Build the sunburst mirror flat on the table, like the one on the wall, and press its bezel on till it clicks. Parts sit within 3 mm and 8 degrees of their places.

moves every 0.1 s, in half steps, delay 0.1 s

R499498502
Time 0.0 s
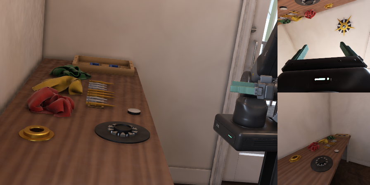C516 R587576573404507526473491404110e646511625

B504502500
B515509500
B529517500
R493504497 B539523500
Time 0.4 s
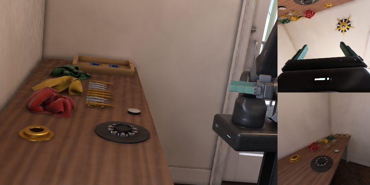C516 R584575570404507526473491404110e644511623

B544526500
B543525500
B537521500
B525515500
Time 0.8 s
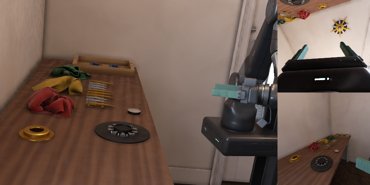C516 R567576554404507526473491404110e628511608

B511507500
hold
hold
hold
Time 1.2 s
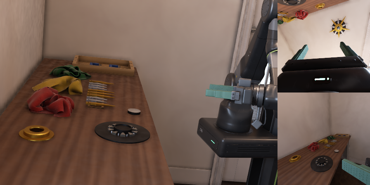C516 R564576551404507526473491404110e623511603

hold
hold
hold
hold
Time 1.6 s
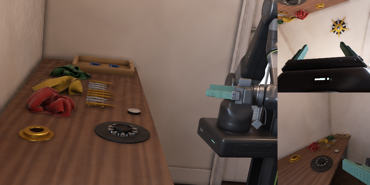C516 R564576551404507526473491404110e623511602

R493502510
R486506522498500499500
R473514543494500498500
R460522559489500495500
R449528574479500489500
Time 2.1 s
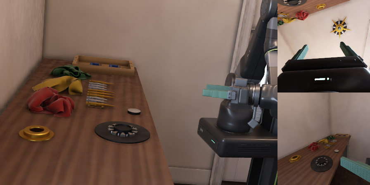C516 R561578555404508526473490404110e621510605

R445532583467502481500
R443536589452506475500
R443538589443508471500
R446538586438514467500
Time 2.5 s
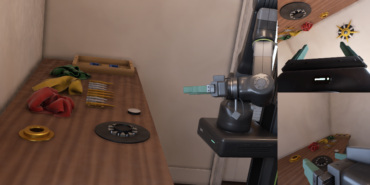C516 R549585572406526524469470410110e615502618

R449538585434520466500
R450536583437526464500
R450536581440530463460
R452534582443534460460
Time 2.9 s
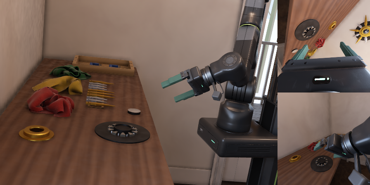C516 R537594591420558516446443438110e611494638

R454534583446536459460
R452532582449540461460
R450532583456546462460
R450530583460550466467
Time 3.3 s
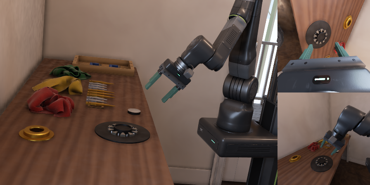C516 R526601609445583505418446482069e609492651

R449530585466552473500
R445530588471554481500
R445530589475558487500
R443528589479558493500
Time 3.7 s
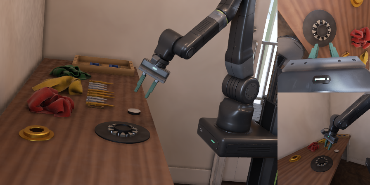C516 R516607625463593497410464523036e600493653

R443528589480558496500
R443530589480560496500
R441530588481560498500
R441530588481558498500
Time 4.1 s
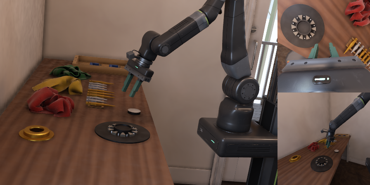C516 R501614647467594496432479570036e588496655

R442530586481558498500
R442530586483554499500
R442530586485546500500
R442532586487538499500
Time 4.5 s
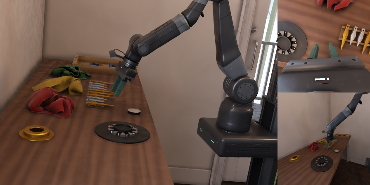C516 R488621666466594497468492595036e573501660

R443534582490528498500
R450534572496518500500
R460532559497510501500
R474524537
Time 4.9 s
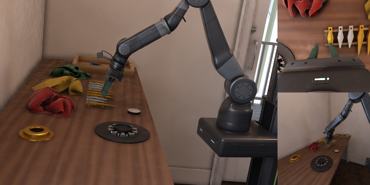C516 R475629684467594497490500600036e559509668

R486518518
R496508505
hold
hold
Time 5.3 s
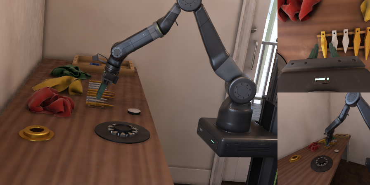C516 R471634689467594497492501600036e554514671

hold
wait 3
R504498500
hold
R503496499
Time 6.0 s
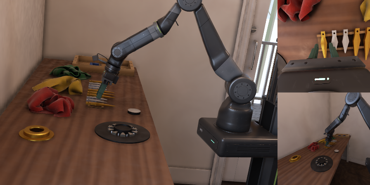C516 R471633689467594497492500600036e554513671

hold
hold
R498502499
R496508498
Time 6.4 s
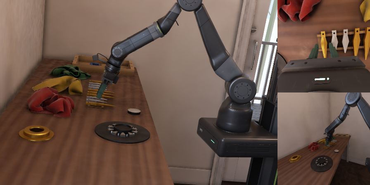C516 R471633689467594497492500600036e554513671

R492516499
R490522498
R492526499
R496526500
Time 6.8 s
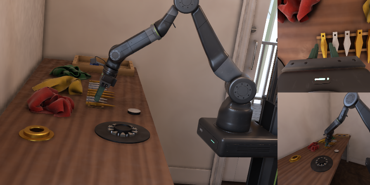C516 R468637689467594497492500600036e551516671

R500522500
R501512498
R503504499
hold
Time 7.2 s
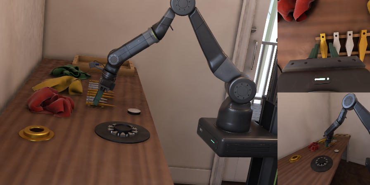C516 R468642689467594497492500600036e548518671

R503498499502500501480
hold
hold
hold
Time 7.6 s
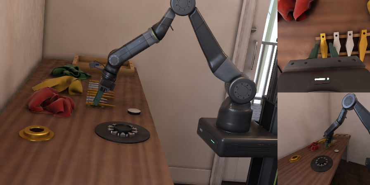C516 R468642689466594498492500600036e548518671

hold
hold
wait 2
R503488499
R504476495
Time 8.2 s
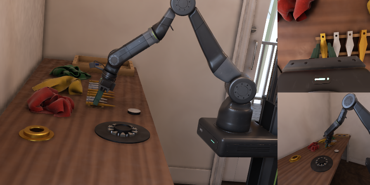C516 R468641689466594498492500600026e548518671

R510458481500496500500
R518446464500486500500
R525450447500462500500
R531462437500438500500
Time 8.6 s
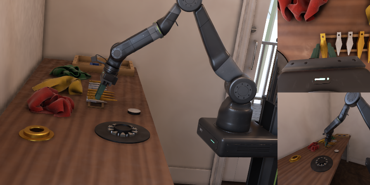C516 R470632684467594495483499599026e554514669

R532474435498428499500
R532482435498426499500
R534488436500424500500
R534490436500424500500
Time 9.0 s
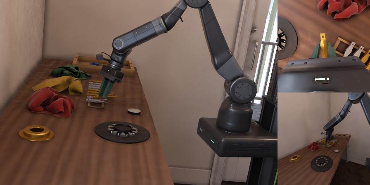C516 R477627670474594478435500576026e559509667

R535494439500426500500
R534498441500426500500
R536502441500426500500
R536506441498426499500
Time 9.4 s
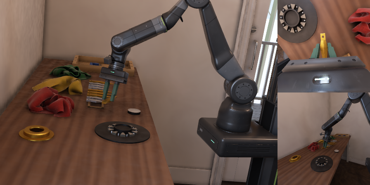C516 R484627656490594468404499529026e560509664

R536510441498426499500
R536516441500428500500
R532524444500444500500
R528530449500464500500
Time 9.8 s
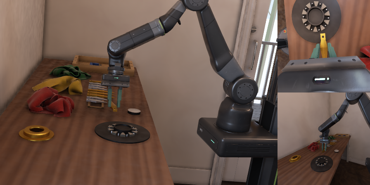C516 R492630643508594467403500476026e557512658

R520530467500482500500
R511522485
R503512497
hold
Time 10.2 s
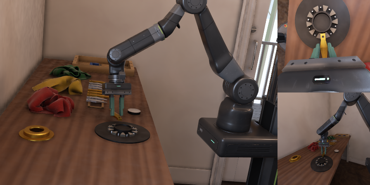C516 R495636637512594468407500464026e554514654

hold
R502498501
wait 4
R501498503
hold
R502500501
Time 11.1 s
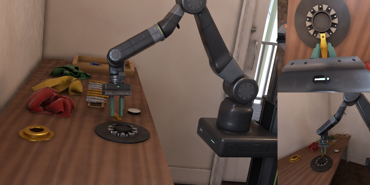C516 R495636638512594468407500464026e554514654

hold
R503500499
R504504502
R504508502
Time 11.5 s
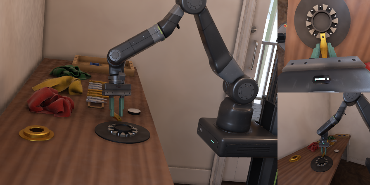C516 R495636638512594468407500464026e554515654

R502508501499500502500
R503508499
R502508501
R502510501
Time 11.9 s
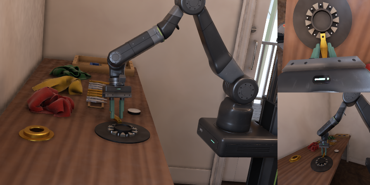C516 R495639638511594468407499464026e553515654

R502510501
R503512499
R503512499
R502510501
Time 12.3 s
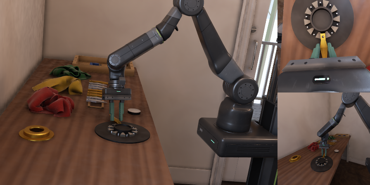C516 R495641638511594468407499464026e552517653

hold
hold
R502500501500500500510
hold
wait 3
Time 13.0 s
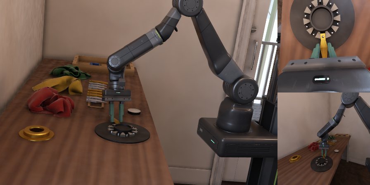C516 R495642638511594468407499464026e551517653

hold
R502496501
R502486501
R500474504
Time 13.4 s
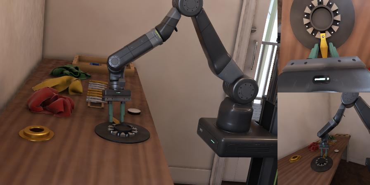C516 R495642638511594468407499464036e551517653

R494456519504506502500
R488444538507516503500
R480448557512538507500
R473460569518560514500
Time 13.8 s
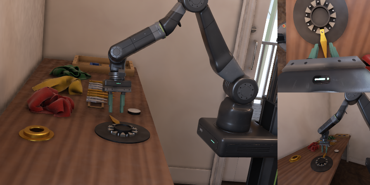C516 R494634642508595470405499470036e556513656

R471470573519570517500
R473478569516574520500
R470486570510574522500
R469490572506574522500
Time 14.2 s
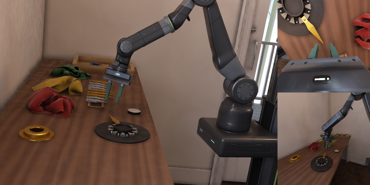C516 R487627659482597486404486525036e564507660

R471494573497574516500
R473496573490574513500
R474500576482574506500
R476504577478574501500
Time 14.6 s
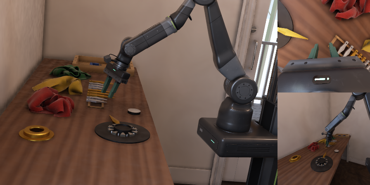C516 R480626675467594497434479573036e565506663

R475508579475574498500
R473512578475570498500
R473520573481554498500
R475524563489534500500
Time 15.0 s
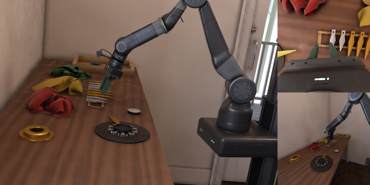C516 R474628693467594497481496598036e559510671

R482524542496516500500
R490518519
R496508505
hold
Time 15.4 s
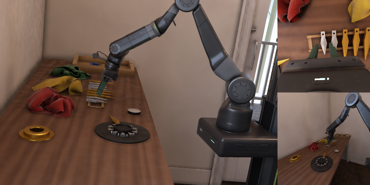C516 R470633700467594497492500600036e553515677

hold
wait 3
R503498497
hold
hold
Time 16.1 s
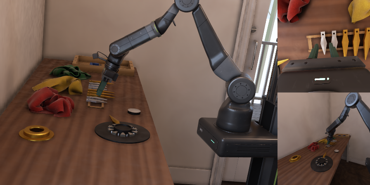C516 R470633700467594497492500600036e553515677

hold
R499502497
R496506498
R492516499
R490524498
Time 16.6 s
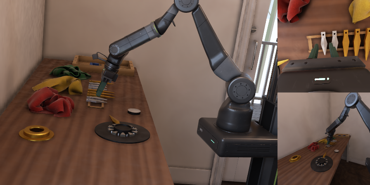C516 R469634700467594497492500600036e552515677

R493528497
R496526498
R500520500
R503512499
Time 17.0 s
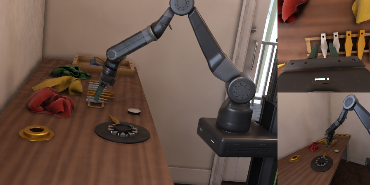C516 R467640700467594497492500600036e548519677

R503504499
hold
R503498499500500500480
hold
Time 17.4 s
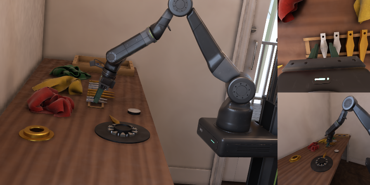C516 R467642700467594497492500600036e547520677

hold
hold
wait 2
R503486497
R506474492
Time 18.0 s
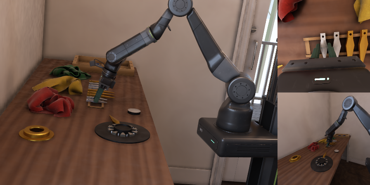C516 R467642700467594497492500600026e547520677

R517464475
R531458457
R546458437
R558464420500502500500
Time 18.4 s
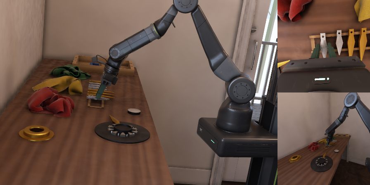C516 R471635695466594497492500600026e553515674

R562474411
R562480411
R564486412
R564490412
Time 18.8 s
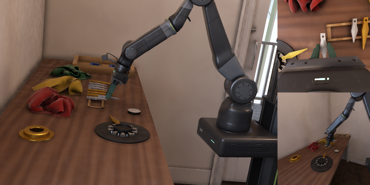C516 R482630679466594498493499600026e565506664

R564494410
R563496409500502500500
R564500412
R564504412
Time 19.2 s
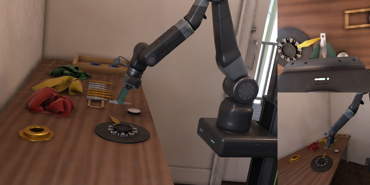C516 R497628657466594499493499600026e575501656

R564506412
R564510412
R561514413
R560518415498502499500
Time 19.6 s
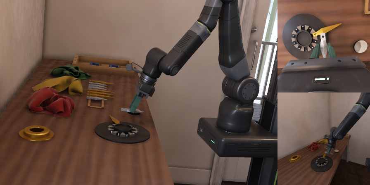C516 R511629638466594499494499600026e582499647

R553524427
R542528442
R526528465
R513522484
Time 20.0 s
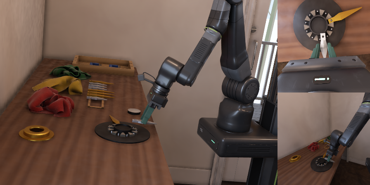C516 R522634621466594499495499600026e585500639

R506512496
hold
hold
hold
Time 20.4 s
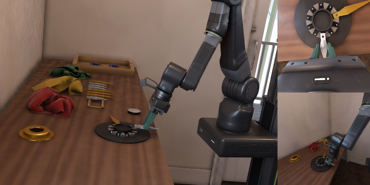C516 R524637619467594499495500600026e583502636

hold
hold
R498500504
hold
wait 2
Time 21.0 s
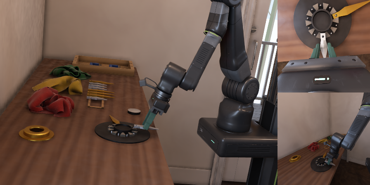C516 R523638619467594499495500600026e582502636

R501502503
R501508503
R502512501
R502512501
R502510501
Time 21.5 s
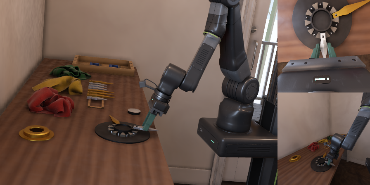C516 R523639619467594499495500600026e581503636

R501510503
R499510502
R501512503
hold
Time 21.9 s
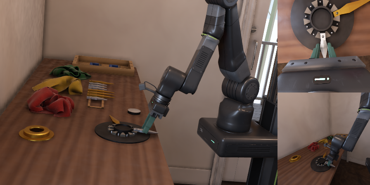C516 R523642619467594498494500600026e578504635

R502502501
hold
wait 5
R502498501500500500510
hold
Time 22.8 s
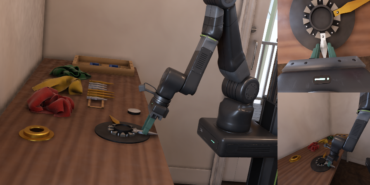C516 R523643619467594498494500600026e577505635

hold
hold
R499496502
R498486504
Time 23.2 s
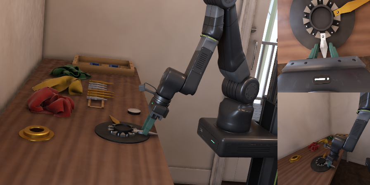C516 R523643619467594498494500600036e577505635

R495474511
R489458526
R479450545
R466452566
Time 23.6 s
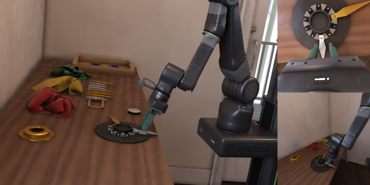C516 R522637622467594498494500600036e582502638

R455460581
R451470590
R450476592
R447482593501498503500
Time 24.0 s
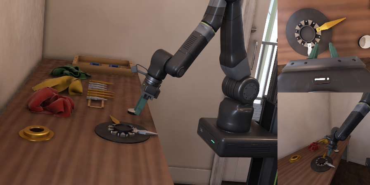C516 R513629638467594498494500600036e584498648

R447488595
R449492595
R447494593
R447496593
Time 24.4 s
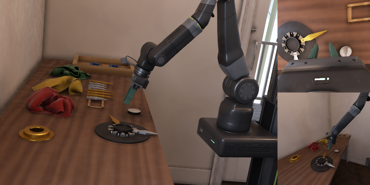C516 R501626658466594497493500600036e579499657

R447498593
R449502594500498500500
R449504594
R447506593
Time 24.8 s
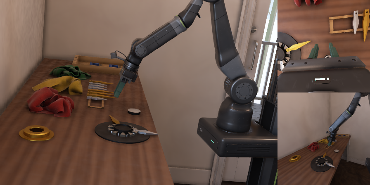C516 R489626679466594497493501600036e570503666

R446508590502500501500
R449512589
R451516584
R457518571
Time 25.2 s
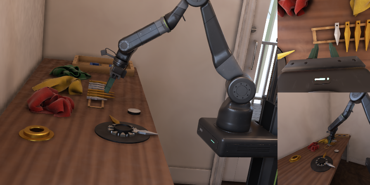C516 R477628699466594497492501600036e560509676

R467518551
R480516531
R490512513
hold
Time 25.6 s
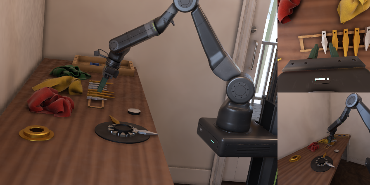C516 R470632711466594497492500600036e553516682

hold
R503498499
hold
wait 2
R504498495
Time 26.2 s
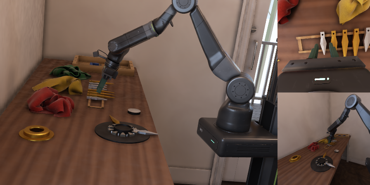C516 R469633712466594497492500600036e552517683

hold
hold
R501498498
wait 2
R501500498
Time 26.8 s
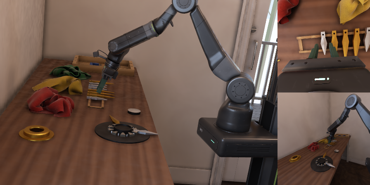C516 R469633711466594497492500600036e552517682

R498504499
R494514498
R490522498
R493526497
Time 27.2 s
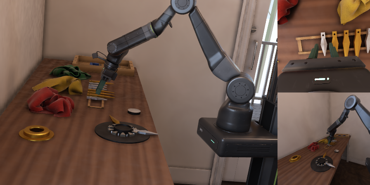C516 R467636711466594497492500600036e551518683

R496528498
R499520497
R501512498
R503506499
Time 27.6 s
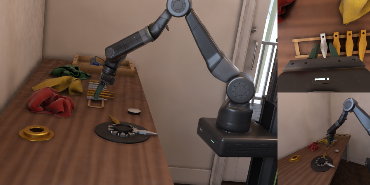C516 R466641711466594497492500600036e547521683

hold
hold
R501496498500500500480
hold
R503498499
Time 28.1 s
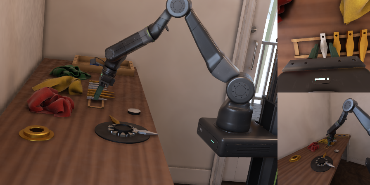C516 R466642711466594497492500600036e546522683

hold
hold
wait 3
R503488497
R505478493
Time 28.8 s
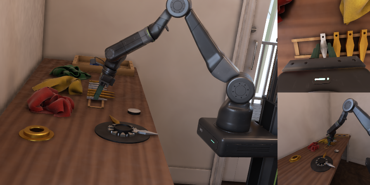C516 R466642711466594497492500600026e546522683

R514464478502498501500
R524454460500494500500
R536454437500482500500
R545462419500470500500
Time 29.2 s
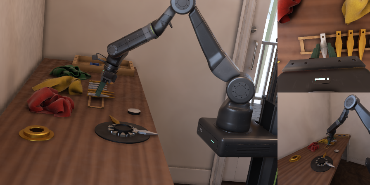C516 R469635706466594497490500600026e551517680

R550472408500456500500
R553480405500446500500
R554486403498442499500
R557490402498442499500
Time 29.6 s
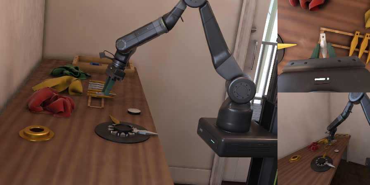C516 R479629688468594487460499592026e561509673

R556496404498442499500
R556500404500444500500
R556504404500444500500
R558508405498444499500
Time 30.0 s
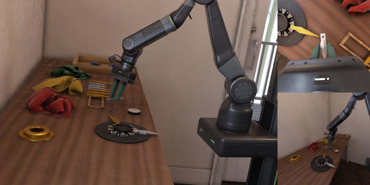C516 R491628667477594475425499567026e567505667

R556514409498446499500
R554518414500454500500
R547524426500470500500
R535528443498484499500
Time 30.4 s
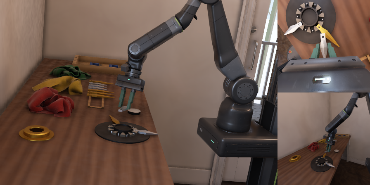C516 R501630649487594468407500536026e569504659

R521526466
R511520485
R504510495
hold
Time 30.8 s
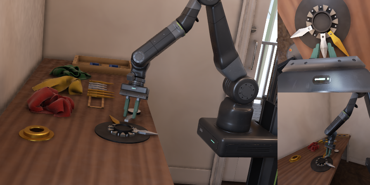C516 R508636638491594467403500526026e567505655

hold
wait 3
R501498503
hold
hold
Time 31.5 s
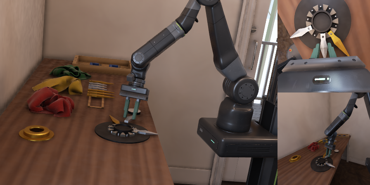C516 R508637638491594467403500526026e567505655

hold
R503504499
R504510500502500501500
R504512500
R502510501
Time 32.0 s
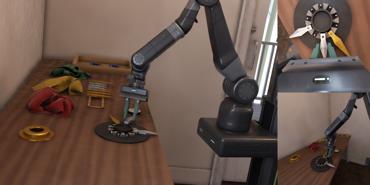C516 R508639638491594467403500526026e566506655

R502510501
R502512501
R502512501
R502510501
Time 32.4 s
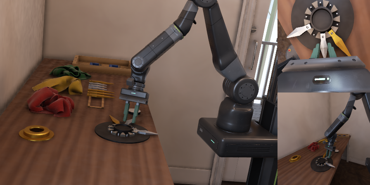C516 R508642638491594467403500526026e564507654

hold
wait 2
R502500501500500500510
hold
hold
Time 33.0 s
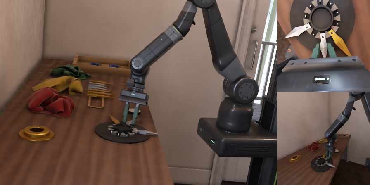C516 R508643638491594467403500526026e563508654

hold
hold
R503498499
R502492501
R501484503
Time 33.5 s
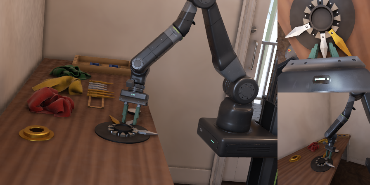C516 R508643638491594467403500526036e563508654

R498470510
R490456524500502500500
R480450546504510502500
R470452570507520503500
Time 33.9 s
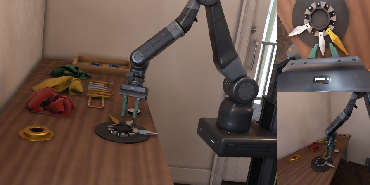C516 R506635642491594468404500527036e567505656

R461460586511532505500
R458470593513546505500
R457480597513552510500
R455484600512554512500
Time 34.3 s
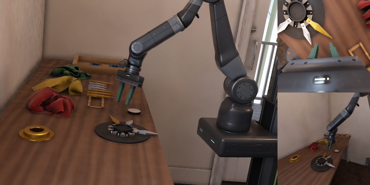C516 R497628661480596480415493553036e571502662

R455488600511554511500
R456494599504552510500
R457498597499550508500
R459500596492548503500
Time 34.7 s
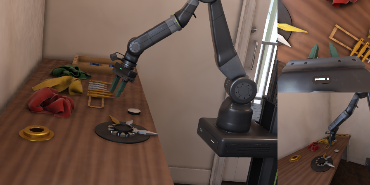C516 R487626683468594495443485581036e569503667

R459502596488546502500
R458506593485546500500
R459510591485542500500
R460514589487536499500
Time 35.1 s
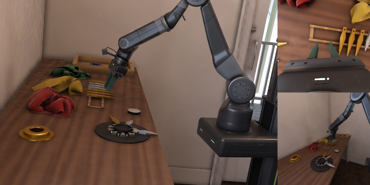C516 R478627703466594497474494596036e562508676

R463516582491528501500
R467518567496516500500
R476518546
R485518524500502500500
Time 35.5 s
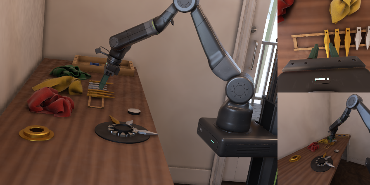C516 R470630719466594497491500600036e554516686

R493512510
hold
hold
hold
hold
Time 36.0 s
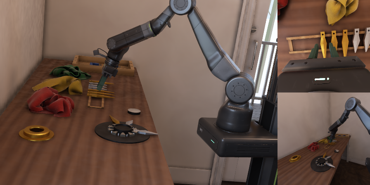C516 R468633723466594497492500600036e551519688

hold
R502498496
hold
R503498497
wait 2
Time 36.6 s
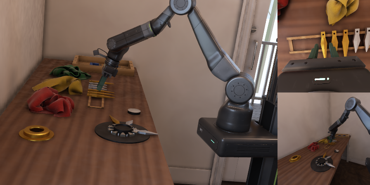C516 R468633722466594497492500600036e551519688

R499500497
R496506498
R494516499
R492522499
R493526497
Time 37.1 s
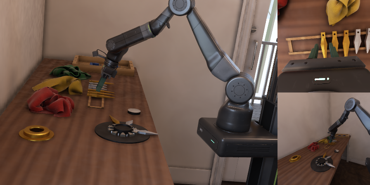C516 R467635722466594497492500600036e549521689

R494528498
R498520499
R503510499
R503504497
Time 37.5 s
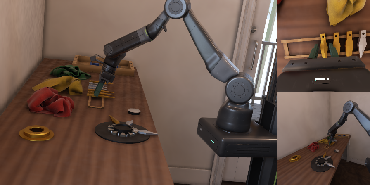C516 R465641722466594497492500600036e546524689

R503500499
hold
R503496499501500503480
hold
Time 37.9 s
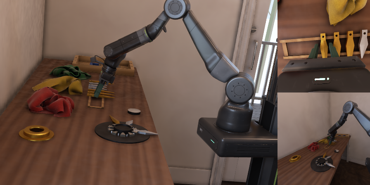C516 R465642722466594497492500600036e545524689

R503498499500500500500
hold
hold
hold
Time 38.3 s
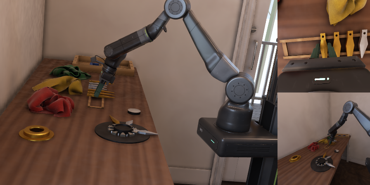C516 R465642722466594497492500600026e546524689

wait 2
R502488496
R506478492
R515466476
R526458459
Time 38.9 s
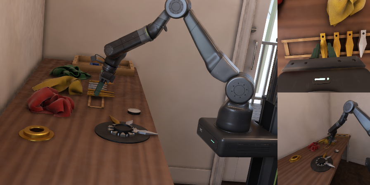C516 R466640721466594497492500600026e547523689

R539458438500496500500
R546464422500490500500
R550472413500484500500
R554478410500480500500
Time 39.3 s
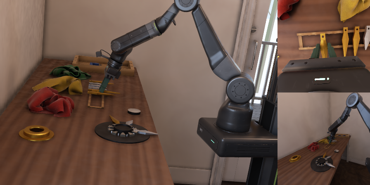C516 R473632709466594496488500599026e555514681

R556484409500480500500
R556488409498480499500
R554492408498478499500
R554496408500478500500
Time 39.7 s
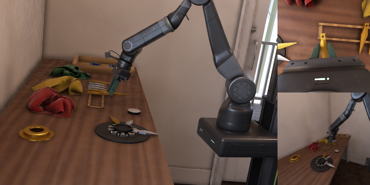C516 R485628689466594491474499596026e565506672

R554498408500478500500
R556498409500478500500
R555500411498478499500
R555502411498478499500
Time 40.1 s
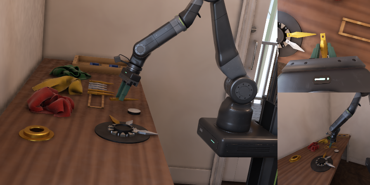C516 R496628669468594486458499591026e573501664

R554506410500478500500
R554510410500478500500
R554514410498482499500
R553518416498486499500
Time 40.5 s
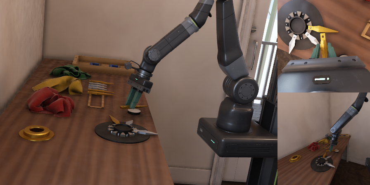C516 R508630649471594481444499583026e579499657

R546522428500490500500
R535524443
R521524466
R511518485
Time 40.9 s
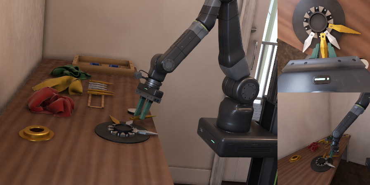C516 R518634633473594479438499578026e581499649

R504510495
hold
hold
hold
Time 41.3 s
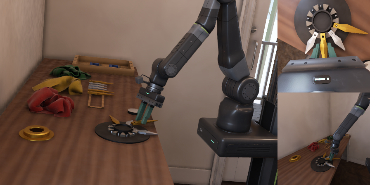C516 R519637631473594479438499578026e579500647

hold
hold
R500500504
hold
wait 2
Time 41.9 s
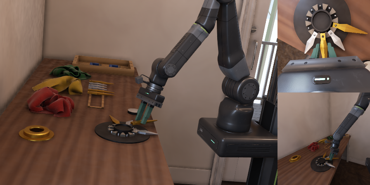C516 R519637631473594479438499578026e579500647

R502504501
R502508501
R500510500
R500510500
R502512501
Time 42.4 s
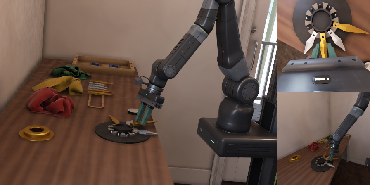C516 R519639631473594479438499578026e578501646

R502512501
R502510501
R501510503
hold
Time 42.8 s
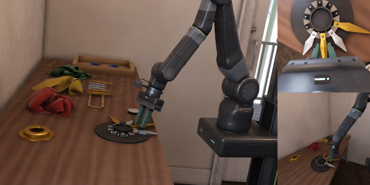C516 R519642631473594479438499578026e575503645

hold
hold
R502500501500500500510
hold
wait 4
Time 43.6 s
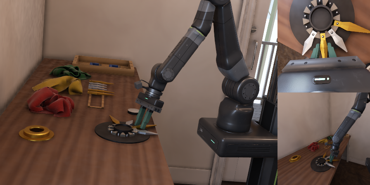C516 R519643631473594479438500578026e574503645

hold
hold
R499492502
R498482504
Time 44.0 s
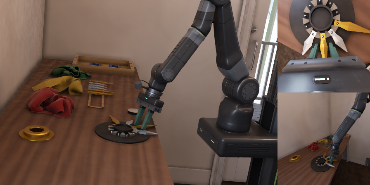C516 R519643631473594479438500578036e574503645

R496468516
R488454534
R474450556502504501500
R462454579504510502500
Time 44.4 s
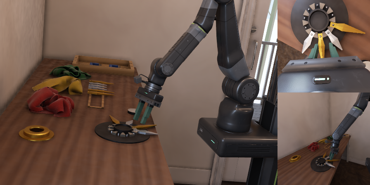C516 R517636635473594479438500578036e579500650

R456464594504514500500
R453472600506518501500
R452480601506522502500
R452486601506524502500
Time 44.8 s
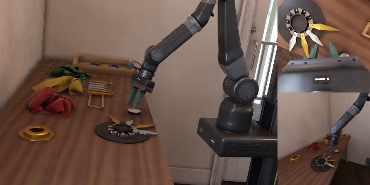C516 R509629652471594483444498583036e580498659

R452490603507524503500
R450494603507524505500
R451496601503522503500
R452498601501522503500
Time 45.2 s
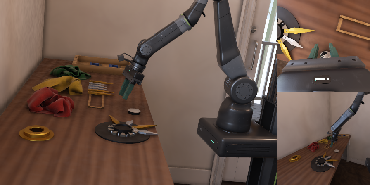C516 R497626677467594493461493592036e575500666

R453500600499520502500
R451502599496520500500
R451504599494520499500
R452506597494518499500
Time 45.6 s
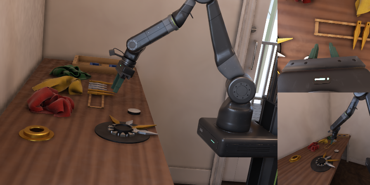C516 R486626699466594497476494597036e567505675

R453508595496516500500
R452512597496514500500
R456516588497512501500
R462518575499508502500
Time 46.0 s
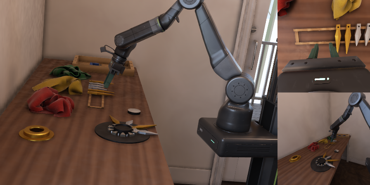C516 R474628720466594497488499599036e557514687

R471518553
R482516532
R490510513500500500500
hold
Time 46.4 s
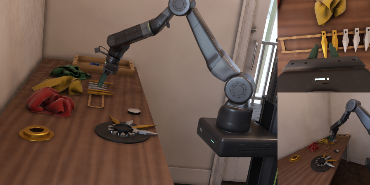C516 R467633733465594497492500600036e550521694

hold
R503498497
hold
hold
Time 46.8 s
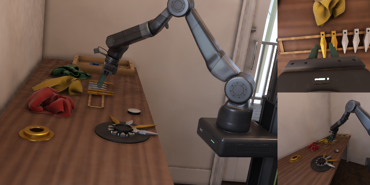C516 R467633734466594497492500600036e550522694

hold
R503496497
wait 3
R499502497
R497508497
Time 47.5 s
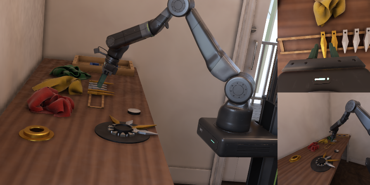C516 R467633733466594497492500600036e550522694

R493516497
R491522496
R493528497
R496528498
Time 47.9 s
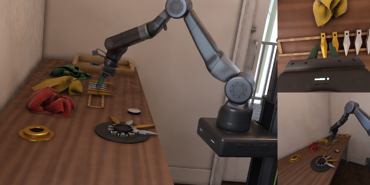C516 R465636733466594497492500600036e547524695

R500520500
R501510498
R503502499
R503500499
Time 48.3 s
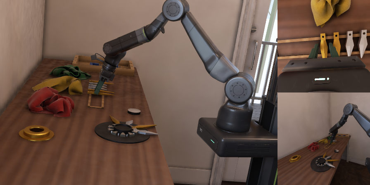C516 R464642733466594497492500600036e545527695

R503498499
R501498498500500500480
hold
hold
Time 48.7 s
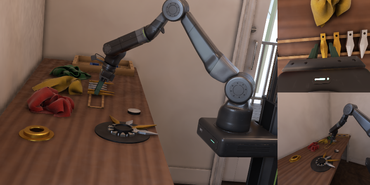C516 R464642733466594497492500600036e545527695

hold
hold
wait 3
R504486495
R507476488
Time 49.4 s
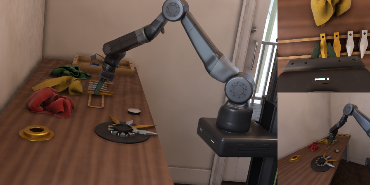C516 R464642733466594497492500600026e545527695

R516466468
R525462446500502500500
R535460423500504500500
R542466407500508500500
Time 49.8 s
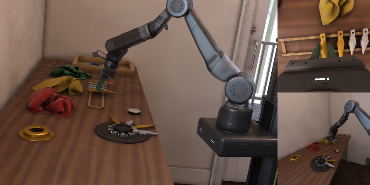C516 R466637728466594497492500600026e549521691

R544474401500512500500
R545482400500514500500
R545486400500518500500
R545488400500518500500
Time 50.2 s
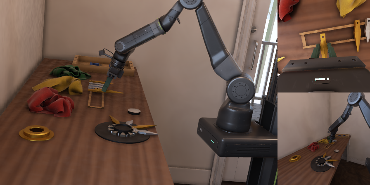C516 R476630705465594500501500600026e558511678

R547490400500518500500
R547492400500520500500
R545494400498520499500
R545496400498520499500
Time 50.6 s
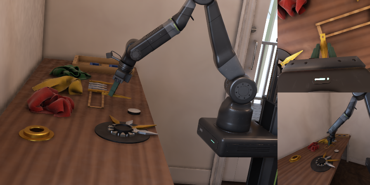C516 R486628684466594506515499599026e567505666

R547498400500520500500
R547498400500518500500
R547500400497518501500
R545502400497520501500
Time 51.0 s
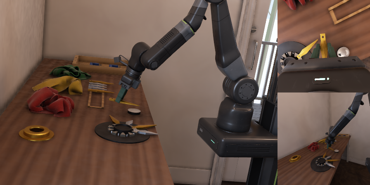C516 R496628661467594511529499596026e573502655

R547506400498520499500
R547506400498520499500
R544508401498520499500
R544510401498518499500
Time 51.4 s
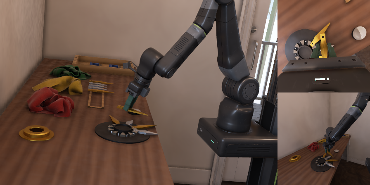C516 R506629639469594515543500590026e578501644

R544514401500514500500
R545518404500512500500
R540522417498508499500
R532522431498504499500
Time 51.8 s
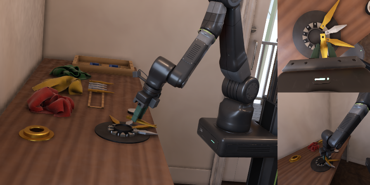C516 R515632618471594519553499585026e581504631

R521522457
R509518478
R502510494
R502502501
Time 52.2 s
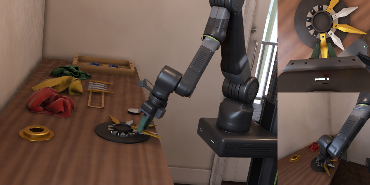C516 R520636607471594520555499584026e582507624

hold
hold
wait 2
R500498504
R499498506
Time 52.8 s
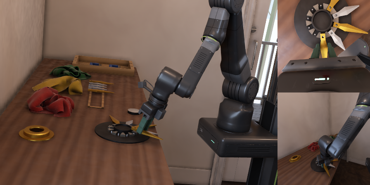C516 R520637607471594519555500584026e581507623

hold
hold
hold
R502504501
R502508501
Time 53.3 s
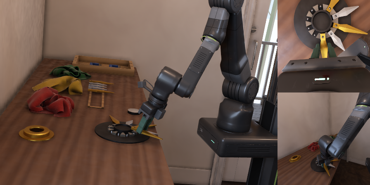C516 R520637607471594519555500584026e581507624

R501512503
R501512503
R501512503
R502510501
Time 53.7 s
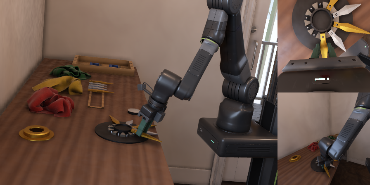C516 R520640607471594519555499584026e580509622

R502510501
R501510503
R501506503
hold
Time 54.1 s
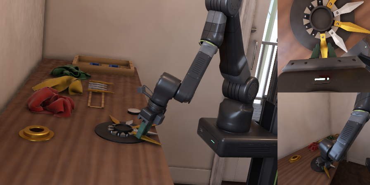C516 R520643607471594519555499584026e578510621

hold
R502498501498500499510
hold
hold
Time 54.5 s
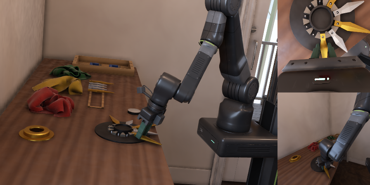C516 R520643607472594519555500584026e578510621

hold
hold
R501500503
R500494504
R499484506
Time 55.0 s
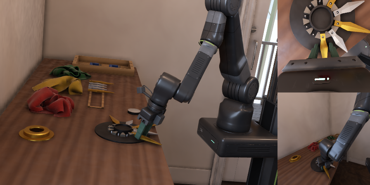C516 R520643607472594519555500584036e578510621

R495470517
R488456538
R480454563500498500500
R471458583497494501500
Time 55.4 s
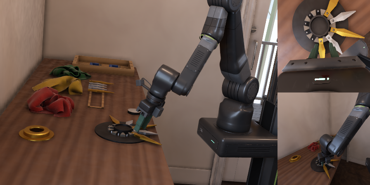C516 R518636613472594518554500584036e580507626

R466466594497490501500
R464472600497488501500
R464480600496484500500
R464484600495482502500
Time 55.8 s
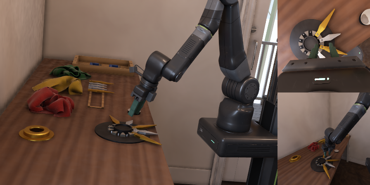C516 R510629633470594513547502588036e581501640

R462486599497482503500
R462488599497480503500
R462490599497480503500
R463492602497480503500
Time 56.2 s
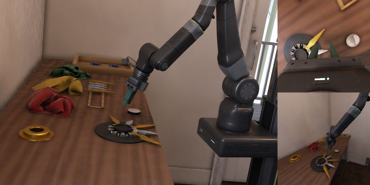C516 R501626655467594505534507594036e579500652

R463494602497480503500
R463496602499482502500
R463498602502482501500
R462498599504482502500
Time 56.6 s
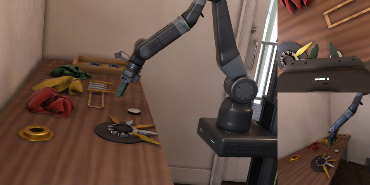C516 R493625677466594498520510597036e574501664

R463500602506484502500
R463500602508484501500
R463502602506484501500
R463504602506484501500
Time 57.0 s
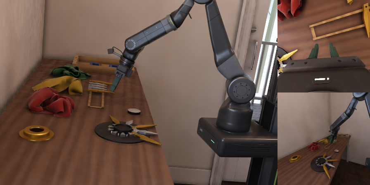C516 R485626697465594497509507599036e567505674

R463506602506486501500
R464506600506486501500
R464508600506488502500
R464510600506490502500
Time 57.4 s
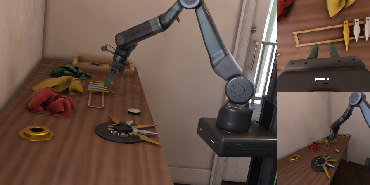C516 R477627720466594497498503600036e559512686

R465514592504494502500
R469516578502496501500
R476516557502498501500
R486514533
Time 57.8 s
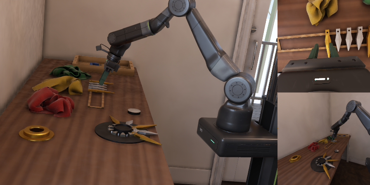C516 R468631742465594496492501600036e551522698

R493508512
R498502504
hold
hold
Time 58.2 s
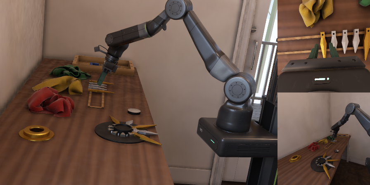C516 R466633745465594497492500600036e549525700

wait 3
R502496494
hold
hold
R503498497
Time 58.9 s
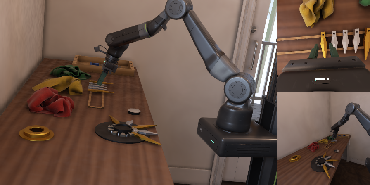C516 R466633744465594497492500600036e549525700

hold
R501498498
R498502499
R496506498
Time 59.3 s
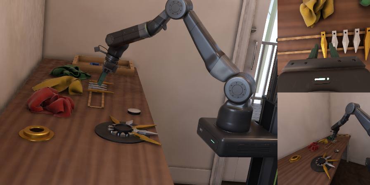C516 R466633744465594497492500600036e549525700

R494514498
R493522497
R493528497
R494526498
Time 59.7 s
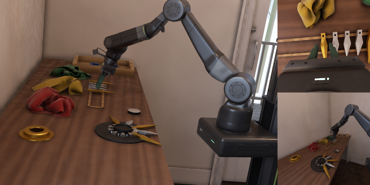C516 R464637744465594497492500600036e547528701

R499520497
R503512499
R503504499
hold
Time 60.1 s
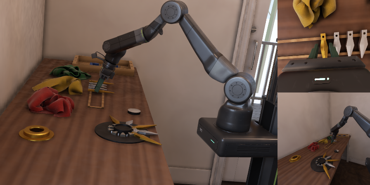C516 R464642744465594497492500600036e544530701

R503498499500500500480
hold
hold
hold
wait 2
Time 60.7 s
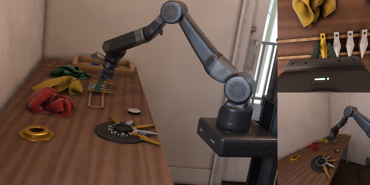C516 R464642744465594497492500600026e544531701

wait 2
R502488494
R504476486
R509464465
R514460441500504500500
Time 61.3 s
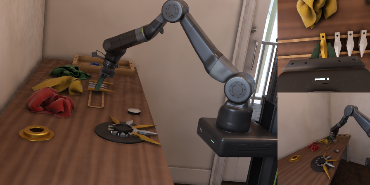C516 R464639742465594497492500600026e545529700

R519462419500512500500
R522470403500518500500
R523476395500528500500
R525480395500538500500
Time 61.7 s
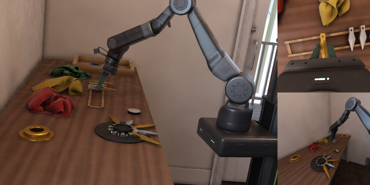C516 R468632723465594501503500600026e551519689

R525484395500546500500
R525488395500550500500
R525490395500550500500
R525492395498552499500
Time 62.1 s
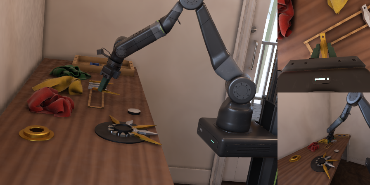C516 R473629700468594513537499593026e556512674

R525492395498552499500
R526494394499552502500
R528496394499552502500
R528498394500552500500
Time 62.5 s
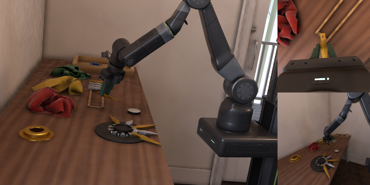C516 R478628677475594524569500572026e559510660

R528500394498554499500
R528502394498552499500
R528502394500552500500
R528502394500552500500
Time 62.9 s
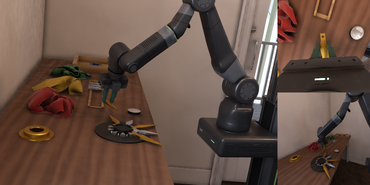C516 R484628654486594532592499540026e560511646

R528504394497552501500
R528506394497552501500
R528508393500550500500
R527510392500544500500
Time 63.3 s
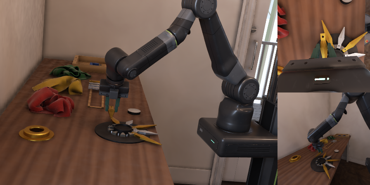C516 R490629630499594535600500502026e559516633

R526512394498536499500
R524516397498528499500
R521520411500518500500
R518522427500510500500
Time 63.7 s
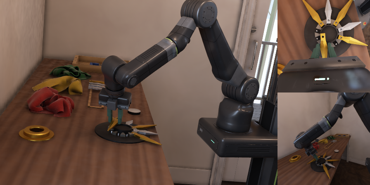C516 R495632609508594534598500478026e559523620

R511520453
R508518477
R502510494
hold
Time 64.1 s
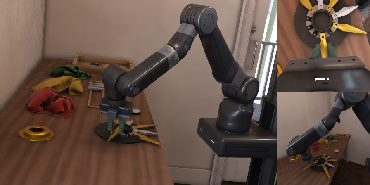C516 R497637598509594534597500474026e558528613

hold
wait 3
R499498506
hold
hold
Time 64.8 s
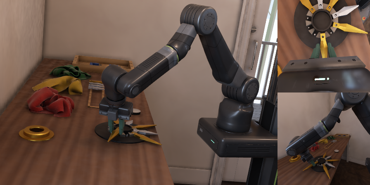C516 R497637598509594534597500474026e558529613

hold
R503502503
R503508503
R503510503
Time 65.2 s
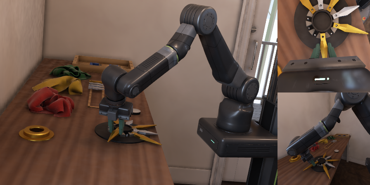C516 R497638598509594534597500474026e558529613

R502510501499500502500
R502510501
R501510503
R501510503
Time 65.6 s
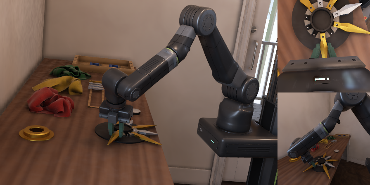C516 R497641598509594534597500474026e557530613

R501510503
R502506501
hold
hold
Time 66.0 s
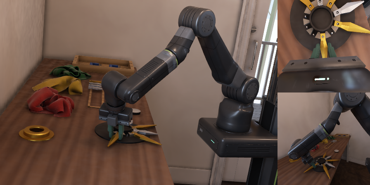C516 R497643598509594534597500474026e557531612

hold
R501498503500502500510
hold
hold
hold
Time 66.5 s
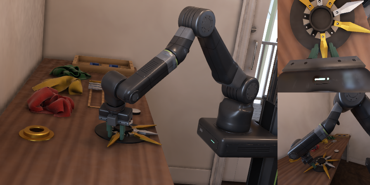C516 R497643598509594534596500473036e557531612

R501492503
R499482506
R498470521500498500500
R495460543
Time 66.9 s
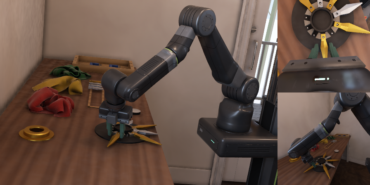C516 R497640599509594534596500473036e557530613

R491456568496494500500
R487460588493486501500
R483466601491478505500
R480474604489470506500
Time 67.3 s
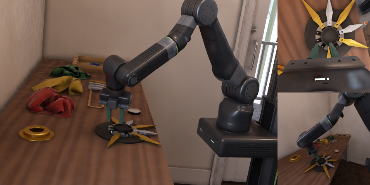C516 R494632615506595531598500481036e559522623

R479480606486460507500
R477484605485454509500
R480486604486452512500
R480488604488450512500
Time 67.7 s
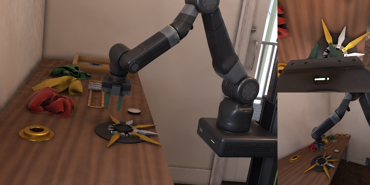C516 R489628638492598520599506511036e562512638

R478490604492450514500
R478492604493450517500
R480492604495450517500
R479492606497450516500
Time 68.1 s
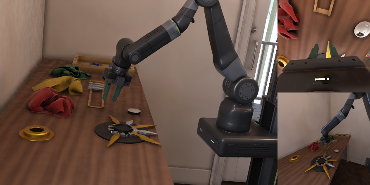C516 R484626661476597507587518546036e565507653

R479496606501450513500
R481498607506452511500
R481498605512454507500
R483498606514456504500
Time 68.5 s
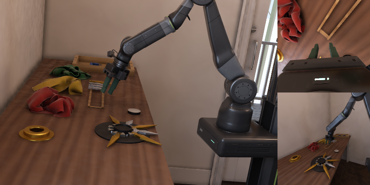C516 R479626684466594498562525574036e564506667

R484500608516456503500
R484502608516456503500
R483504606517458501500
R483504606517458501500
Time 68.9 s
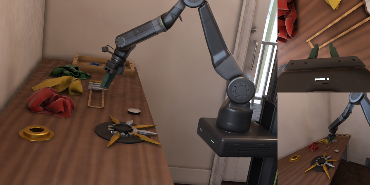C516 R475626708465594496534516593036e560510679

R482504608517458501500
R482506608516460503500
R483508606514466502500
R483510606510474502500
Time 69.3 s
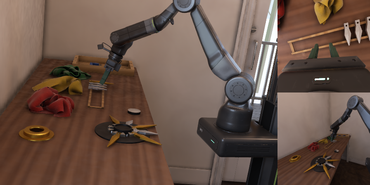C516 R470628732465594497504505600036e555517691

R483512597508482501500
R484516584506490501500
R488516560
R491514535
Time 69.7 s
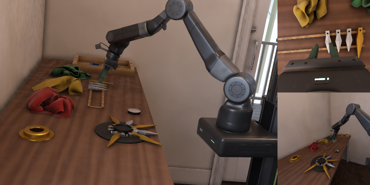C516 R466631752465594497492500600036e549526703

R496508516
hold
R503498499
hold
hold
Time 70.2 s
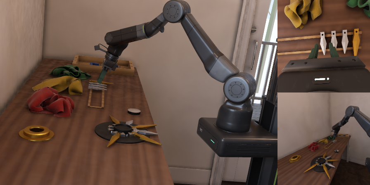C516 R465633756465594497492500600036e547530706

hold
R501498498500498500500
R502496496
R502496494
hold
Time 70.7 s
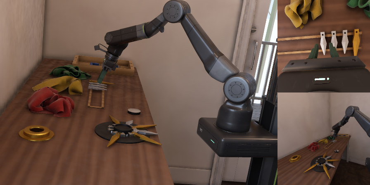C516 R465633755465594497492500600036e547530706

hold
hold
R501502498
R498508499
R493516497
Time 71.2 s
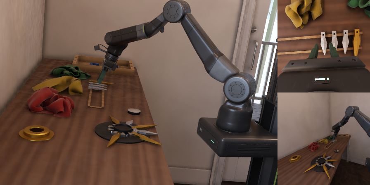C516 R465634755465594497492500600036e547530706

R491522496
R493528497499502502500
R496526498
R500518500500500500500
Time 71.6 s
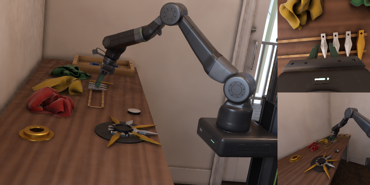C516 R463639755465594497492500600036e545533707

R503512499
hold
hold
hold
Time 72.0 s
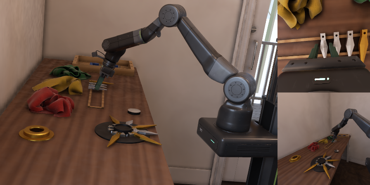C516 R463642755465594497492500600036e544535707

R501498498500500500480
hold
hold
hold
hold
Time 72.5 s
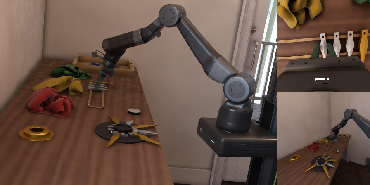C516 R463642755465594497492500600026e543535707

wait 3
R504486495
R505476487
R513466464
R519464441500502500500
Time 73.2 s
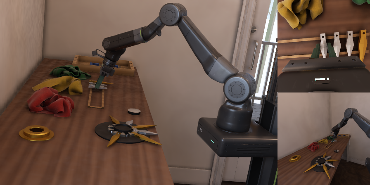C516 R463640754465594497492500600026e544533706

R526464420500506500500
R531470402500510500500
R531474396500516500500
R532480394500522500500
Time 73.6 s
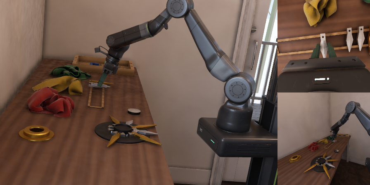C516 R468633737465594499497500600026e550522696

R531486396500528500500
R533488397500530500500
R534488395500530500500
R534490395500532500500
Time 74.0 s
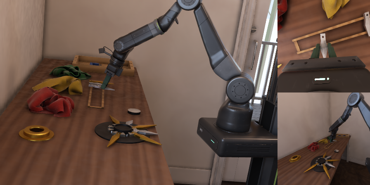C516 R475630714465594506516500599026e557512681

R532492394498532499500
R532494394498532499500
R534496395500532500500
R534496395499532502500
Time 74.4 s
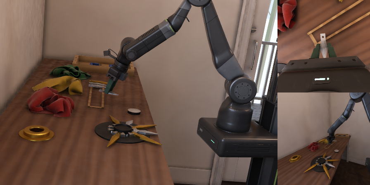C516 R481628694468594513536500593026e563507667

R533498397497532501500
R533500397498532499500
R534500395500532500500
R536500396500534500500
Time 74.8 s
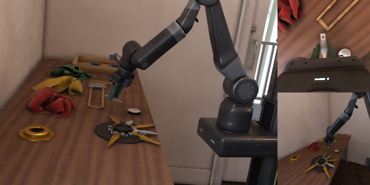C516 R488628668472594521560500580026e567505655

R535502397497532501500
R533504397497532501500
R536506396498532499500
R534506395498532499500
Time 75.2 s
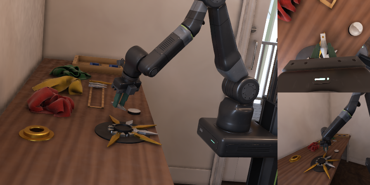C516 R496628645477594527577500563026e570506642

R534508395500530500500
R533510397500526500500
R533514397498522499500
R532514400498516499500
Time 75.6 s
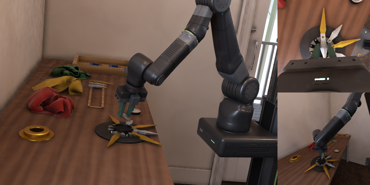C516 R502630625483593532589500546026e571510629

R529518410498510499500
R524522428
R515520454500502500500
R508518477
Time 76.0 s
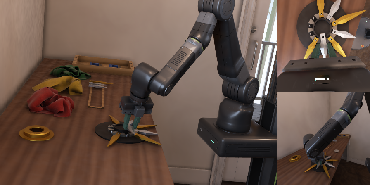C516 R509635602487594533593500537026e572515618

R503510493
hold
hold
hold
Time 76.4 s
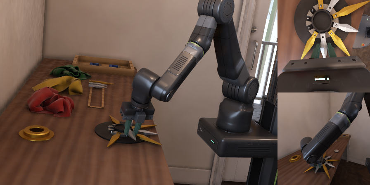C516 R510637599488594533593500536026e572517615

hold
hold
R500498504
R499498506
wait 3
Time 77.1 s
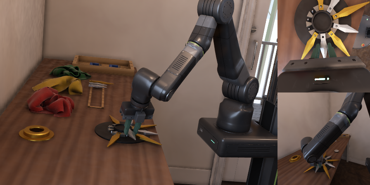C516 R510637599488594533593500536026e572517615

R502504501
R502508501
R502510501
R501510503
R501512503
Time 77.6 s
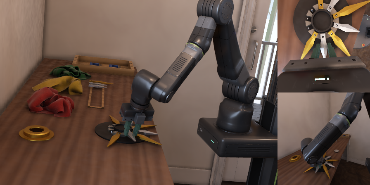C516 R510639599488594533593500536026e571518614

R501512503
R501510503
R501508503
R502506501499500502500
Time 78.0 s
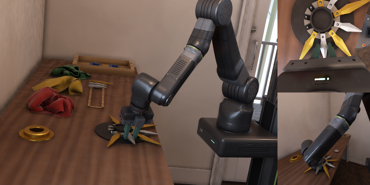C516 R510642599488594533593500536026e570520613

hold
hold
hold
R501500503500500500510
hold
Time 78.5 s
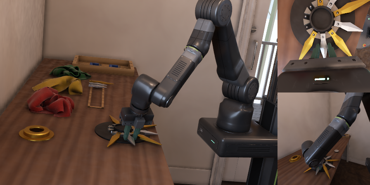C516 R510643599487594533593500536026e570520613

hold
hold
hold
hold
R503494503
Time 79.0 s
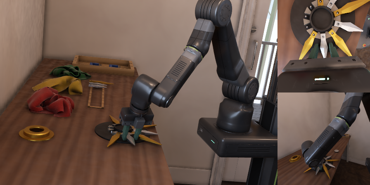C516 R510643599487594533593500536036e570520613

R501482507
R496470520
R490460544
R486456568498496499500
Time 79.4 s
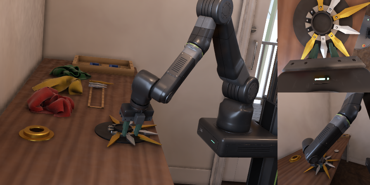C516 R509639602487594533593500536036e571518615

R479460589496492500500
R475468600495486502500
R475474605493482501500
R475478605492476503500
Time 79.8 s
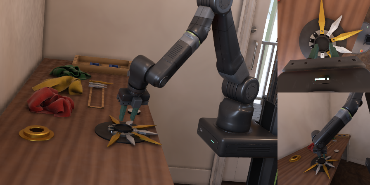C516 R504631621484595528590502544036e572510628

R472482606492472503500
R473486604492470503500
R473490604491468505500
R473490604493468506500
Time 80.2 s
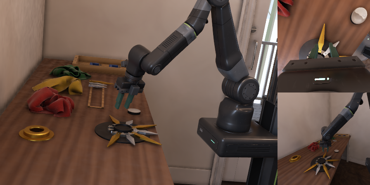C516 R498627644477596518579507561036e573504643

R473490604493468506500
R471492603492468508500
R471494603494468508500
R473494604499468508500
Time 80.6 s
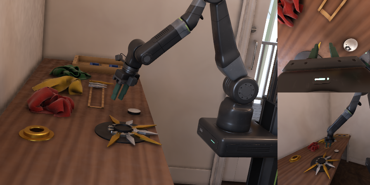C516 R491626667470595505561515578036e572502657

R475496605501470507500
R475498605502470505500
R475498605506470502500
R474498606508472501500
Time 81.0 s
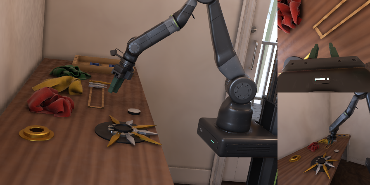C516 R485626690465594497541518589036e568504669

R474500606510474502500
R474502606510474502500
R477502605511474500500
R477504605513474501500
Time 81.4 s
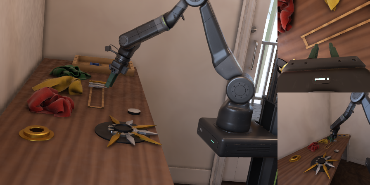C516 R479626714465594496522512597036e562509681

R475504605512474503500
R474504606510476502500
R474506606508478501500
R475508605508480501500
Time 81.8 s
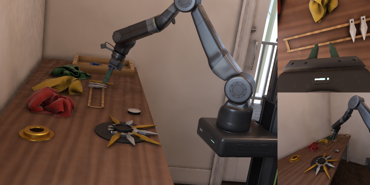C516 R473627737465593497503505600036e556516694

R474510602508484501500
R475512596506490501500
R477514584
R482514562502498501500
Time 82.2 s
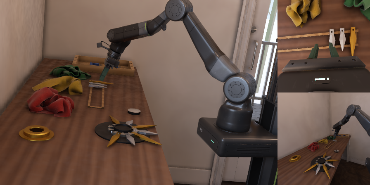C516 R467630759465594497492500600036e550528707

R490514535
R496510516
hold
hold
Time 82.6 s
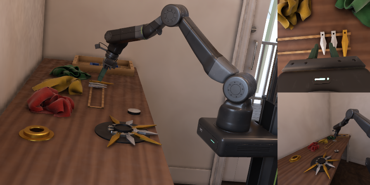C516 R464634767465594497492500600036e546535713

hold
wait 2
R502496494
hold
hold
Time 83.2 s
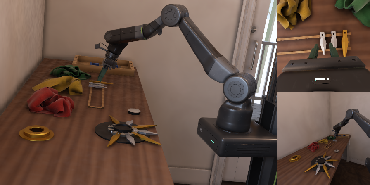C516 R464633767465593497492500600036e546535712

hold
R499502497
R497506497
R493516497
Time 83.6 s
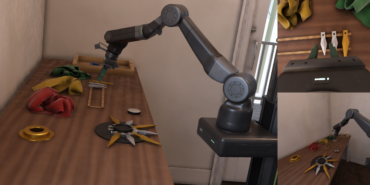C516 R464634766465594497492500600036e546535712

R493522497
R493528497
R496526498
R500520500
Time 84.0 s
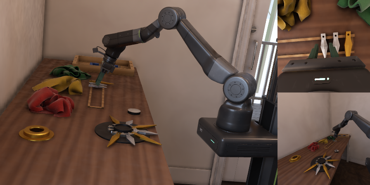C516 R462639766465594497492500600036e544538713

R503510499
R503504499
hold
R503498499500500500480
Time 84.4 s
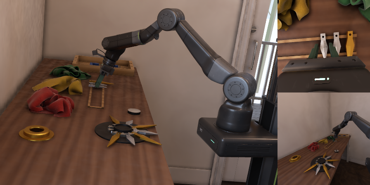C516 R462642766465594497492500600036e543540713

hold
hold
hold
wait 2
R502488494
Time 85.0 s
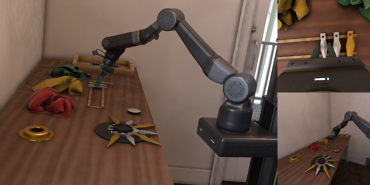C516 R462642766465594497492500600026e543540713

R503476488
R506464466
R509460443500496500500
R514462417500484500500
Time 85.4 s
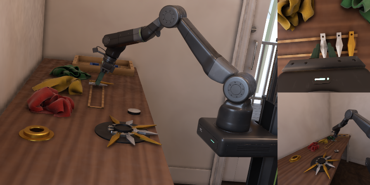C516 R462637761465593497492500600026e544536711

R516468400500470500500
R517474390500456500500
R517480388498442499500
R518484386498434499500
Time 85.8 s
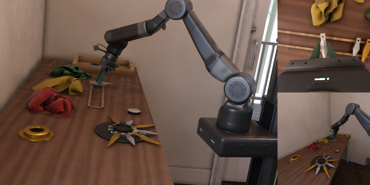C516 R465631739467594488466500594026e549526701

R520486387500428500500
R523490386500426500500
R522492388498426499500
R522494388498428499500
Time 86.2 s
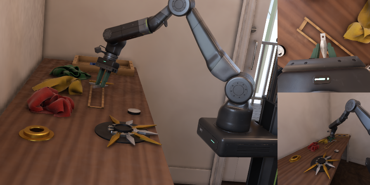C516 R470628714478594473422500563026e550521692

R522494388500428500500
R524496388500428500500
R523498390500426500500
R523500390498426499500
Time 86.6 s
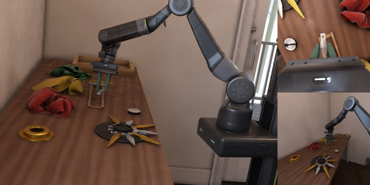C516 R474628690496594465401500512026e548520682

R525502391498428499500
R524504393500428500500
R523504395500428500500
R520506396500430500500
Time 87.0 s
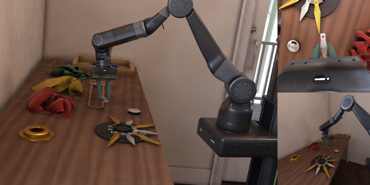C516 R479629666515594468409500458026e546521670

R520510396500434500500
R520512396500444500500
R519516399498458499500
R515520413497474501500
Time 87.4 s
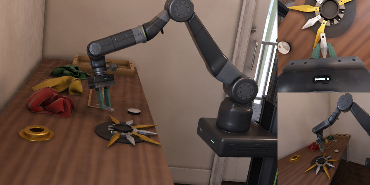C516 R483631643528594479438501421026e544524655

R513522429499488502500
R509520454500496500500
R506518476
R503510493
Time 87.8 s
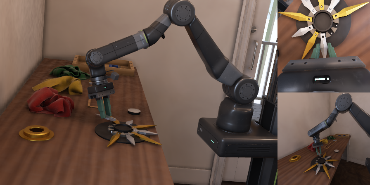C516 R485636630530593481446501416026e543526646

R501502498
hold
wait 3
R503498503
hold
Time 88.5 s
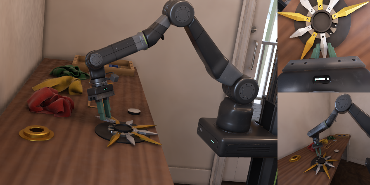C516 R485637629530593481446500416026e543527645

hold
hold
R502504501
R503508499499498502500
R503512499
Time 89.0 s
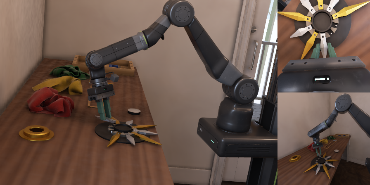C516 R485638630530593481446500416026e543527645

R502510501
R502510501
R502512501
R502512501
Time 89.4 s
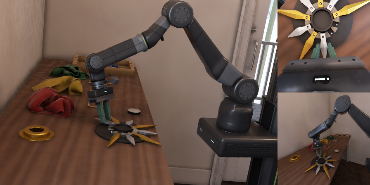C516 R485640629530594481446500416026e542528645

R502510501
hold
hold
hold
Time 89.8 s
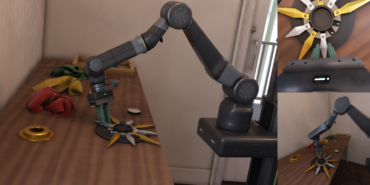C516 R485643630530594481446500416026e541529645

R502500501500500500510
hold
hold
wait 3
R502492501
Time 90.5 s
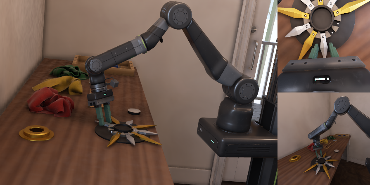C516 R485643630530594481446500416036e541530645

R503482503
R501470518
R498458540502502501500
R494454565503510503500
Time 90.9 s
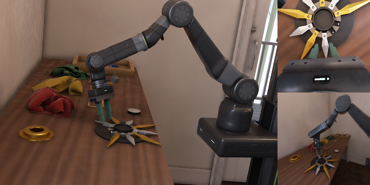C516 R485638632530594481446500416036e542528646

R489460587506518507500
R487468601511530511500
R485474607514544517500
R484480608515554521500
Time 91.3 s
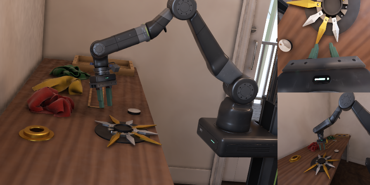C516 R482630652520596482432500427036e546521655

R482484608512562523500
R482488608510566524500
R482488610507566525500
R482490610502566525500
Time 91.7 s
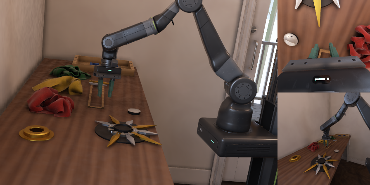C516 R478627676495599486406491466036e553514666

R482492610498566525500
R484494608494564524500
R484494608490562519500
R486496609486562513500
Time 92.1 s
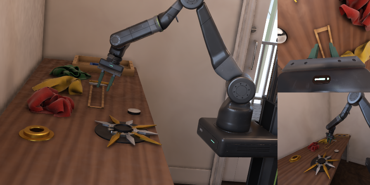C516 R474626697474596491404475509036e557511676

R489498608483560508500
R490498606482558501500
R490500606479558498500
R490502606477558497500
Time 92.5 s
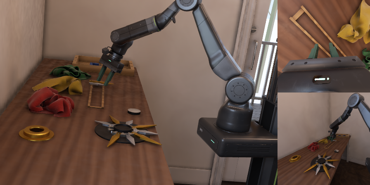C516 R471626724465593493423476559036e556514688

R491502607480558496500
R491504607480556496500
R490506605480554496500
R490510606482548497500
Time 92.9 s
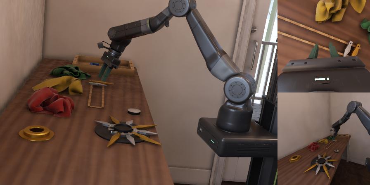C516 R468627748465593493456490589036e552522701

R488512606487538499500
R489514597492528499500
R491514583496516500500
R492514560497506501500
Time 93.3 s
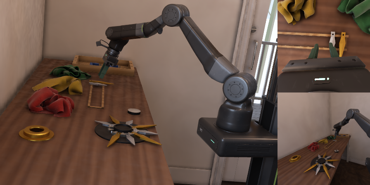C516 R465630770465594493480500598036e547535714

R494514534
R496510516
hold
R503500499
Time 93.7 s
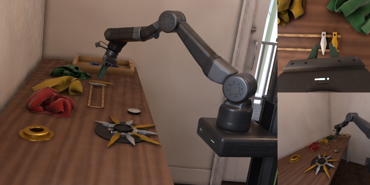C516 R463633778465593493481501598036e545543720

hold
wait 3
R502496496
R502496494
hold
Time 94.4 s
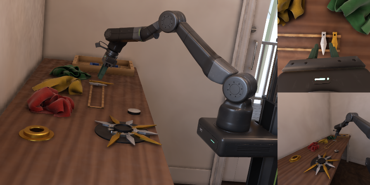C516 R463633777465593493481500598036e545543720

hold
hold
R499502497
R496506498
R493516497500502500500
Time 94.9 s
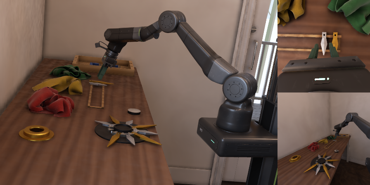C516 R463634777465593493481500598036e545543720

R493522497
R493526495
R497526497
R501520498
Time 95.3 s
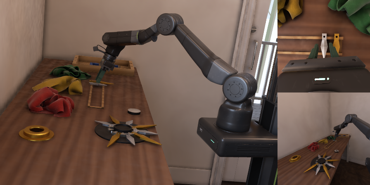C516 R461639776465593493482501598036e543546720

R500510500502500501500
R503502499
hold
hold
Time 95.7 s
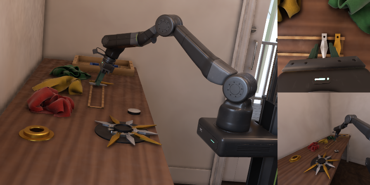C516 R461642776465593494482500598036e542547720

R503498499500500500480
hold
hold
hold
hold
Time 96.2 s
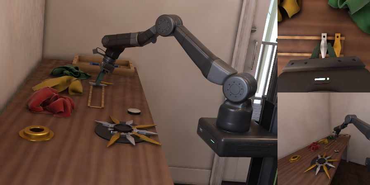C516 R461642776465593494482500598026e542547720

hold
R502488494
R504476486
R507466464
R509464439500504500500
R510464415500510500500
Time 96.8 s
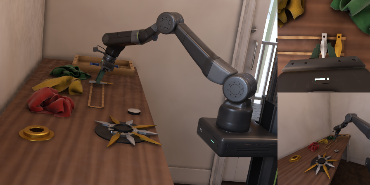C516 R461638773465593494482500598026e543543718

R514470401500518500500
R516476396500528500500
R515480393500538500500
R514484395500546500500
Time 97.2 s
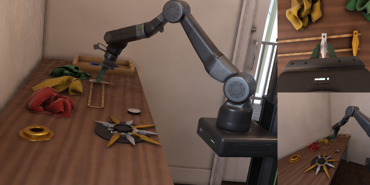C516 R464632753464593499496500600026e548528704

R516486396498552499500
R516488396498556499500
R517490394500558500500
R517492394500560500500
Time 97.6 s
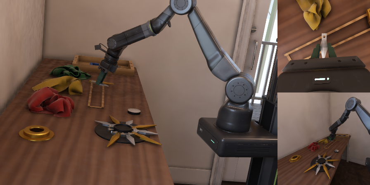C516 R467629730467593512534500594026e551518687

R519494395500560500500
R519496395500560500500
R519496395499560502500
R519496393499560502500
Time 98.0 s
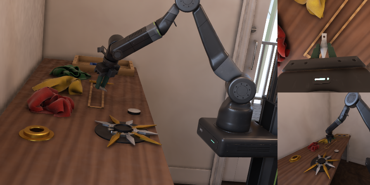C516 R470628707475593526571499570026e553514672

R519498393500558500500
R519500393498558499500
R519500393497560501500
R522500392500560500500
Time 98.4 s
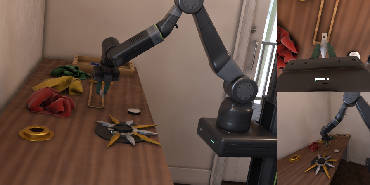C516 R474628683488593534594499533026e552515658

R520500391500558500500
R520502391498558499500
R520504391498558499500
R521506389500558500500
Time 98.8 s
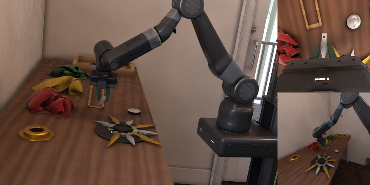C516 R478628662502593536600500495026e550519645

R519506389500558500500
R518508390499554502500
R518510392497548501500
R518512392498538499500
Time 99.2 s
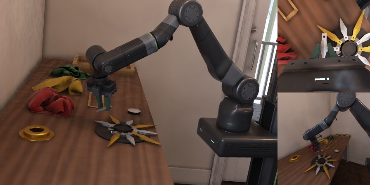C516 R483630635518593531586500449026e548526634

R515514393500528500500
R513518408500516500500
R512520427498508499500
R507520453
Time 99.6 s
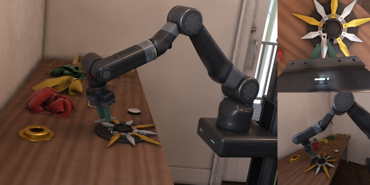C516 R486633612525593526573500431026e547533623

R506518476
R503508493
hold
hold
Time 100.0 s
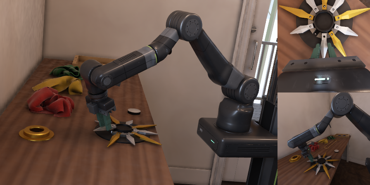C516 R487637605526593525572499430026e547536619

hold
hold
R499500506
hold
hold
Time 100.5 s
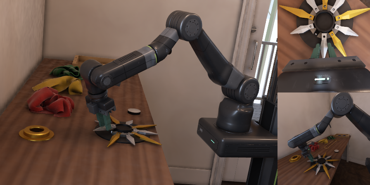C516 R487637605526593525572499430026e547536619

hold
R501502503502502501500
R501508503
R499512502
R501510503
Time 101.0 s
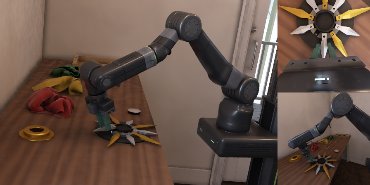C516 R487638605526593526571500430026e546537619

R501510503
R502510501
R502510501
R502508501
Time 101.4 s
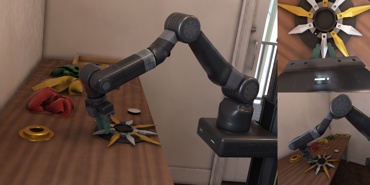C516 R486641605526593526571500430026e546538618

R501504503
hold
hold
hold
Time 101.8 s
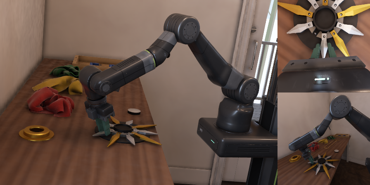C516 R486643605526593526571500430026e545539618

R502500501499500502510
hold
hold
hold
hold
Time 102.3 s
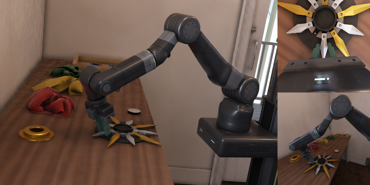C516 R486643605525593526571500430026e545539618

hold
R500492504
R501482507
R500470522
R499460543498498499500
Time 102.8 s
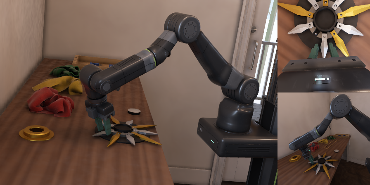C516 R486641606525593526571500430036e546538619

R494458569497494501500
R492462590494488504500
R489470602491480507500
R488476606488472508500
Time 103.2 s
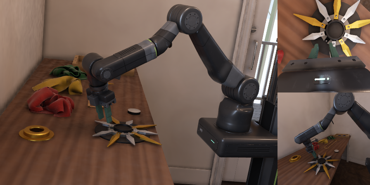C516 R485633620523594524574499433036e548529628

R487480607486462512500
R487484607485454515500
R487486607487450516500
R485488607488448517500
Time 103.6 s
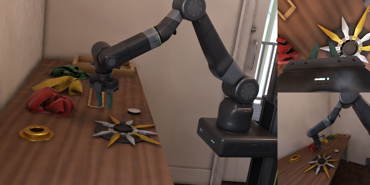C516 R482629640511597519588500452036e552519642

R484490604490446519500
R486490605491444520500
R485492607496444520500
R485494607498446521500
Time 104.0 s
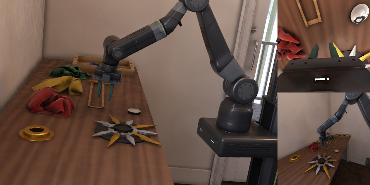C516 R478627666489599509599512495036e557512656

R486494605500448522500
R486494605504448521500
R488496606507448518500
R487496607512448514500
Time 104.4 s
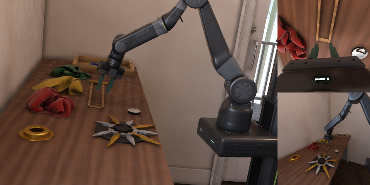C516 R474626690471596501590527533036e559510670

R489496608513448510500
R491498607515450506500
R491500607518452503500
R491502607521452502500
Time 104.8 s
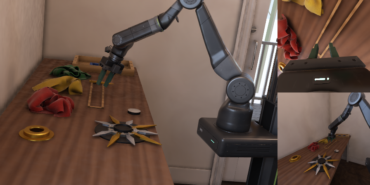C516 R472625711464593497572530563036e557512683

R491500607521452502500
R493500608519452502500
R491502607519452502500
R491504607519452502500
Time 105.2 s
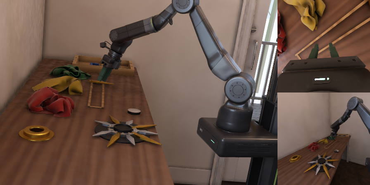C516 R469626738464593497539519590036e554519696

R492506605519456502500
R490506606516462503500
R490508606514468502500
R490510606510474502500
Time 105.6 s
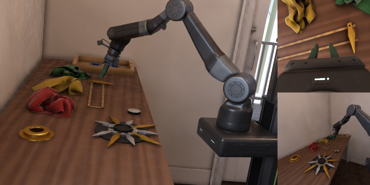C516 R466628762464593497507506600036e550529709

R489512597508482501500
R490514585
R493514562502496501500
R495512537
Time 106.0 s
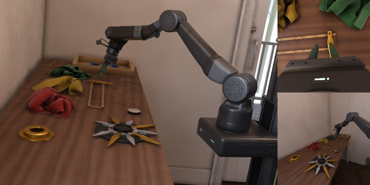C516 R464631783464593497493501600036e546544722

R497508516
hold
hold
hold
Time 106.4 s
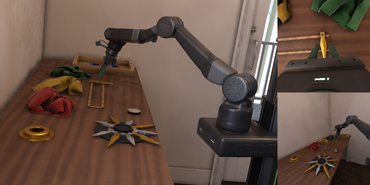C516 R462633789464593496492501600036e544550725

R503498499
hold
R502498496
R502498494
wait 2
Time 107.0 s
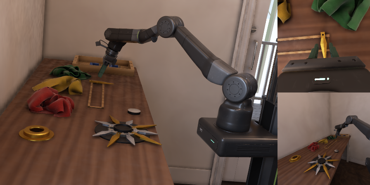C516 R463633788464593497492501600036e544549725

hold
R501500498
R497506497
R493514497
R491522496
R493528497
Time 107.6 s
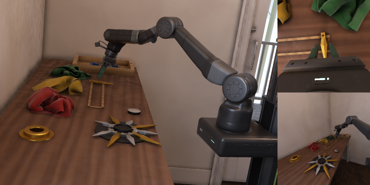C516 R462635788464593497492501600036e543551725

R496528498
R501518498
R503510499
R503504499
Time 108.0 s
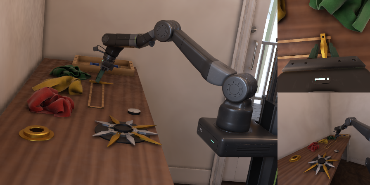C516 R460641788464593496492501600036e542554726

hold
hold
R503496499502500501480
hold
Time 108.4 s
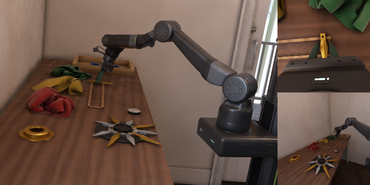C516 R460642788464593497492501600036e542555726

hold
hold
hold
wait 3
R502490494
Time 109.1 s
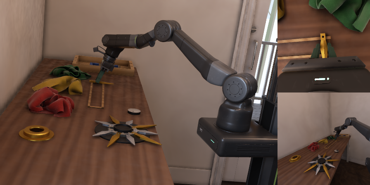C516 R460642788464593497492500600026e542554726

R504478486
R504466465
R507460442500496500500
R509462417500488500500
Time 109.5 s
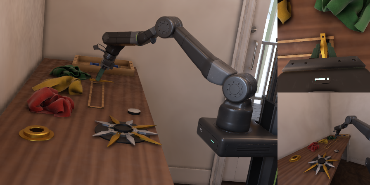C516 R460637783464593497492500600026e543550723

R513470399500478500500
R514476391500466500500
R513480388498454499500
R514482386498442499500
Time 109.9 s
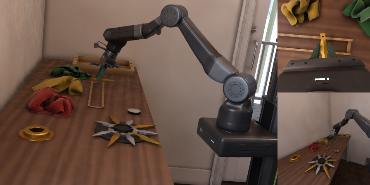C516 R463631761465593490472499596026e546535713

R514486386500432500500
R516488385500428500500
R518490386498428499500
R518490386498428499500
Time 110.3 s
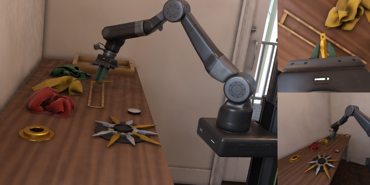C516 R466629736474593475428500570026e547529704

R517492388500428500500
R517494388500428500500
R518494390500428500500
R518496390498428499500
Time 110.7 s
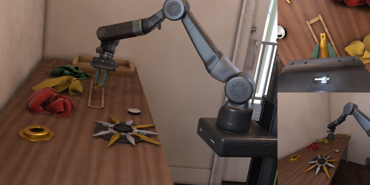C516 R469628711492593465402500522026e545526694

R520498391498428499500
R519500393500428500500
R519498393500428500500
R518498392500430500500
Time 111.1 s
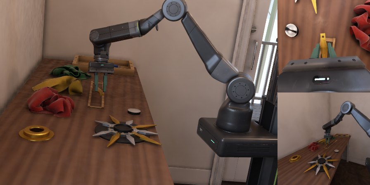C516 R473628688512593466405500468026e542526682

R517500394500430500500
R518502397500428500500
R517504399498428499500
R515504398498430499500
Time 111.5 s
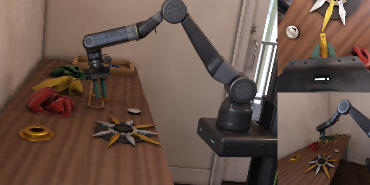C516 R477628665528593477436500423026e540527667

R515506398499430502500
R515508398499436502500
R513510397500444500500
R511512398500456500500
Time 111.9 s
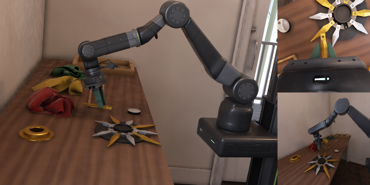C516 R479630642536593493482500402026e540529650

R512514401500468500500
R512518411498480499500
R509520428497490501500
R506520455499496502500
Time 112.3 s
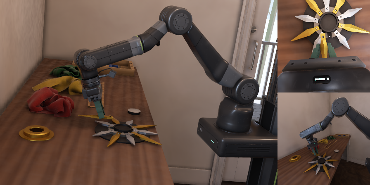C516 R482634622537593501504500400026e540534636

R503516477
R501508492
hold
hold
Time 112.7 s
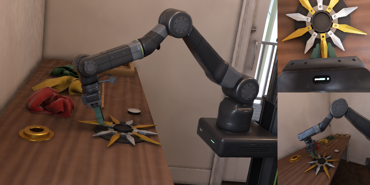C516 R482637617536593502505500400026e540536632

hold
hold
R501498503
hold
R501498503
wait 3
R502504501
R502508501
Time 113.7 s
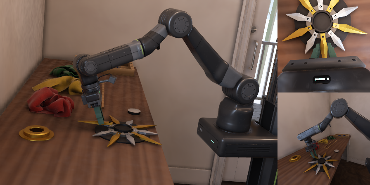C516 R482637617536593502505500400026e540536632

R502510501
R502510501
R502512501
R502512501
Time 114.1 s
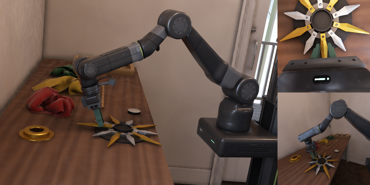C516 R482640617536593502505500400026e539537632

R502510501
R502508501
R502504501
hold
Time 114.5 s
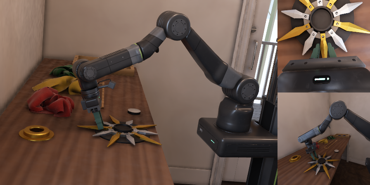C516 R482642617536593502505500400026e538538632

hold
R502500501500500500510
hold
hold
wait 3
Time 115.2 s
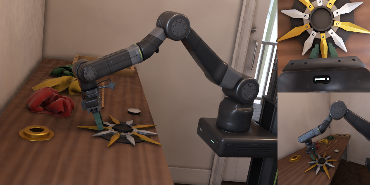C516 R482642617536593502505500400036e538539632

R501492503
R503480503
R508464512501504503500
R517450527504510506500
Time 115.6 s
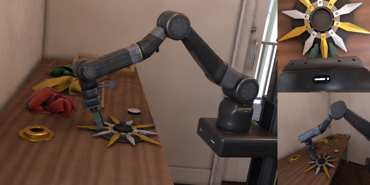C516 R482641617536593502505500400036e539538632

R522448540510528513500
R525456548517550522500
R523468549519564528500
R521478544516568529500
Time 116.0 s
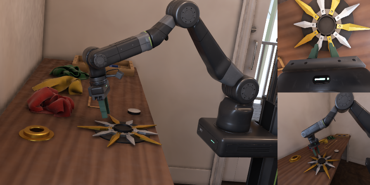C516 R486631625527596502483507402036e548525637

R518486540513570530500
R518488540509570530500
R518490540505570530539
R518490538501572529500
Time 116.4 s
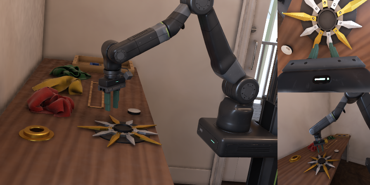C516 R490627634506600503434506425036e560513643

R518490538498572530500
R520492541495570528500
R520494541491570527500
R520494541487572525500
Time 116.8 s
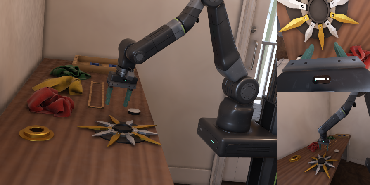C516 R494626643485599503406487470075e570505648

R521496542484574522500
R525498543480574516500
R525498543479574508500
R525498543478574506500
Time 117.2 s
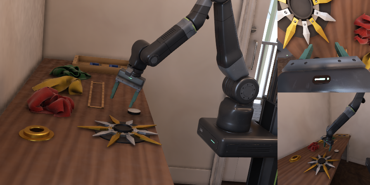C516 R498625652472596504408472526075e577501653

R526500541479574504500
R528502542479574504500
R527504544477574503500
R527504544477574503500
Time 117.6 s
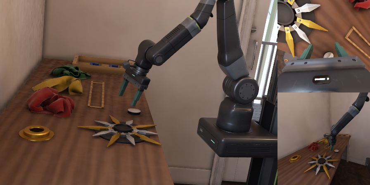C516 R503625660471595504432476570075e580499657

R529506545478574501500
R530508547478572501500
R531514555481564503500
R531520559486550503500
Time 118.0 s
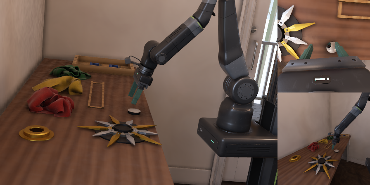C516 R509627671471596504488493599075e582498661

R526522550491532501500
R515522532
R505516513500502500500
R501506503
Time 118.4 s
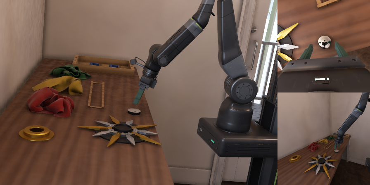C516 R514632682471596504514500599075e580498665

R502500501
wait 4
R501498498
hold
R501500498
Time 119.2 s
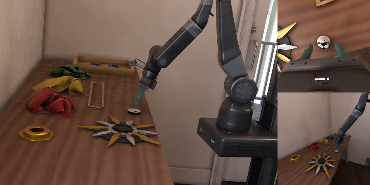C516 R514633682471596504514500599075e579499665

hold
hold
R498502499
R496508500
R491520501
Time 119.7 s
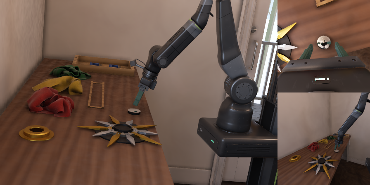C516 R514633682471596504514500599075e578499665

R488528502
R490534502
R494532499
R498524499
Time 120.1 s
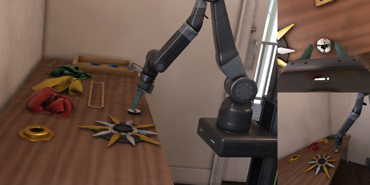C516 R511639682471596504514500599075e571502665

R502516501
R502506501
hold
hold
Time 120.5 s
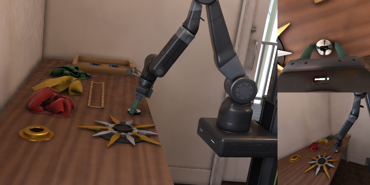C516 R511643682471596504514500599075e567505665

R503498499499500502476
hold
hold
hold
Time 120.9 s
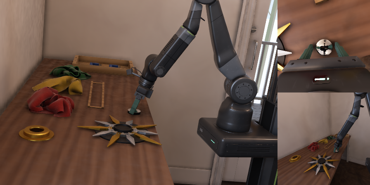C516 R511643682470595504514500599075e567504665

hold
hold
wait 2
R501490498500500500490
R502478496
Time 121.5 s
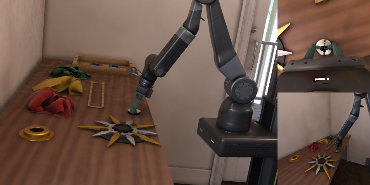C516 R511643682470595504514500599057e567504665

R500462485
R497448471500496500500
R493444445500490500500
R490450422500482500500
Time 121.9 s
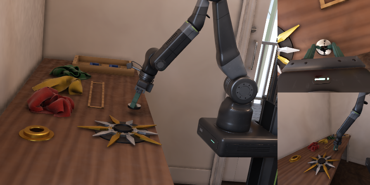C516 R510634677470595503512500599056e574501664

R487462408500476500500
R486472401500474500500
R485482398500472500500
R487490399498470499500
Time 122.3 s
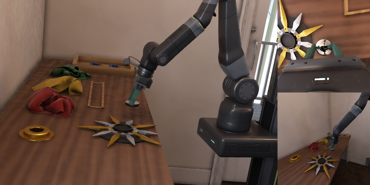C516 R507626657470595499494500600056e582498657

R485498398497470501500
R485504398497472501500
R486514401500472500500
R488520406500476500500
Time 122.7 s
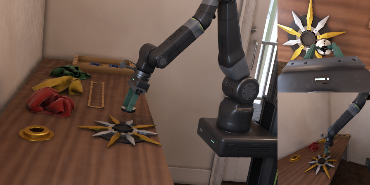C516 R504626634471595492472500596056e580499649

R490526422498484499500
R493530440498490499500
R497526466
R499520487499500502500
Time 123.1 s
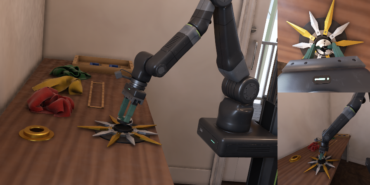C516 R501633618473596489462500592056e575504640

R501510498
hold
hold
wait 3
R503498503
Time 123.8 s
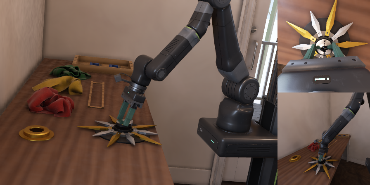C516 R501635618472595488462500593056e573506638

hold
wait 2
R502500501
R500504500
R500508500
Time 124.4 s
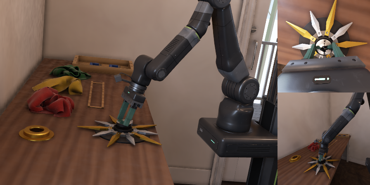C516 R501635618472595488462500593056e573506638

R500508500
R502508501
R502508501
R502506501
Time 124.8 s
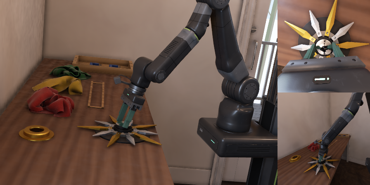C516 R501637618472595488462500593056e571507637

hold
hold
hold
R501498503500500500518
hold
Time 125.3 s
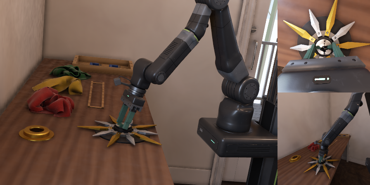C516 R501638618472595488462500593056e571507637

hold
hold
hold
hold
R502494501
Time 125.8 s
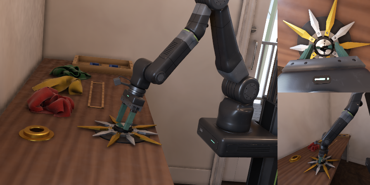C516 R501638618472595489462500593074e570507637

R500486500
R491472496
R476460490
R455456483
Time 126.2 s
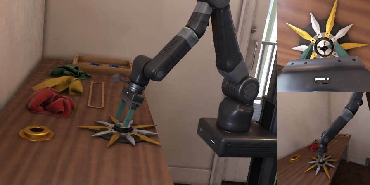C516 R499634617472595488462500593074e572506638

R432460475498500504500
R415470470497500507532
R408478465496500509500
R406484465496500509500
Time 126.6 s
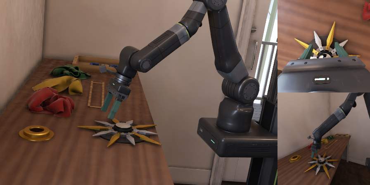C516 R483626611469594487462500593074e569508637

R406490466498500510500
R406494466498502510500
R408498465
R408502465498500504500
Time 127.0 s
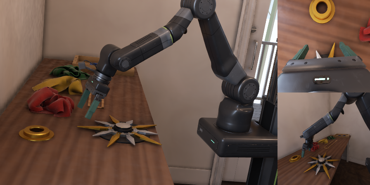C516 R462625603464592486463500593106e559517633

R408506465
R410510466
R412516467
R419518470
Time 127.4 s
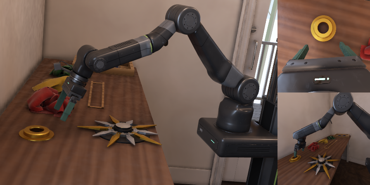C516 R442627595463592486463500593106e546531628

R432520475
R452518484
R473516491
R490510498
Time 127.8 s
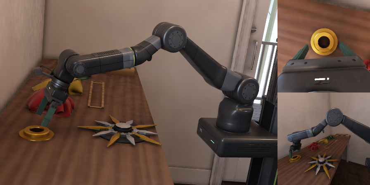C516 R429632590463592486463500593106e536548624

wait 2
R502498501
hold
R500500500
R496504498
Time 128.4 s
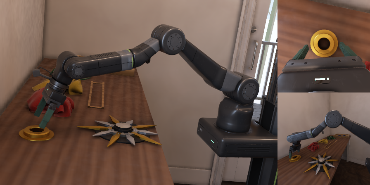C516 R428633590463592485463500593106e535551623

R494514498
R490524498
R490528498
R494532499
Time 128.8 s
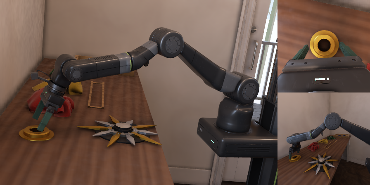C516 R426636589463592485463500593106e533555622

R496526498
R500518500
R502510501
hold
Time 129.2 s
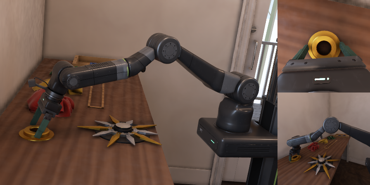C516 R425642589463592485463500593106e531559622

hold
R502498501500500500472
hold
hold
hold
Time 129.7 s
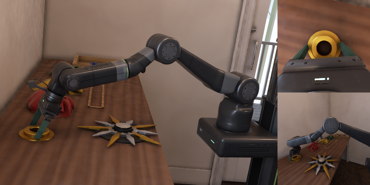C516 R425643588463592485463500593106e531560621

hold
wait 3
R503486503
R507474505
R520456509
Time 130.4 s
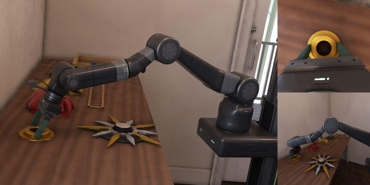C516 R425642588463592486463500593088e531559622

R538446514
R562442524
R580448532
R594458535
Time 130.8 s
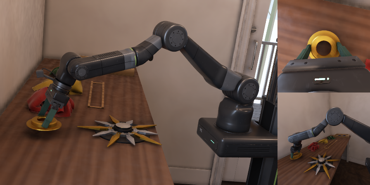C516 R433632591463592485463500593088e538544624

R597470537
R599480538
R601486539
R601492539
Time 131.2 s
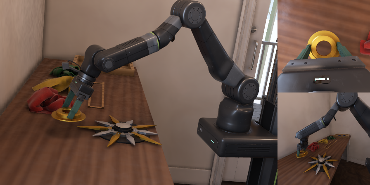C516 R453625599462591485463500593088e552524630

R601496539
R601500539
R601504539
R599512538
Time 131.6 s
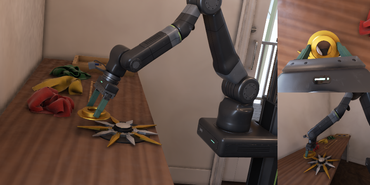C516 R475624608462592485463500593088e565511636

R595518536
R582524533
R565528526500498500500
R539526515
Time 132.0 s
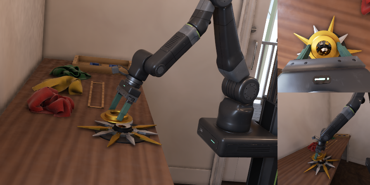C516 R495628615462592485463500593088e575504639

R518520508
R507512503
hold
R502498501
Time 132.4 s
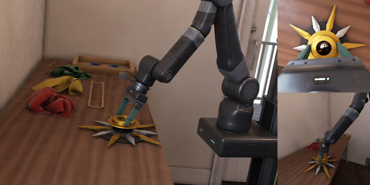C516 R501633618463592485462500592088e575505639

hold
hold
R502502501
R502506501
R502510501
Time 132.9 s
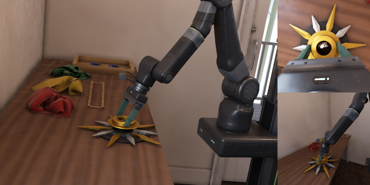C516 R501634617463592485462500592088e575505639

R501510503
R501508503
R502508501
R502508501
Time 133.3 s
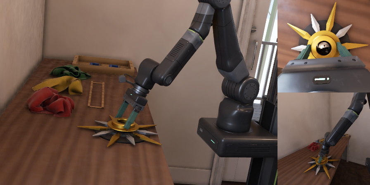C516 R501636618463592485462500592088e573506638

R502508501
R502508501
R502508501
R502504501
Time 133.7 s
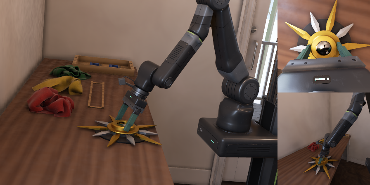C516 R501638617463592485462500592088e571507637

hold
R502498501
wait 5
R502502501
R502504501
R502508501
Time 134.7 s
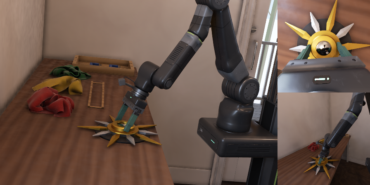C516 R501639617463592485462499592088e571507637

R501512503
R501516503
R501518503
R501522503
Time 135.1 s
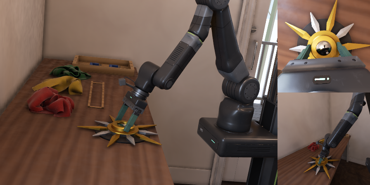C516 R501639617462591485462499592088e570508637

R501524503
R501526503
hold
hold
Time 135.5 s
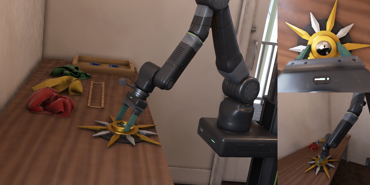C516 R501639617461591485462499592088e570508637

R501528503
R501530503
R501534503
R501536503
hold
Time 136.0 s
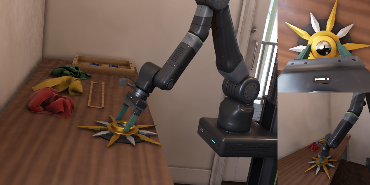C516 R501639617461591484462500592088e570508636

hold
R501526503
R501516503
R501508503
R504500502
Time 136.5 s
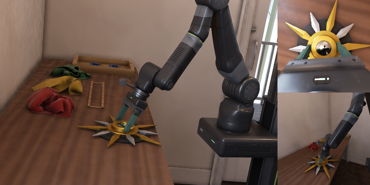C516 R501639617461591484462500592088e570508637

R504496502
R504494502
hold
hold
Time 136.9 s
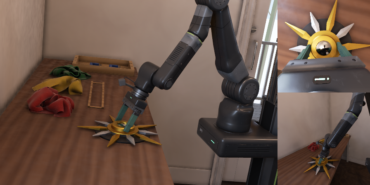C516 R501639617462591485462500592088e571508637

R504498502500500500500
hold
hold
hold
R502498501
hold
hold
hold
R502498501500500500518
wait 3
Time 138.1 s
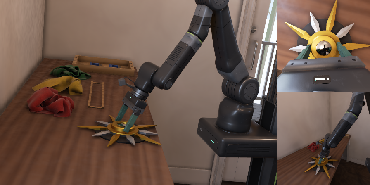C516 R501639617462591485462500592091e571508637

hold
hold
R501496503
R503486503
R505472504
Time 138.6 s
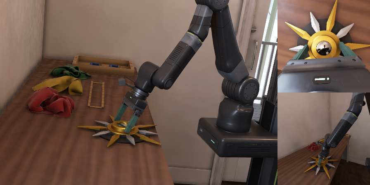C516 R501639617462591485462500592106e571507637

R507454503
R515440506501500498500
R526424511
R535418515
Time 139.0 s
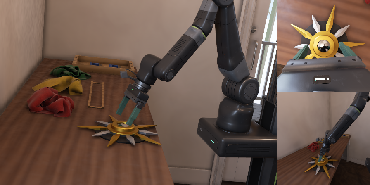C516 R502630618463592485462500592106e578502641

R537426516
R534442512
R523462508
R513476505
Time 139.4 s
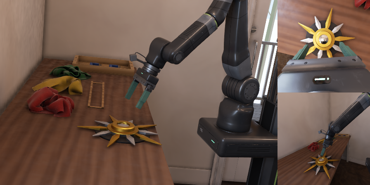C516 R510614621463592485462500592106e593495650

hold
hold
R500500500
hold
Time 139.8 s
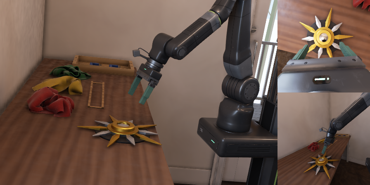C516 R511611622463592485462500592106e596494651

hold
hold
hold
hold
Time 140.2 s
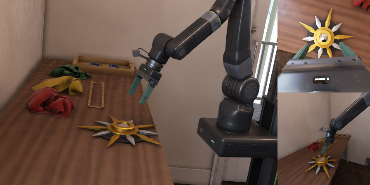C516 R511611622463592485462500592106e596494651

hold
hold
hold
hold
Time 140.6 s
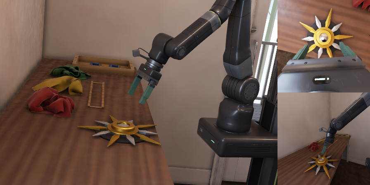C516 R511611622463592485462500592106e596494651

done
